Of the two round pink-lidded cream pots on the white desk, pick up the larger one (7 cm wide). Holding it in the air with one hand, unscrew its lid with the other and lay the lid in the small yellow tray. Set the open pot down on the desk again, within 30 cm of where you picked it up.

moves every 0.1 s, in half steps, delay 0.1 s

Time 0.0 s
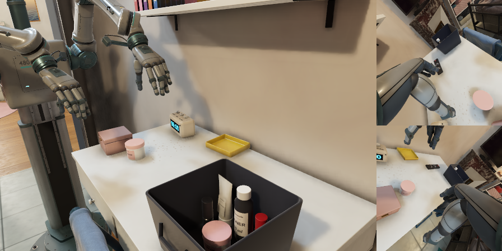C521 R412558441500600500585500448093t515490622i521603619m504605623r487605619l472601598e306485446 L466550454500600500438500579093t515510622i521397619m504395623r487394619l472398598e404469538

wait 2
Li501500500r500508502l500502501
Li502500500m501500500r500536501l501519507
Li502500500m502500500r501558485l504543503
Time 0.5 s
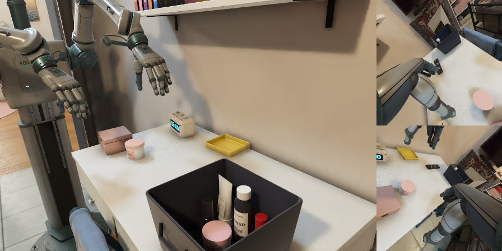C521 R412558441500600500585500448093t515490622i521603619m504605623r487605619l472601598e306485446 L466550454500600500438500579093t515510622i521397619m504395623r487396620l472399599e404469538

Lr503560464l508560482
Lr504538462l509548467
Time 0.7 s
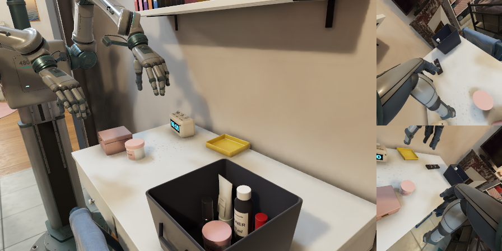C521 R412558441500600500585500448093t515490622i521603619m504605623r487605619l472601598e306485446 L466550454500600500438500579093t515510622i523397619m505395623r487430620l473419605e404469538

Lr503515473l506525471
Lr501502490l503506487
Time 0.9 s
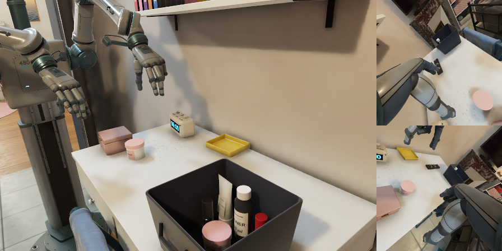C521 R412558441500600500585500448093t515490622i521603619m504605623r487605619l472601598e306485446 L466550454500600500438500579093t515510622i523397619m506395623r490464591l479460588e404469538

Lr500501495
Lr500501497l501501498
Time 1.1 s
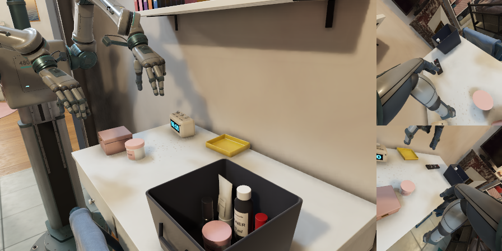C521 R412558441500600500585500448093t515490622i521603619m504605623r487605619l472601598e306485446 L466550454500600500438500579093t515510622i523397619m506395623r491467581l481467574e404469538

Ri501500500r500493502l500498501
Ri502500500m501500500r500464501l501481507 Ll501501498
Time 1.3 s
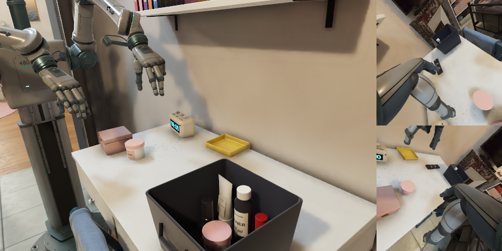C521 R412558441500600500585500448093t515490622i521603619m504605623r487605619l472601598e306485446 L466550454500600500438500579093t515510622i523397619m506395623r491468580l481467574e404469538

Rm502500500r501442485l504457503 Ll501500498
Rm502500500r503440464l509440482
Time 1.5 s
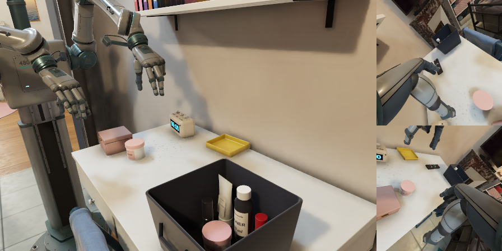C521 R412558441500600500585500448093t515490622i522603619m504605623r487593622l472596601e306485446 L466550454500600500438500579093t515510622i523397619m506395623r491468579l481468572e404469538

Ri501500500r504462462l509452467 Lr500500499
Rr503484473
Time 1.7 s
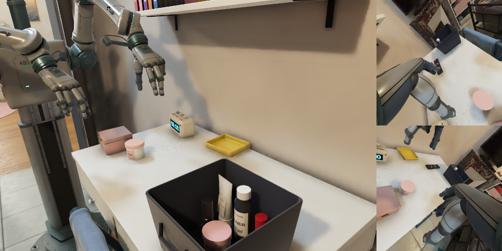C521 R412558441500600500585500448093t515490622i523603619m506605623r489547607l475558602e306485446 L466550454500600500438500579093t515510622i523397619m506395623r491468579l482468571e404469538

Rr501496488l502495487
Rr500499495l502499498 Lt500499500i500501500m500501500
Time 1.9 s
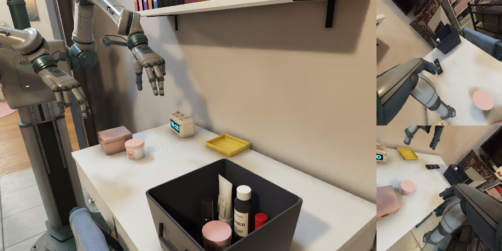C521 R412558441501600500585500448093t515490622i524603619m506605623r491533584l480534577e306485446 L466550454500600500438500579093t515510622i523397619m506395623r491468578l482468570e404469538

Rl501499498 L496504498493502495500t500495500i500504501m500505500
Rr500499498 L489510500485506489500
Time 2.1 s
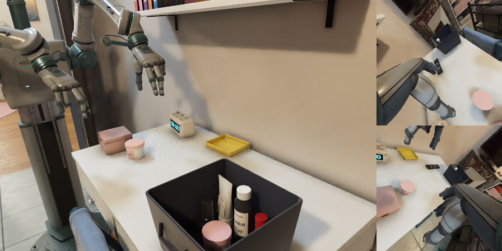C521 R412558441501600500585500448093t515490622i524603619m506605623r491532581l481534574e306485446 L466550454500600500438500579093t515510622i523397619m506395623r491468578l482468570e404469538

L480516499477512481500t500496500m500504500
Rr500500498l501500498 L472520499469518472500i500503501m500501500
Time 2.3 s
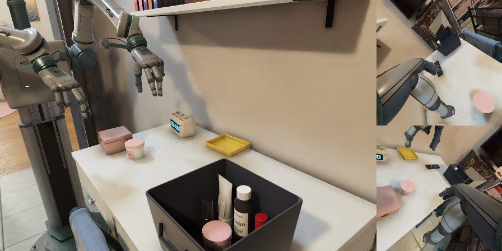C521 R412558441500600500585500448093t515490622i524603619m506605623r491532580l481532572e306485446 L465551454504600495440506580092t515506622i523400620m506399623r491468578l482468570e403468540

Rl501500499 L457512501473528471500i500501501m500501500
L443494500487538477500
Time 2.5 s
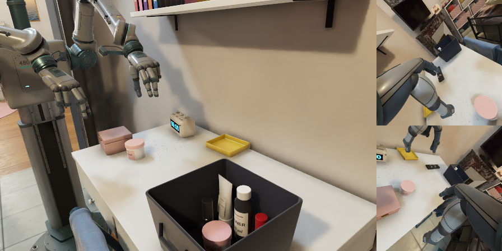C521 R412558441501600500585500448093t515490622i524603619m506605623r491531579l481532571e306485446 L463553453513598483447522582089t515504622i523401620m506400623r491468578l482468570e404466544

L449478498505538493500
L466468499524528511500
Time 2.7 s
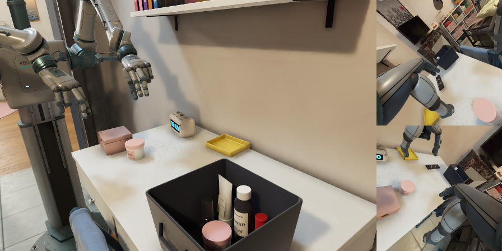C521 R412558441500600500585500448093t515490622i524603619m506605623r491531578l481532571e306485446 L457552453520595475462531587088t515504622i523401621m506400623r491468578l482468570e407466550

L482466501533520518500
L489468502532514520500
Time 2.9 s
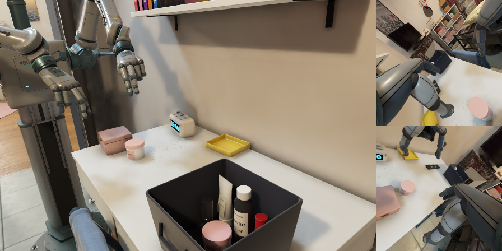C521 R412558441501600500585500448093t515490622i524603619m506605623r491531578l481532571e306485446 L452549453514597481471523593088t515504622i523401621m506401623r491468578l482468570e410466555

L491476502523510517500
L494480503515508513500
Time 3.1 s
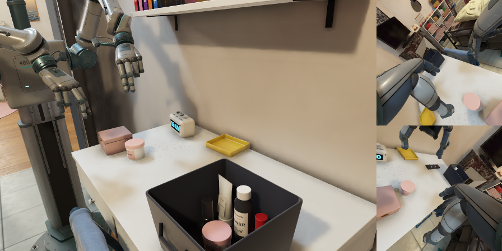C521 R412558441501600500585500448093t515490622i524603619m506605623r491531578l481532571e306485446 L451546454507599492476509597088t515504622i523401621m506401623r491468578l482468570e412467555

L497488503510504507500
hold
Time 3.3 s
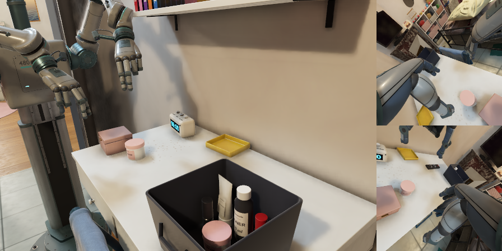C521 R412558441501600500585500448093t515490622i524603619m506605623r491531578l481532571e306485446 L450544454501600498478502598088t515504622i523401621m506401623r491468578l482468570e414468555

hold
hold
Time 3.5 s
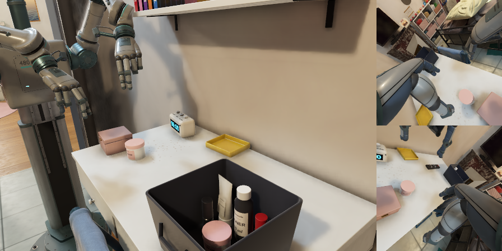C521 R412558441500600500585500448093t515490622i524603619m506605623r491531578l481532571e306485446 L449543455500600500479500598088t515504622i523401621m506401623r491468578l482468570e414468554

hold
R500504500 L500504500
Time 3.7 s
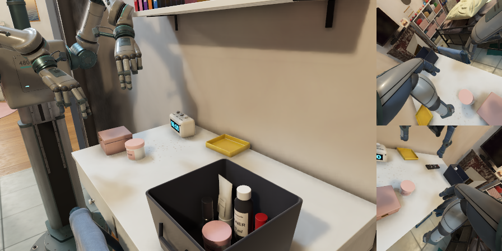C521 R412558441501600500585500448093t515490622i524603619m506605623r491531578l481532571e306485446 L449543455500600500479500598088t515504622i523401621m506401623r491468578l482468570e414468554

R500514500e500514500 L500514500e504516502
R500528500e500528500 L500528500e504530502
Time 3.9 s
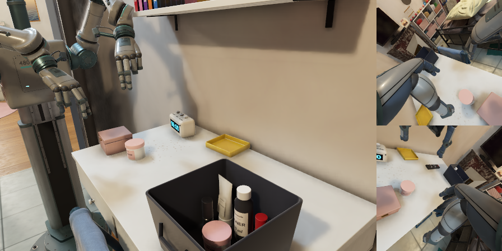C521 R412558441501600500585500448093t515490622i524603619m506605623r491531578l481532571e306485446 L449543455500600500479500598088t515504622i523401621m506401623r491468578l482468570e414468554

R500540500e500538500 L501540499e501540501
R500546500e501542499 L501546499e501542499
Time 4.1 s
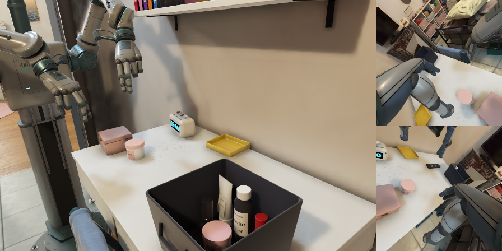C521 R411562441500600500585500448093t515490622i524603619m506605623r491531578l481532571e306488446 L449547455500600500479500598088t515504622i523401621m506401623r491468578l482468570e414472554

R500550500e501544499 L500550500e501542499
R500544500e501542499 L499544501e500540500
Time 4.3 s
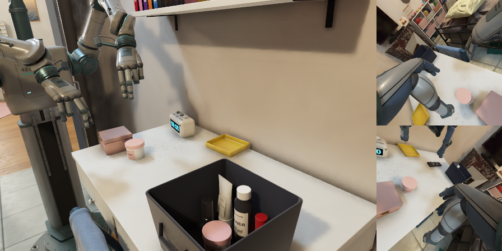C521 R412567441500600500585500448093t515490622i524603619m506605623r491531578l481532571e306492446 L450552455500600500479500598088t515504622i523401621m506401623r491468578l482468570e414476554

R500540500e500540500 L499540501e500540500
R500538500e500538500 L500538500e500540500
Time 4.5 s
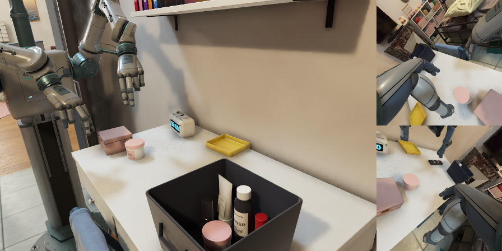C521 R412572441500600500585500448093t515490622i524603619m506605623r491531578l481532571e307497446 L449557455500600500479500598088t515504622i523401621m506401623r491468578l482468570e415481554

R500540500e500540500 L500540500e500540500
R500540500e500540500 L501540499e500540500
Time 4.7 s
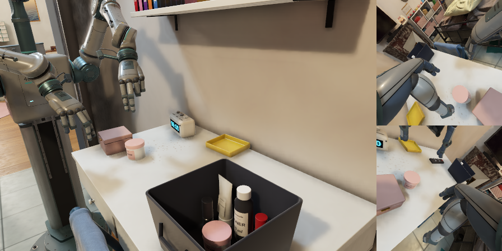C521 R412576441501600500585500448093t515490622i524603619m506605623r491531578l481532571e307501446 L449561455500600500479500598088t515504622i523401621m506401623r491468578l482468570e415485554

R500538500e500540500 L500538500e500540500
R500540500e500540500 L500540500e500540500
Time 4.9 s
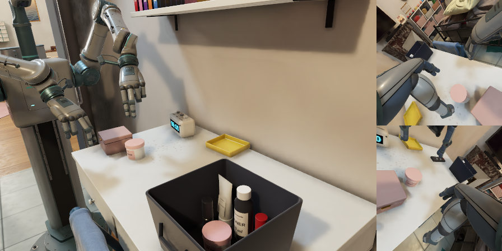C521 R412581441500600500585500448093t515490622i524603619m506605623r491531578l481532571e307506446 L450566455500600500479500598088t515504622i523401621m506401623r491468578l482468570e415490554

R500536500e500538500 L500536500e500538500
R500538500e500538500 L500538500e500538500
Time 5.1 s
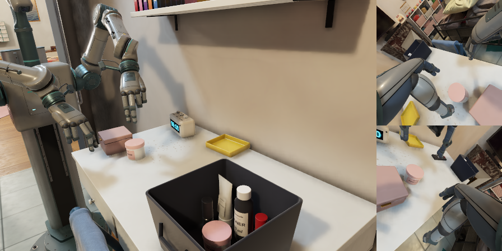C521 R412585441501600500585500448093t515490622i524603619m506605623r491531578l481532571e307510446 L449570455500600500479500598088t515504622i523401621m506401623r491468578l482468570e415494554

R500536500e499538501 L500536500e500538500
R500534500e499538501 L500534500e499540501
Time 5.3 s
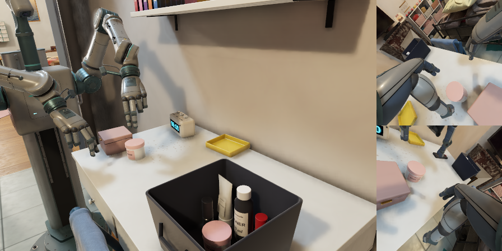C521 R412589441501600500585500448093t515490622i524603619m506605623r491531578l481532571e307514446 L450574455500600500479500598088t515504622i523401621m506401623r491468578l482468570e415498554

R500522500e497534503 L500522500e497534503
R500508500 L500510500e497518503
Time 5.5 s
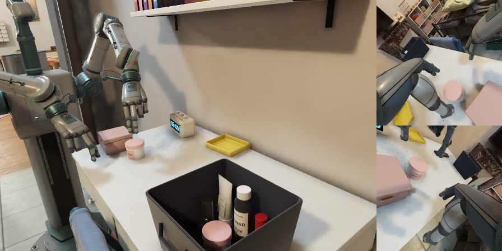C521 R412593441500600500585500448093t515490622i524603619m506605623r491531578l481532571e306519446 L450578455500600500479500598088t515504622i523401621m506401623r491468578l482468570e414503554

Le500504500
hold
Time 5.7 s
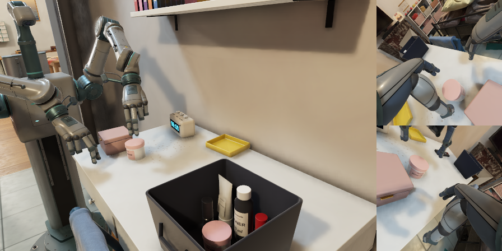C521 R412594441500600500585500448093t515490622i524603619m506605623r491531578l481532571e306521446 L450580455500600500479500598088t515504622i523401621m506401623r491468578l482468570e414505555

hold
L500502500
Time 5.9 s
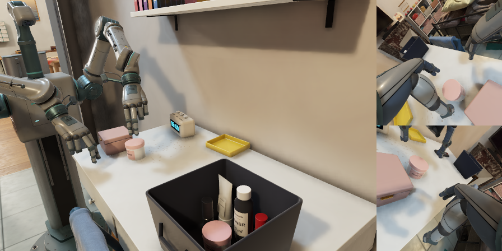C521 R412594441501600500585499448093t515490622i524603619m506605623r491531578l481532571e306521446 L450579455500600500479500598088t515504622i523401621m506401623r491468578l482468570e414505554

R500502500 L499504499t500496500i500504501m500505500
L499526496t500495500
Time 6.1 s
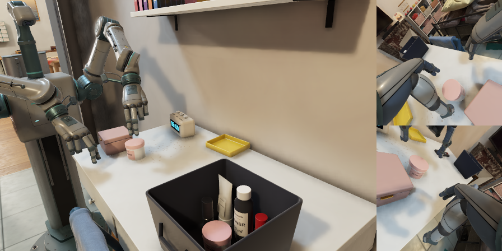C521 R412594441500600500585500448093t515490622i524603619m506605623r491531578l481532571e306521446 L450580455500600500479500598088t515504622i523401621m506401623r491468578l482468570e414505554

L500554494i500504501m500505500
L500562497t500495500m500505500
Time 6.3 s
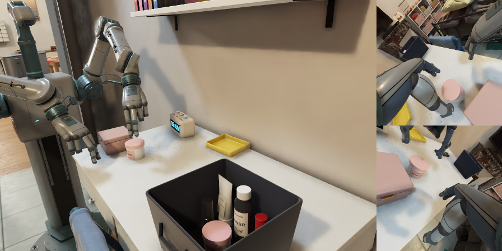C521 R411594441501600500585500448093t515490622i524603619m506605623r491531578l481532571e306521446 L449582454500600500479500598082t515501622i523404621m506404623r491468578l482468570e415505554

L500552497t500496500i500502501m501505500
L499532499t500496500i500503501m501505500
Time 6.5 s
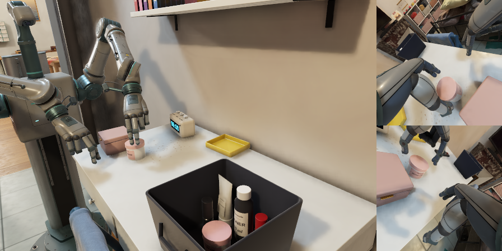C521 R412594441500600500585500448093t515490622i524603619m506605623r491531578l481532571e306521446 L449589454500600500479500598078t515499622i523406622m506407623r491468578l482468570e416507552

L500520500t500496500i500504501m500505500
Li500505501m500505500
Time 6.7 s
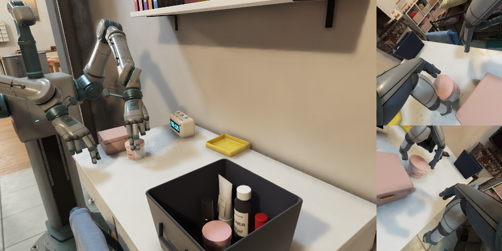C521 R412594441500600500585500448093t515490622i524603619m506605623r491531578l481532571e306521446 L449592454500600500479500598073t515497622i523407622m507410623r491468578l482468570e417508550

Lt500497500i500505501m500505500
L500500500t500497500m500505500
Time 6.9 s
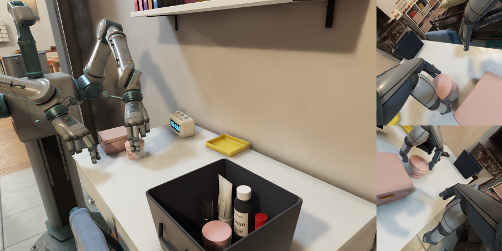C521 R412594441500600500585500448093t515490622i524603619m506605623r491531578l481532571e306521446 L449594454500600500479500598068t515494622i523410623m506413623r491468578l482468570e417508550

Lt500497500m500505500
Lt500497500m500499500
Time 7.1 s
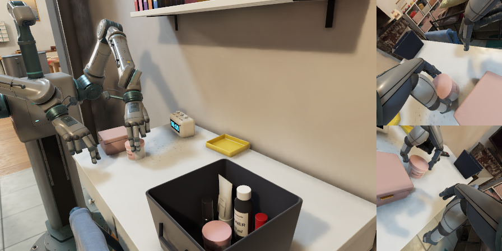C521 R412594441500600500585500448093t515490622i524603619m506605623r491531578l481532571e306521446 L449594454500600500479500598063t515493622i523413623m506415623r491468578l482468570e417508550

Lt500502500i501501500m500499500
hold
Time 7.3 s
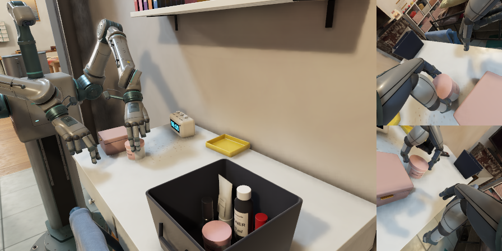C521 R412594441500600500585500448093t515490622i524603619m506605623r491531578l481532571e306521446 L449594454500600500479500598062t515492622i523413623m506416623r491468578l482468570e417508550

Li500502500
Li500503500
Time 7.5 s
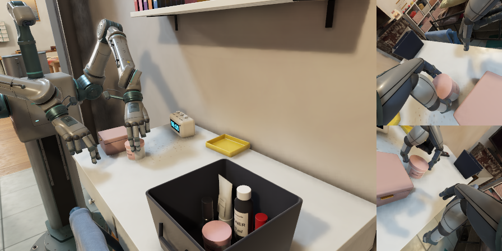C521 R412594441500600500585500448093t515490622i524603619m506605623r491531578l481532571e306521446 L449594454500600500479500598064t515494622i524414623m506415623r491468578l482468570e417508550

hold
Li500503500
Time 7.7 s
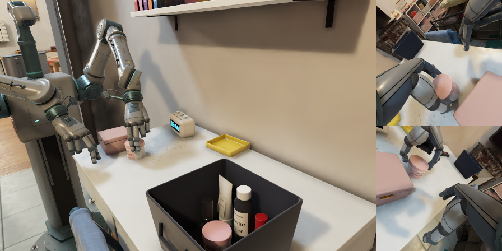C521 R412594441500600500585500448093t515490622i524603619m506605623r491531578l481532571e306521446 L449594454500600500479500598064t515494622i524415623m506415623r491468578l482468570e417508550

Rt500505500i500496501m500495500 Lt500493500i500501500m500503500
Lt501476497i499509500m500512498r500501496l501501498
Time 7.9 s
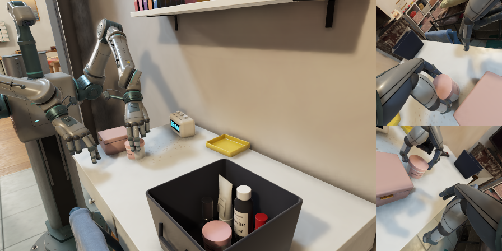C521 R412594441500600500585500448093t515490622i524603619m506605623r491531578l481532571e306521446 L449594454500600500479500598064t515494622i524416623m506415623r491468578l482468570e417508550

Rt500505500i500497501m500495500 Lt502462492i498517499m499519496l502501496
Lt503459488i498522498m499521494r500501496
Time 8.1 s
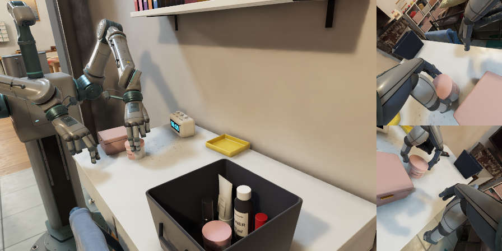C521 R412594441500600500585500448092t515494622i524600620m506601623r491531578l481532571e306521446 L449594454500600500479500598059t515491622i524416623m506417623r491469578l482468570e417508550

Ri500499501 Lt503459488i498524497m499523494r500501496l502500496
Lt504459488i498525497m500523494r500501496l501501496
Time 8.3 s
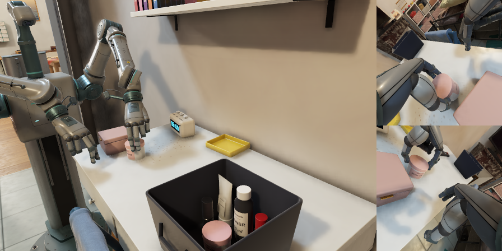C521 R412594441500600500585500448088t515496622i524599620m506600623r491531578l481532571e306521446 L449594454500600500479500598057t515489622i524417623m506418623r492469575l483469567e417508550

Lt504459487r500501496l501501496
Li498524497r500501496l501501496
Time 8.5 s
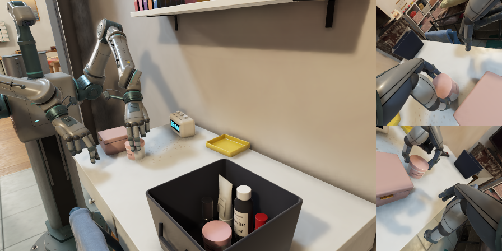C521 R412594441501600500585500448088t515496622i524599621m506599623r491531578l481532571e306521446 L449594454500600500479500598057t515490623i524417623m505418623r492470573l483469564e417508550

Lr500501496l501500496
Lr500501496
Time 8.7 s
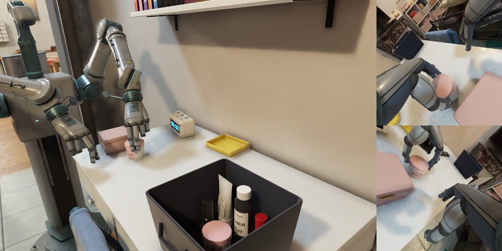C521 R412594441501600500585500448087t515496622i524599621m506599623r491531578l481532571e306521446 L449594454500600500479500598057t515489623i524417623m506418623r492470571l483470562e417508550

L500500500r500501496l500500498
R502490496499504493500 L500494500r500500496l500499498
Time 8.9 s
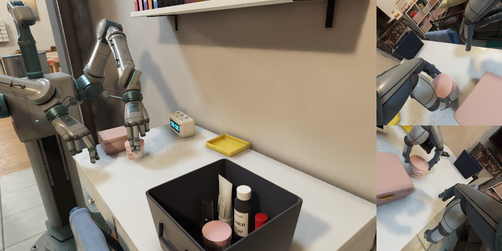C521 R412594441501600500585500448087t515496622i524599621m506599623r491531578l481532571e306521446 L449594454500600500479500598057t515489623i524417623m506418623r492471569l483470559e417508550

R503480489498510483500 L500488500499502501500
R508470485500516473500 L500480494499508501500
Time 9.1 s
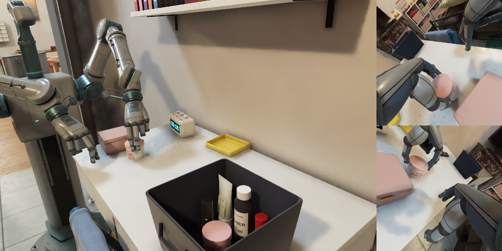C521 R412594441503600500585498447087t515496622i524599621m506599623r491531578l481532571e305521446 L449593454500600500479500598057t515489623i524417623m506418623r492472567l483470558e417508550

R513464482499520466500 L502478490500516500500r500500497
R522458477498522456500 L502484482500536500500
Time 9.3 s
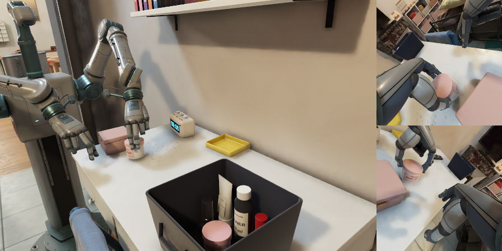C521 R413590439512599499581490442087t515496622i524599621m506599623r491531578l481532571e303520447 L449591453500600500481500598057t515489623i524417623m506418623r492471566l483469557e418508551

R534456477501522448500 L504490475500554500500
R550458481505516444500e494538470 L511500468500564500500
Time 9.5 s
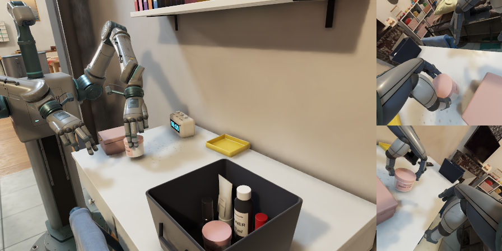C521 R416585436528596496573476436087t515496622i524599621m506599623r491531578l481532571e300520446 L449589451500600500494500600057t515489623i524417623m506418623r492471565l483469557e423512552

R566460483508510441500e509562456 L516508461500570500500
R583466486517496444500e523578451 L520516460500574500500
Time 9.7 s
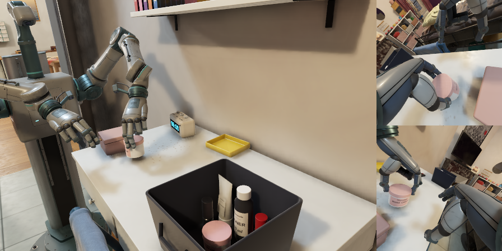C521 R422580434547588496563463431087t515496622i524598621m506599623r491531578l481532571e300523444 L450589448500600500518500598057t515489623i524417623m506418623r492471564l483469557e431520550

R594476495525480453500 L526518466500574500500
R593488507534466466500 L530510483500568500500
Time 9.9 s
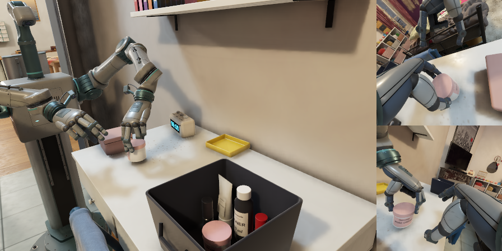C521 R431576433564577501555455429087t515496622i524598621m506599623r491531578l481532571e302531439 L452591443500600500545500589057t515489623i524417623m506418623r492471564l483469557e436530543

R589498514538458479500 L531500501500558500500
R574500519539456489500 L529490517500546500500
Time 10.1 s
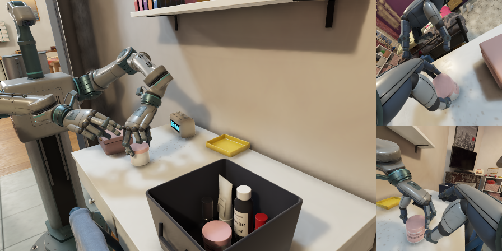C521 R442574435572567518558457431087t515496622i524598621m506599623r491531578l481532571e307539435 L456592441500600500567500574057t515489623i524417623m506418623r492471564l483469557e437539533

R561500522540458496500 L527480529500536500500
R553500525540462502500 L527470541500530500500
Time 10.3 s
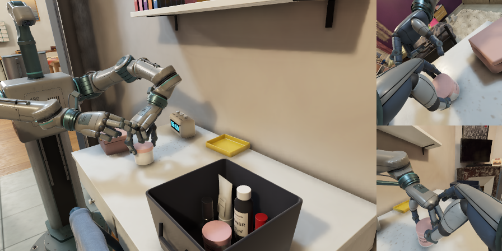C521 R450574437570560539567464435088t515496622i524599621m506599623r491531578l481532571e315541436 L459592442500600500579500561057t515489623i524417623m506418623r492471564l483469557e436545527

R553510531541462506500 L522456548501528499500
R555524539546458512500i498505499 L519438556499530496500t504458486i498522498
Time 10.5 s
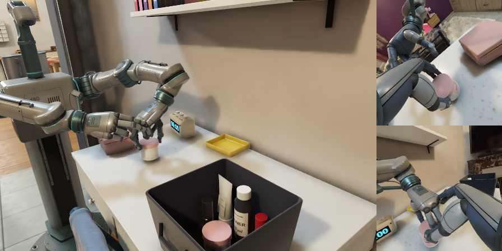C521 R455573440563552557576473441085t515496622i526594622m506599623r491531578l481532571e323536442 L463590448498600500585501553057t515489623i524417623m506418623r492471564l483469557e436548524

R550532549549458515500i497503499 L521428565499528493500
R537518540545466513500i499501500 L529436573500522494500
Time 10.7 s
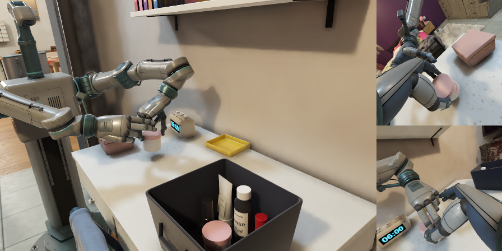C521 R460575444551543574586486450087t515496622i524598621m506599623r491531578l481532571e335540446 L465584453498600499590502543057t515489623i524417623m506418623r492471564l483469557e435548524

R525514534538474511500 L524444568502516496500
R515508522525484507500i501499500 L515458549503510497500
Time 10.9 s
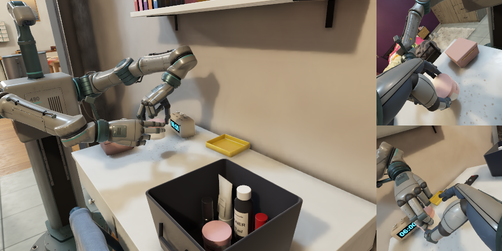C521 R464577449538532587592498461088t515496622i523599621m506599623r491531578l481532571e345549450 L468577461499600499594501535057t515489623i524417623m506418623r492471564l483469557e436545527

R508506512517492504500 L509470533503506500500
R503502506510496502500 L502482517
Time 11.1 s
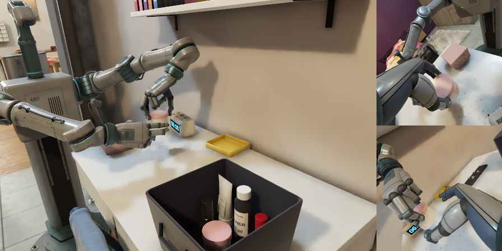C521 R465578452531524592594505467087t515496622i523599621m506599623r491531578l481532571e350557453 L470573467500600499595500531057t515489623i524417623m506418623r492471564l483469557e437544529

hold
L500498503501500499500
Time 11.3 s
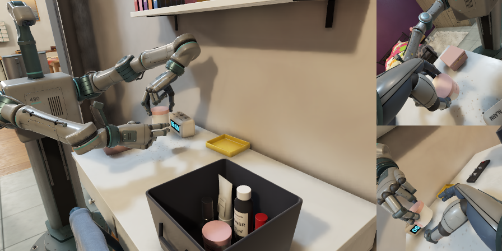C521 R466579453529521593595507469087t515496622i524598621m506599623r491531578l481532571e352560455 L471571469499600499595501530057t515489623i524417623m506418623r492471564l483469557e437543529

L499500501
hold
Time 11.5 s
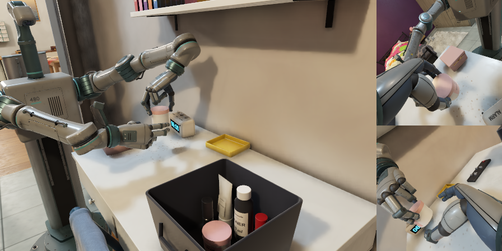C521 R466578453529520594595507469087t515496622i524598621m506599623r491531578l481532571e352560455 L471571469500600500595500530057t515489623i524417623m506418623r492471564l483469557e437543529

hold
hold
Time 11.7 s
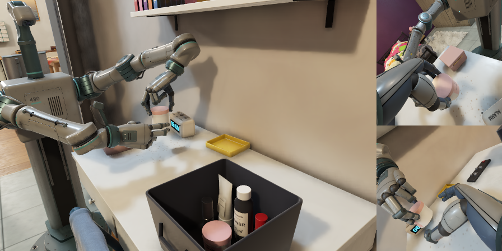C521 R466578453529520594595507469087t515496622i524598621m506599623r491531578l481532571e352560455 L471571469500600500595500530057t515489623i524417623m506418623r492471564l483469557e437543530

hold
hold
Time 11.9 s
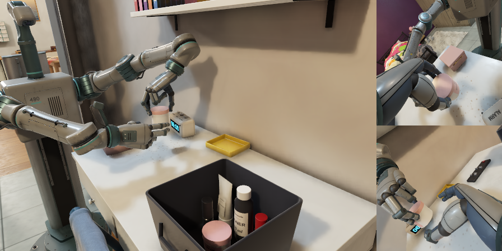C521 R466578453529520594595507469087t515496622i524598621m506599623r491531578l481532571e352560455 L471571469500600500595500530057t515489623i524417623m506418623r492471564l483469557e437543530

hold
hold
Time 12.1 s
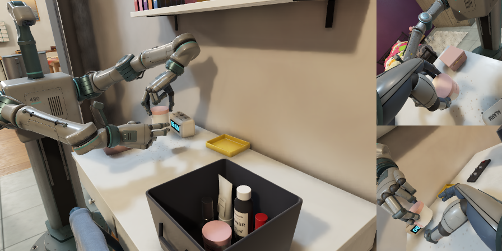C521 R466578453529520594595507469087t515496622i524598621m506599623r491531578l481532571e352560455 L471571469500600500595500530057t515489623i524417623m506418623r492471564l483469557e437543530

hold
R506496527t500504500i500485503m500495500
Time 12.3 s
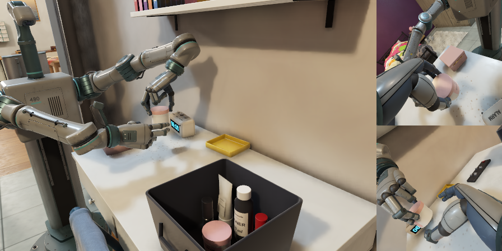C521 R466578453529520594595507469087t515496622i524598621m506599623r491531578l481532571e352560455 L471571469500600500595500530057t515489623i524417623m506418623r492471564l483469557e437543530

R513492553i500483502
R514492560t500505500m500495500
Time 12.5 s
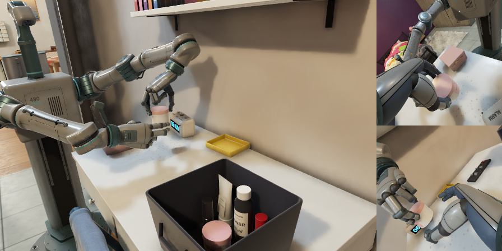C521 R466578455529520594595507469084t515497622i524595621m506598623r491531578l481532571e351558454 L471571469500600500595500530057t515489623i524417623m506418623r492471564l483469557e437543530

R513494553t500505500m500495500
R511496539i500494500m500495500
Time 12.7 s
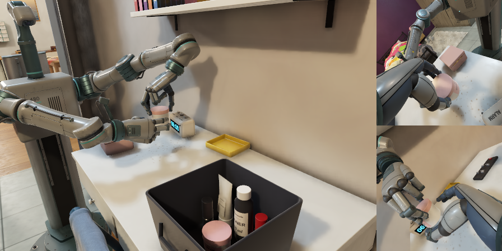C521 R468577462529520594595507469073t515500622i524582623m506594623r491531578l481532571e351554455 L470571469500600500595500530057t515489623i524417623m506418623r492471564l483469557e437543530

R509500530t500504500i500493500m500495500
R505500517t500504500i500498500m500495500
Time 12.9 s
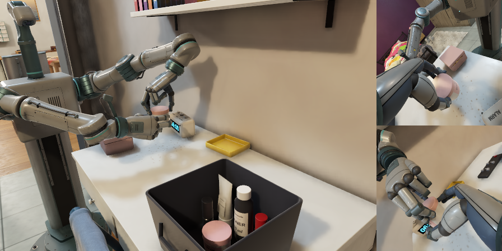C521 R469577467529521593595507469068t515503622i524581623m506591623r491531578l481532571e351552455 L471571469500600500595500530057t516489623i524417623m506418623r492471564l483469557e437543530

R501500510t500505500m500495500 Lt499458486i498524498
Rt500505500m500495500
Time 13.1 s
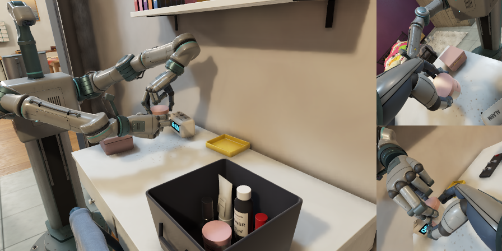C521 R470577468529521593595507469063t515505622i524580623m506588623r491531578l481532571e351552456 L471571469500600500595500530057t520489623i524416623m506419623r492471564l483469557e437543530

Rt500505500m500495500 Lt497458486
Rt500505500i500498500m500495500
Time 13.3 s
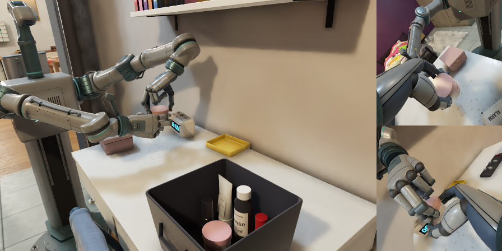C521 R470577469529520593595507469060t515509622i524582623m506585623r491531578l481532571e351552456 L470571469500600500595500530057t518489623i524416623m506418623r492471564l483469557e437543530

Rt500504500m500495500
Rt500504500m501500500
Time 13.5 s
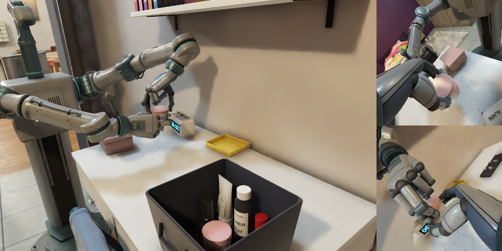C521 R470577469529520593595507469056t515511622i524582623m506583623r491531578l481532571e351552456 L470571469500600500595500530057t516489623i524416623m506418623r492471564l483469557e437543530

Rt500513498i499490500m500492499r500499498l501500499
Rt502529493i498482499m500484496r500499496l502499496
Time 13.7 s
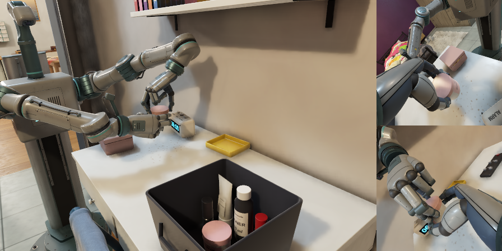C521 R470577469529521593595507469055t515512622i524582623m506583623r491531578l481532571e351552456 L470571469500600500595500530057t515489623i524416623m506417623r492471564l483469557e437543530

Rt504540486i498475496m499477493
Rr500499496l502500496
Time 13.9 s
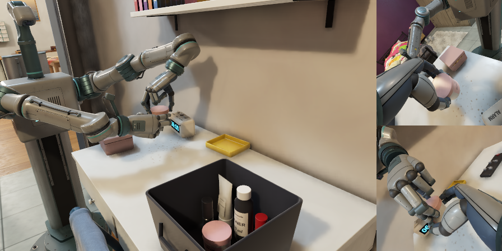C521 R470577469529520593595507469052t515514622i524581623m506582623r491531577l482532569e351552456 L470571469500600500595500530057t515489623i524416623m506417623r492471564l483469557e437543530

Rt504539486i498475496m499477494r500499496l502500496
Rr500499496l501500496 L500498500500498500500
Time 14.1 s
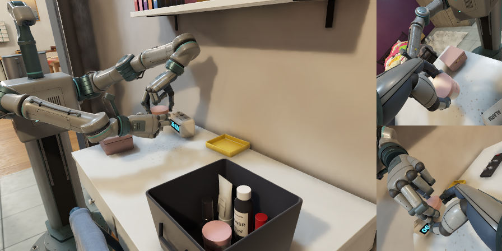C521 R470577469529520593595507469049t515516622i524580623m506580622r491530575l482531566e351552456 L470571469500600500595500530057t515489623i524416623m506417623r492471564l483469557e437543530

R499500501500504500500r500499496l501499496 L500498500500488500500
R499500501500508500500r500499496l501499496 L500498500500478500500
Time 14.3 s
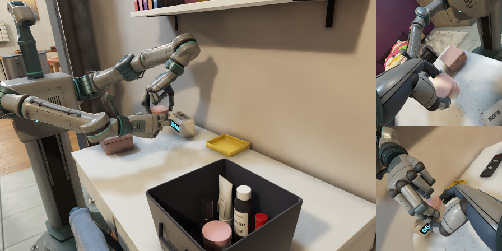C521 R470577469529520593595507469049t515516622i524580623m506580623r491530572l483531563e351552456 L470571469500600500595500531057t515489623i524416623m506417623r492471564l483469557e437543530

R498498504499510501500r500499496l501500496 L499496501499468499500
R498500504499514501500m500477493r500499496 L500498500499458499500t508459486i497523497m499525493
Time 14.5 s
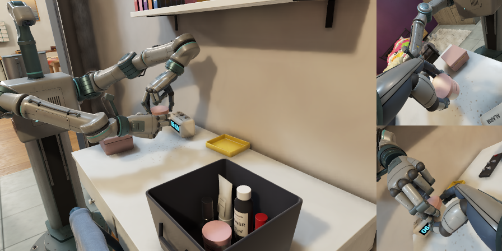C521 R470577469532520593594507466049t515516622i524580623m506581623r492529570l483530561e350550455 L470571469500600501592500538056t511488622i525417623m507417623r492471564l483469557e439541535

R498502504500518500500r500500496l500500498 L501498499497446500500t513459487
R497502503500522500500 L500496497499432501500t517460487m497526492
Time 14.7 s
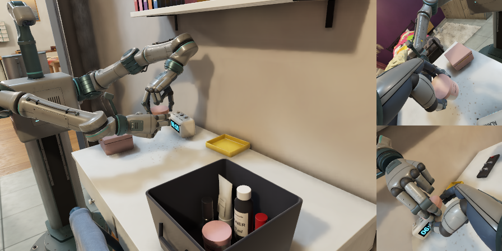C521 R470577469535521591592507462049t514517622i524580623m506581623r492528568l483531559e348548454 L470571469500600501586499551055t505487622i526418623m508416623r492471564l483469557e441537543

R496502504500528500500i497474496r500500496l500500499 L500496497499418501500
R494500505500532500500 L499496499497406500500t515458486i495522498m498525493
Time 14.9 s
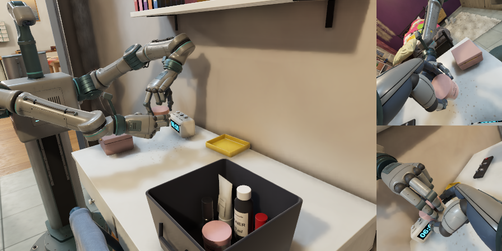C521 R470577469542520588590507456049t515517622i524580623m507581623r492529566l483530557e345545452 L471571469500600501571499570056t508488622i526418623m508417623r492471564l483469557e442534552

R494502505500532500500 L497496500497402500500e481460588
R495506510499532501500 L497496497497402500500t505457485m500522494
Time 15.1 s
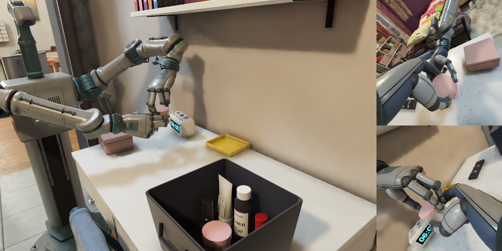C521 R469577469552520583584507446048t514516622i524579623m507580623r492528565l483531557e341544449 L471571469500600501543499590057t517489623i524417623m505418623r492471564l483469557e441530562

R497508511500528503500 L496496496497408500500
R494506508500526503500t508539486i498475496e475632464 L500494494497414500500
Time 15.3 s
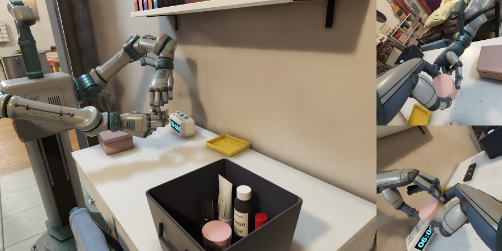C521 R469577470562520576577506436049t513516622i523580623m507581623r492528565l483531556e336550443 L470572470500600501508499600057t515490623i523418623m508418623r492471564l483469557e437525570

R496502504499530501500e486618485 L499492493497410500500e458454498
R498500504500532500500 L500492494499406499500e390410446
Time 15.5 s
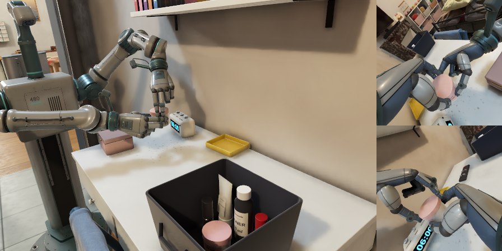C521 R469578470568521570570507429049t515516622i522580623m508581623r492528565l483531556e333563439 L470572470499600501476499597057t514491623i524419623m506419623r492471564l483469557e431517571

R500502506500532500500 L503494497496404498500
R496498504499532499500e515542513 L500488497497396497500
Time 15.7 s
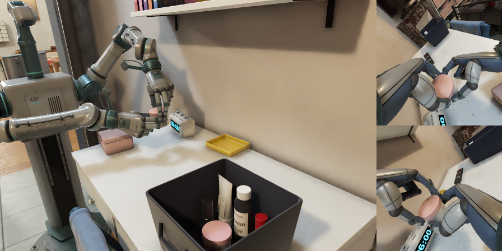C521 R469578469576522562562507422049t515516622i523579623m508581623r492528565l483531556e333572439 L470572469498600502447498585057t514490623i523418623m505418623r492471564l483469557e423510568

R495500507500534500500 L499492499497396497500
R501504507500532500500 L503496497500402497500
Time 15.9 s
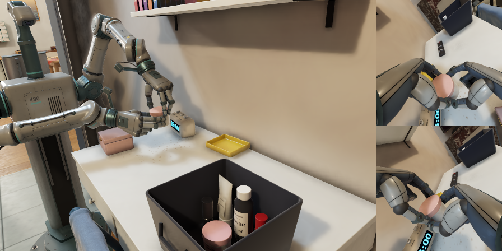C521 R468577469583521552552506415049t516516622i523579623m508580623r492528565l483531556e334576440 L470571469499600500419499558057t516490623i523417623m505419623r492471564l483469557e406501556

R503504506500532500500 L502496496500402497500
R498502504500532500500 L497496494499402499500e453538396
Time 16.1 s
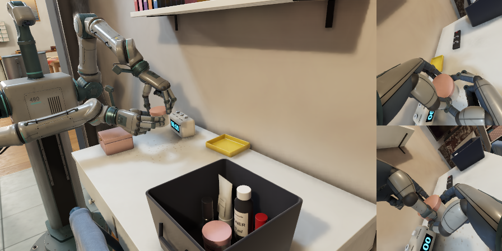C521 R468577469588521542542506409049t517516622i523579623m507580623r492528565l483531556e336578441 L471571470499600500403499525057t517490623i523417623m505419623r492471564l483469557e394500543

R498502504500532500500t501539486i499476496 L496496493500402500500e501542421
R500504506500532500500 L497498494500402500500e539546437
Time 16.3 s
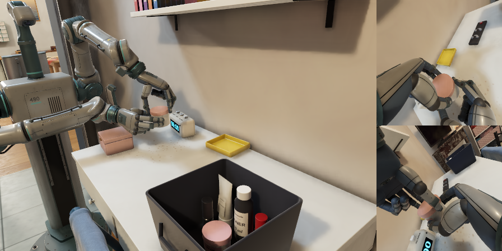C521 R468577469592521532531507405049t518516622i523579623m507580623r492528565l483531556e339577443 L471571470500600500401500489057t517490623i523417623m505419623r492471564l483469557e389504532

R503506506500532500500 L499498496500402500500e549556438
R501506507500532500500 L500496497500402500500t503457485i499523497
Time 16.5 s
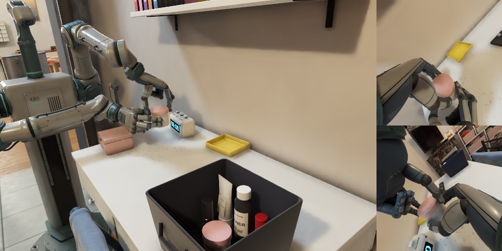C521 R468577469596521521520507402049t518516622i523579623m507580623r492528565l483531556e342575445 L471571469500600499412499453057t517490623i523417623m505419623r492471564l483469557e393509525

R498506504500528500500 L499496496501416499500
R500504503500522500500 L497500497503436500500
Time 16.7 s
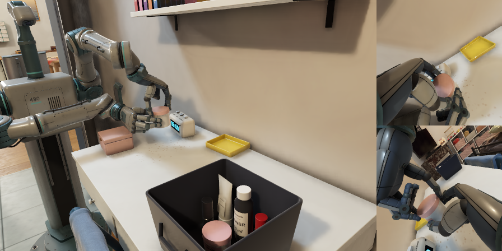C521 R468578470597521510508507401049t517516622i523579623m507580623r492528565l483531556e346573448 L471571469500600499435499424057t517490623i523417623m505419623r492471564l483469557e398516518

R500500500499514499500 L497496497501462501500
R500500500 L497490497
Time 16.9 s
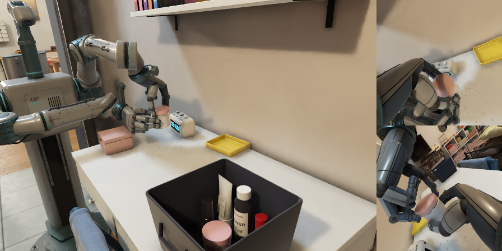C521 R468579470598521501500507400049t516515622i523579623m507580623r492528565l483531556e349571451 L471571469501600500456500410057t517489623i524417623m505419623r492471564l483469557e402523513

R499498499500502500500 L496490498
L497494500500500500500t501457485
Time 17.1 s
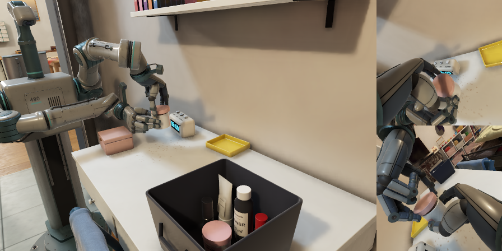C521 R469579470598521499497506400049t516515622i523579623m507580623r492528565l483531556e349571452 L471570469500600500462500408057t517489623i524417623m505419623r492471564l483469557e404525512

hold
hold
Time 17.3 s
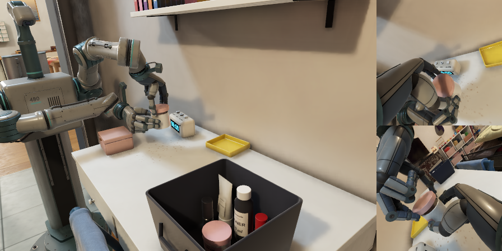C521 R468579470598521498497507400049t516515622i523579623m507580623r492528565l483531556e349571452 L470569469501600500462500408057t517489623i524417623m505419623r492471564l483469557e404525513

L500498500
R500502500500496500500 L503482500
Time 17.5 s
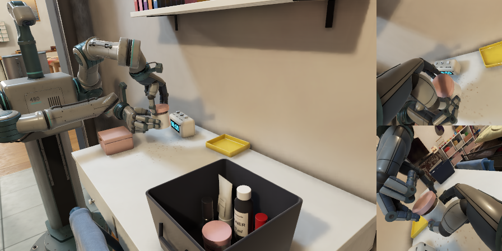C521 R468579470598521498497507400049t516515622i523579623m507580623r492528565l483531556e350571452 L471569469501600500462500407057t516489623i524417623m505418623r492471564l483469557e404525513

R500504497501490501500 L508466500500502500500
R499506490500482503500e478520479 L525456501500516500500
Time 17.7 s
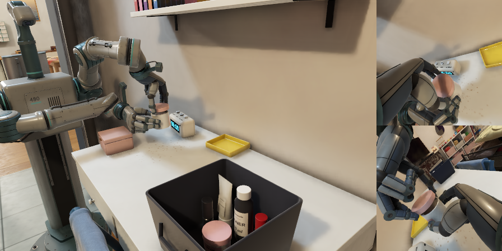C521 R468579470598521500498507400049t516515622i523579623m507580623r492528565l483531556e349571451 L471567469500600500462500408057t516489623i524417623m505418623r492471564l483469557e405525513

R498508486500478506500e466524472 L547456503501532501500
R498506474500476506500t502539485i499477496m498478494 L571474503500546500500
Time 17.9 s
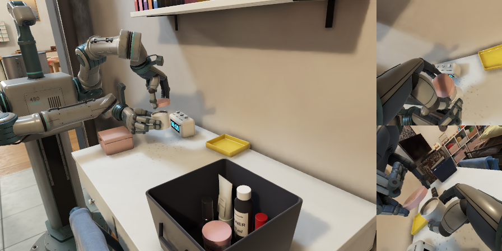C521 R469580469597522506504507400049t516515622i523579623m507580623r492528565l483531556e347573449 L473563469500600500457500410057t516489623i524417623m505418623r492471564l483469557e407526513

R501504469500474506500 L591498501501556499500
R502506460500476506500 L605520499501562499500
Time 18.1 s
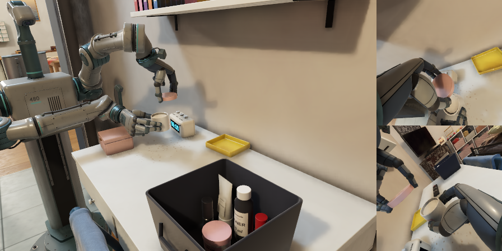C521 R468580467596525514513507401049t516516622i523579623m507580623r492528565l483531556e343575446 L481559470500600500443500418057t516489623i524417623m505418623r492471564l483469557e410526515

R505506455500476506500 L609540495500566497500
R509508451498476504500 L608556490502570496500
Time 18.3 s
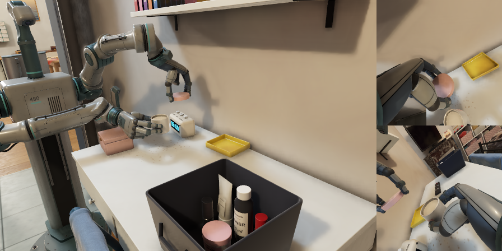C521 R468581463594527523522507403049t515516622i523579623m507580623r492528565l483531556e339576443 L492561470499600501426500433057t516489623i524417623m505418623r492471564l483469557e414527516

R512510448498478504500 L601566483502572496500
R517514444498480504500 L592578476503572497500
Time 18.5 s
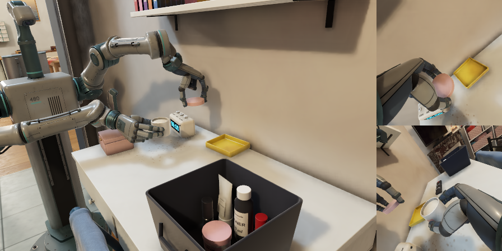C521 R469582458590529532531507405049t515516622i524579623m507580623r492528565l483531556e336577441 L504567469500600502411501455057t516489623i524417623m505418623r492471564l483469557e418528519

R521516443498480504500 L582586471503572497500
R519518447498482504500 L564582469501566499500
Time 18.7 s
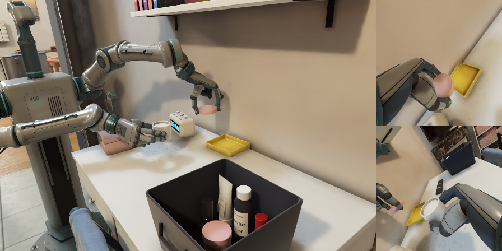C521 R471584452587530538538507408049t515516622i524579623m507580623r492528565l483531556e335576441 L514575467501600503402502480057t516489623i524417623m505418623r492471564l483469557e424533520

R518516454499486501500e510492505 L545568472500556497500
R513512469500492500500 L526546478500538497500
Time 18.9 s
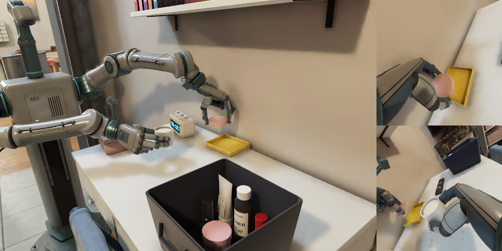C521 R473586446584532544545507411049t515516622i524579623m507580623r492528565l483531556e336575441 L521584464502600504400501506057t516489623i524417623m505418623r492471564l483469557e429539522

R506508480500496500500 L515532484499524499500t502458485
R503502492 L506516489499512499500
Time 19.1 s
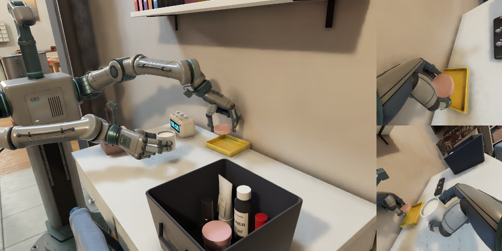C521 R475588443582532547548507412049t515516622i524579623m507580623r492528565l483531556e337574441 L524590462503600504402502521057t515489623i524417623m505418623r492471564l483469557e432544522

R500500497
hold
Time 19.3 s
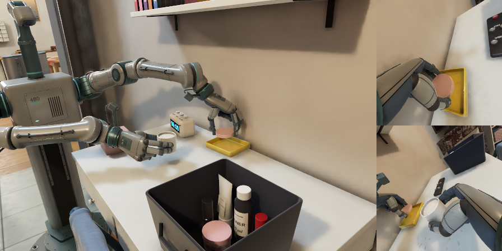C521 R475588441582532548548507413049t515516622i524579623m507580623r492528565l483531556e337574442 L525592461504600504403502526057t515489623i524417623m505418623r492471564l483469557e433547522

hold
L500500500
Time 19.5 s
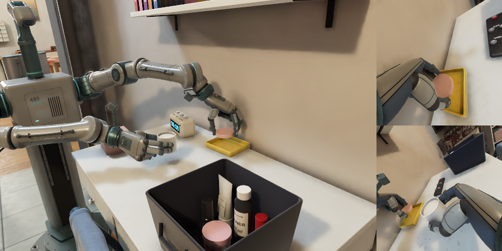C521 R475588441582532548548507413049t515516622i524579623m507580623r492528565l483531556e337574442 L525592460504600504404503526057t514489623i524417623m505418623r492471564l483469557e433547522

hold
L499508499
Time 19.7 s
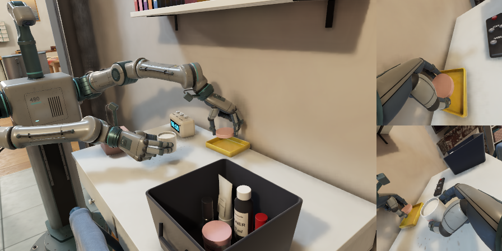C521 R475588441582532548548507413049t515516622i524579623m507580623r492528565l483531556e337574442 L525592460504600504404503526057t514489623i524417623m505418623r492471564l483469557e433546522

L497522497
L497532497
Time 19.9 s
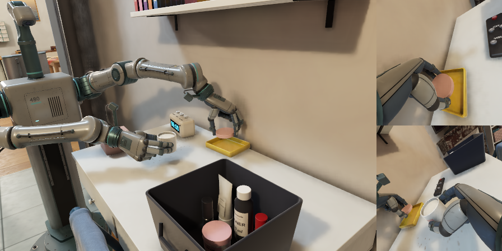C521 R475588441582532548548507413049t515516622i524579623m507580623r492528565l483531556e337574442 L525592460504600504404503526057t514489623i524417623m505418623r492471564l483469557e433546522

L499532496
L500528497
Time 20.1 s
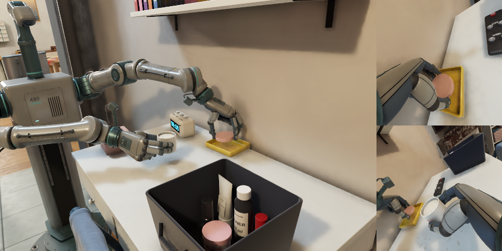C521 R475588441582532548548507413049t515516622i524579623m507580623r492528565l483531556e337574442 L525596460504600504404503526057t514489623i524417623m505418623r492471564l483469557e433546522

L499524499
L499520499
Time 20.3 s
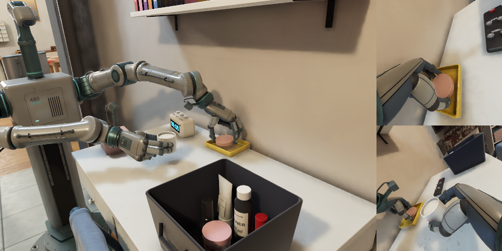C521 R475588441582532548548507413049t515516622i524579623m507580623r492528565l483531556e337574442 L525599460504600504404503526057t514489623i524417623m505418623r492471564l483469557e433547522

L500512500
L500506500
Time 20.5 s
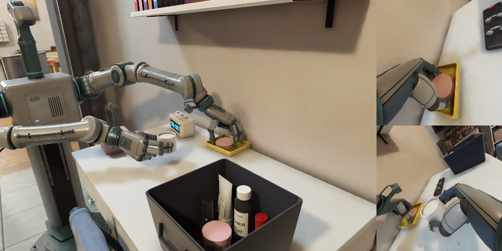C521 R475588441582532548548507413049t515516622i524579623m507580623r492528565l483531556e337574442 L525601459504600504404503526057t514489623i524417623m505418623r492471564l483469557e433548521

hold
hold
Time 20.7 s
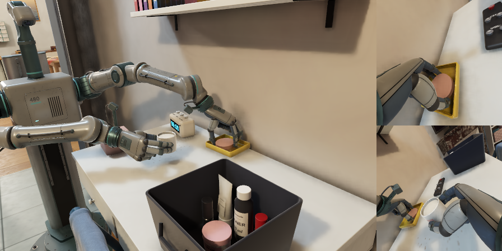C521 R475588441582532548548507413049t515516622i524579623m507580623r492528565l483531556e337574442 L525601459504600503404503526056t514489623i524417623m505418623r492471564l483469557e433548521

R501502499498498504500t503532490i500482498m497483496r500501498 Lt502477496i499512500m500512498r500500499
R501504499495498507500t502524494i501487499m497487498 L501502501t500501500i500501500m500501500r500500501
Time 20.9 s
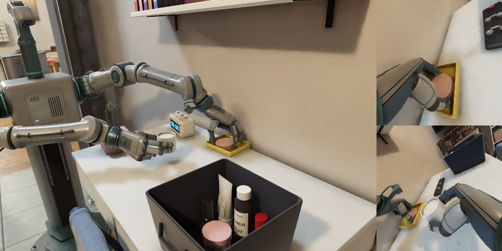C521 R475588441582532548548507413049t515516622i524579623m507580623r492528565l483531556e337574442 L525601459504600503404503526056t514489623i524417623m505418623r492471564l483469557e433548521

R501512501493500510500t502518496i501489499m498490498 Lt500502500i500498500m500498500r499500500
R501522501494500511500t502515497i501491499m499492498 L500500500t500504500i500496500m500496500r500500499
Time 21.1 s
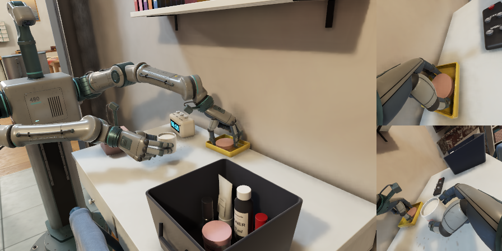C521 R475589441581535548549507413049t515515622i524580623m505581623r492529564l483531556e338572442 L525601459504600504404503526058t514490623i524416623m505417623r492471564l483469557e433548521

R500526500495500510500t501513498i500492500m500493499 L499484501t500509499i500491499m500490500r500500503l500500502
R500528500495500510500t501512498i500493500m500494499 L497466503t501509499i500492499l500500508
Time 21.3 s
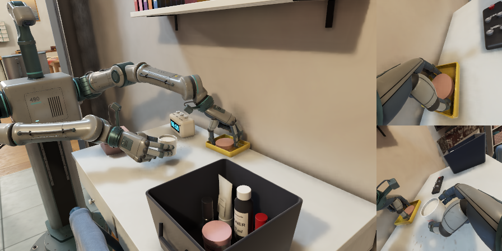C521 R476591442579540547549506413051t515514622i525580623m505580623r492529564l483531556e339571442 L525601460504600504404503526063t514492623i524414623m505415623r492471565l483469557e433548521

R500522500494500508500t501511498m500495499 L491446508t501504499i500497500m501496500r499498509l500500506
R500516500495500507500t501510498i500494499 L484434515t501499500l500499508
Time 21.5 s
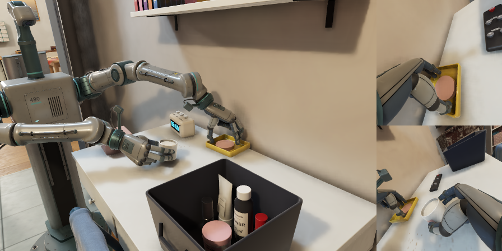C521 R476595441577543546548507413052t515513622i525580623m505581623r492529564l483531556e339571443 L524598460504600504404503526075t514498622i524408622m506408623r492471567l483469559e432546522

R499514501495500510500t501509499m500496500 L471422524r499499505l500499505
R499514501494500511500 L459420535t500498500m500501500r500499503l499499504
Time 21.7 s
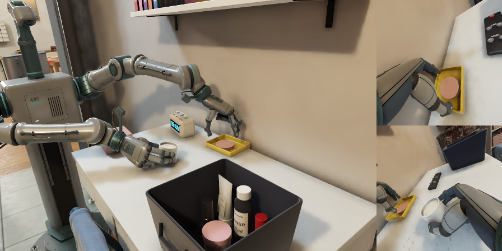C521 R476597441576546545548506413052t515513622i525580623m505581623r492529564l483531556e340570443 L523591461504600503404503526076t515499622i524408622m506407623r492470573l483469564e431539524

R501512501495500510500t501508499i499494500m500495499 L457432536r500499503l500499502
R501508501495502510500m500496499l501500501 L462450532l500499502
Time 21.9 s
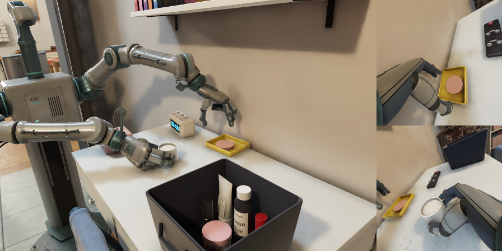C521 R475598441574550544548506413052t515513622i526580623m505581623r492529564l483531556e341569444 L518582465504600503404503526075t515498622i524408622m506408623r491470575l482468567e427528527

R501510501495500510500i498495500 L471468524l500500503
R503512500495500510500t500508499r500500499l501500502 L480480516r500500501l500500503
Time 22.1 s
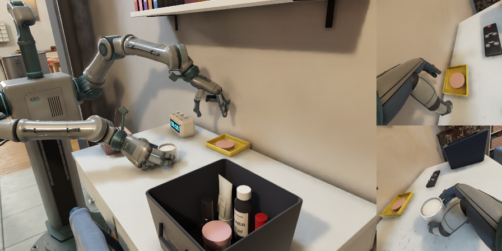C521 R475599442573553543547506412052t516513622i525580623m505581623r492529564l483531556e342568444 L514576469504600503404503526074t515497622i524408622m506408623r491469577l482468568e422521531

Rt499508499 L490492507l500500502
Rt497508499m500497500 L499498501
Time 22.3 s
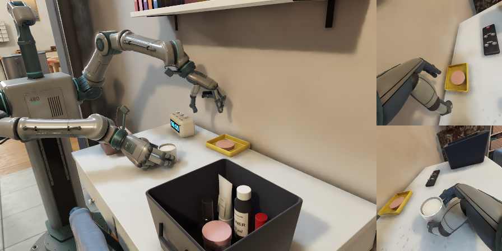C521 R475599442571556542547506412052t517513622i525580623m506580623r492529564l483531556e342567445 L511573471504600503404503526073t515497622i524408622m506408623r491469578l482468570e420517533

Rr499501499
hold
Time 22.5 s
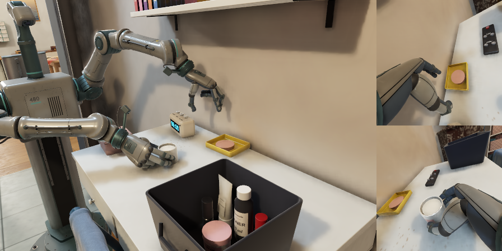C521 R475599442571557542547506412052t517513622i525580623m506580623r492529564l483531557e343567445 L511573471504600503404503526073t515497622i524408622m506408623r491469578l482468570e419517533

hold
hold
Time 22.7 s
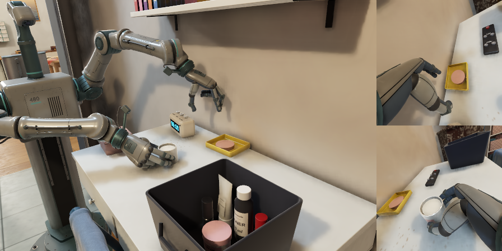C521 R475599442571557542547506412052t517513622i525580623m506580623r492529565l483531557e343567445 L511573471504600503404503526073t515497622i524408622m506408623r491469578l482468570e420517533

L503504497
hold
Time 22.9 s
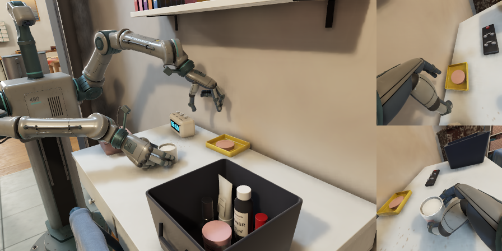C521 R475599442571557542547506412052t517513622i525580623m506580623r492529565l483531557e343567445 L511573471504600503404503526073t515497622i524408622m506408623r491469578l482468570e420517533

hold
L503502500
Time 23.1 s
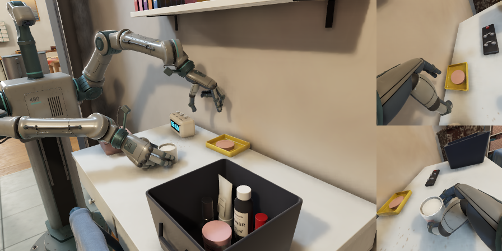C521 R475599442571557542547506412052t517513622i525580623m506580623r492529565l483531557e343567445 L511573471504600503404503526073t515497622i524408622m506408623r491469578l482468570e420517533

Rt496507499r500500499l501500502
hold
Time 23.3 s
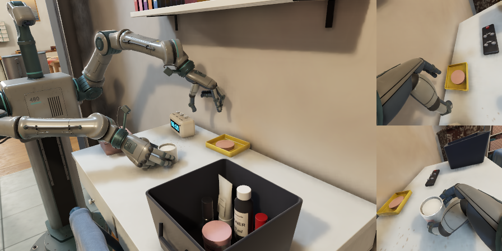C521 R475599442571557542547506412052t517513622i525580623m506580623r492529565l483531557e343567445 L511573471504600503404503526073t515497622i524408622m506408623r491469578l482468570e420517533

Rt498504500i500497500m500499500l500500501
Rt501500500i501500500m500501500r500500499l500500499
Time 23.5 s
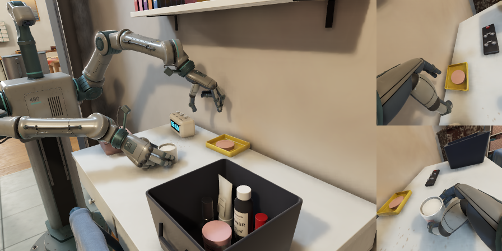C521 R475599442571557542547506412052t517513622i525580623m506580623r492529565l483531558e343567445 L511573471504600503404503526073t515497622i524408622m506408623r491469578l482468570e420517533

Rt501498500i500502500m500502500
Rt500496500i499504500m500504500
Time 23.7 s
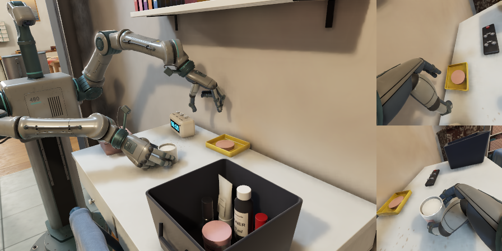C521 R475600441571557542547506412054t517512622i525581623m506581623r492529565l483531557e343567445 L511573471504600503404503526073t515497622i524408622m506408623r491469578l482468570e420517533

R500504500t499490500i499511500m500511500r500500503l500500502
Rt498489499i499511499m500515500r500499506l500500508
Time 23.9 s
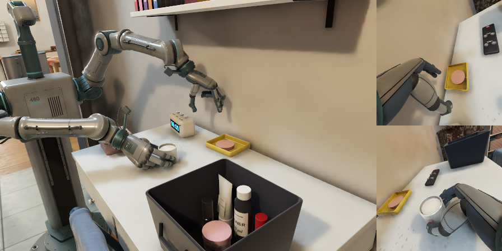C521 R475600442571557542547506412057t517510622i525582623m506582623r492529565l483531557e343567445 L511573471504600503404503526073t515497622i524408622m506408623r491469578l482468570e420517533

Rt498494499m500515499r499501510l500500506
Rm499511499l500501509
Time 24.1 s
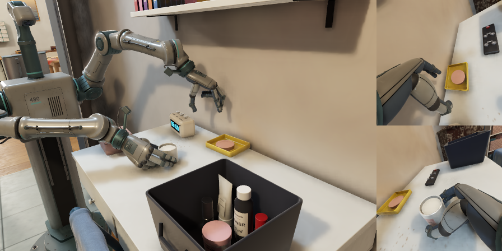C521 R475600442571557542547506412072t516503622i525591623m507589623r492529568l482530559e343567445 L511573471504600503404503526073t515497622i524408622m506408623r491469578l482468570e420517533

Rt499501500r499502505
Rr500501503l500502506
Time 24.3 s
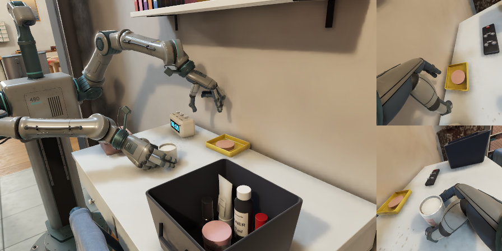C521 R475600442571557542547506412078t515501622i524593622m507596622r492530574l482531564e343567445 L511573471504600503404503526073t515497622i524408622m506408623r491469578l482468570e420517533

Rm499502500r500501502l500501503
R501500499m499500501l500501503
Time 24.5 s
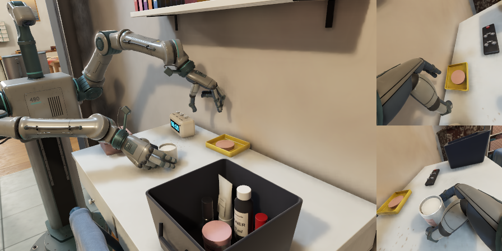C521 R475600442571557542547506412079t515501622i524593622m507598622r491531577l482531568e343567445 L511573471504600503404503526073t515497622i524408622m506408623r491469578l482468570e420517533

R496496496m499499501l500501503
R488490492m499498501l500501503
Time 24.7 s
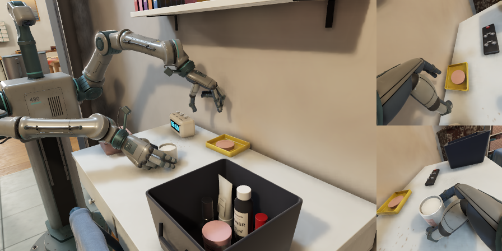C521 R475600442571557542547506412079t515502622i524593622m507598622r491531578l482532569e343567445 L511573471504600503404503526073t515497622i524408622m506408623r491469578l482468570e420517533

R475476485m499497500l500501501
R464458481m500496500
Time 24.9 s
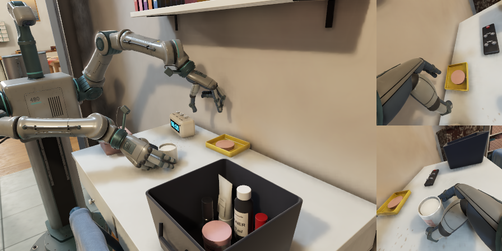C521 R474599440571557541547506412078t515502622i524593622m506597623r491532578l482532570e341566444 L511574471504600504404503526073t515497622i524408622m506408623r491469578l482468570e420517533

R457446477e455480471
R453436473m501498500
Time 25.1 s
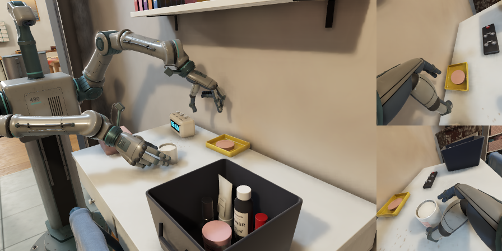C521 R470595438571557541547506412077t515502622i524593622m505595623r491532578l482533570e337563441 L511574471504600503404503526073t515497622i524408622m506408623r491469578l482468570e420517533

R450432470
R453430473
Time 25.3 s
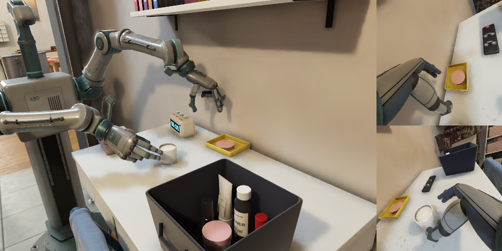C521 R465588435571557541547506412077t515502622i524593622m506594623r491532578l482533570e332561438 L511573471504600503404503526073t515497622i524408622m506408623r491469578l482468570e420517533

R460438477
R468452483
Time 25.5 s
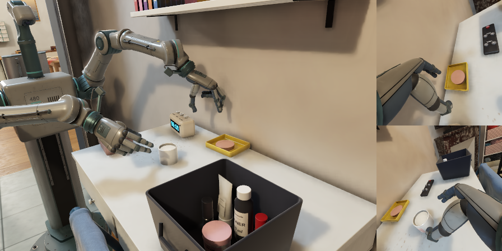C521 R460580432571557541547506412076t515502622i524593622m506593623r491532578l482533570e327557436 L511574471504600504404503526073t515497622i524408622m506408623r491469578l482468570e420517533

R481470491
R493488495
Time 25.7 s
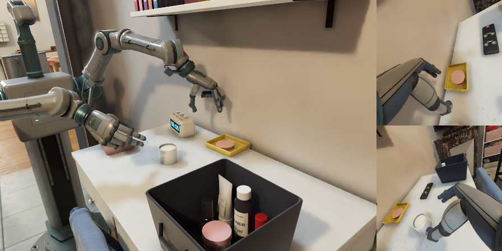C521 R456574430571557541547506412076t515502622i524593622m506593623r491532578l482533570e323554435 L511573471504600503404503526073t515497622i524408622m506408623r491469578l482468570e420517533

hold
hold
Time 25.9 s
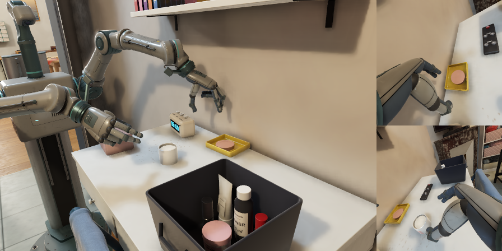C521 R455572430571557541547506412076t515502622i524593622m506593623r491532578l482533570e322554435 L511573471504600503404503526073t515497622i524408622m506408623r491469578l482468570e420517533

hold
hold
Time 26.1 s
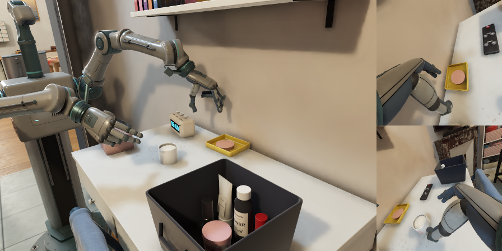C521 R455572429571557542547506412076t515502622i524593622m506593623r491532578l482533570e322554435 L511574471504600503404503526073t515497622i524408622m506408623r491469578l482468570e420517533

hold
hold
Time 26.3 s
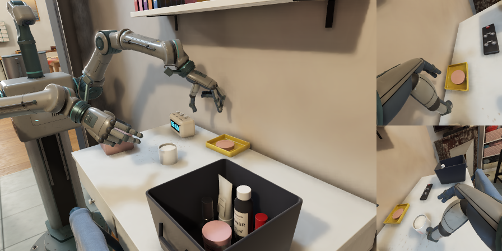C521 R455572429571557542547506412076t515502622i524593622m506593623r491532578l482533570e322554435 L511573471504600503404503526073t515497622i524408622m506408623r491469578l482468570e420517533

R500500500
hold
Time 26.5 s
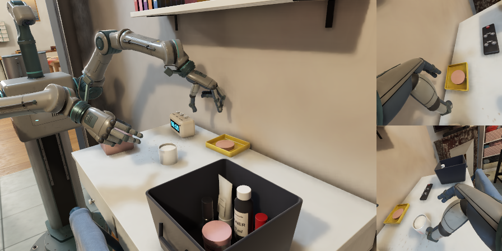C521 R455572429571557542547506412076t515502622i524593622m506593623r491532578l482533570e322554435 L511573471504600504404503526073t515497622i524408622m506408623r491469578l482468570e420517533

hold
hold
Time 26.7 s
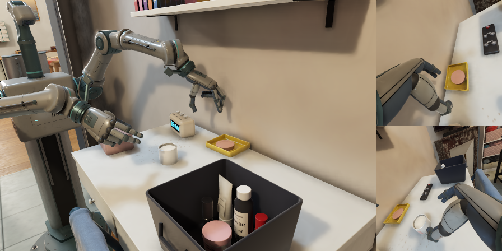C521 R455572429571557542547506412076t515502622i524593622m506593623r491532578l482533570e322554435 L511573471504600504404503526073t515497622i524408622m506408623r491469578l482468570e420517533

hold
hold
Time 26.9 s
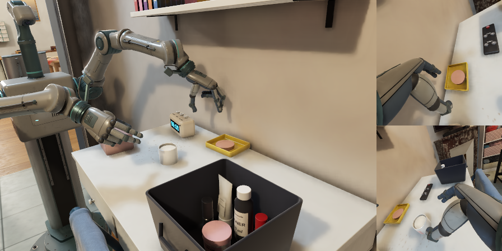C521 R455572429571557542547506412076t515502622i524593622m506593623r491532578l482533570e322554435 L511573471504600504404503526073t515497622i524408622m506408623r491469578l482468570e420517533

hold
hold
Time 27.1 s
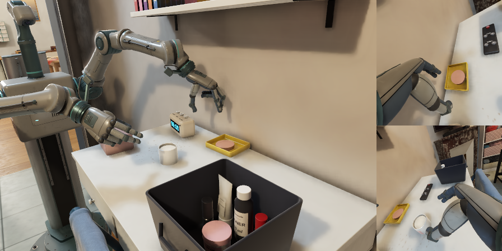C521 R455572429571557542547506412076t515502622i524593622m506593623r491532578l482533570e322554435 L511573471504600504404503526073t515497622i524408622m506408623r491469578l482468570e420517533

hold
hold
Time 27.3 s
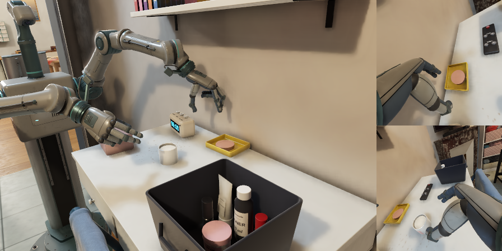C521 R455572429571557542547506412076t515502622i524593622m506593623r491532578l482533570e322554435 L511573471504600504404503526073t515497622i524408622m506408623r491469578l482468570e420517533

done
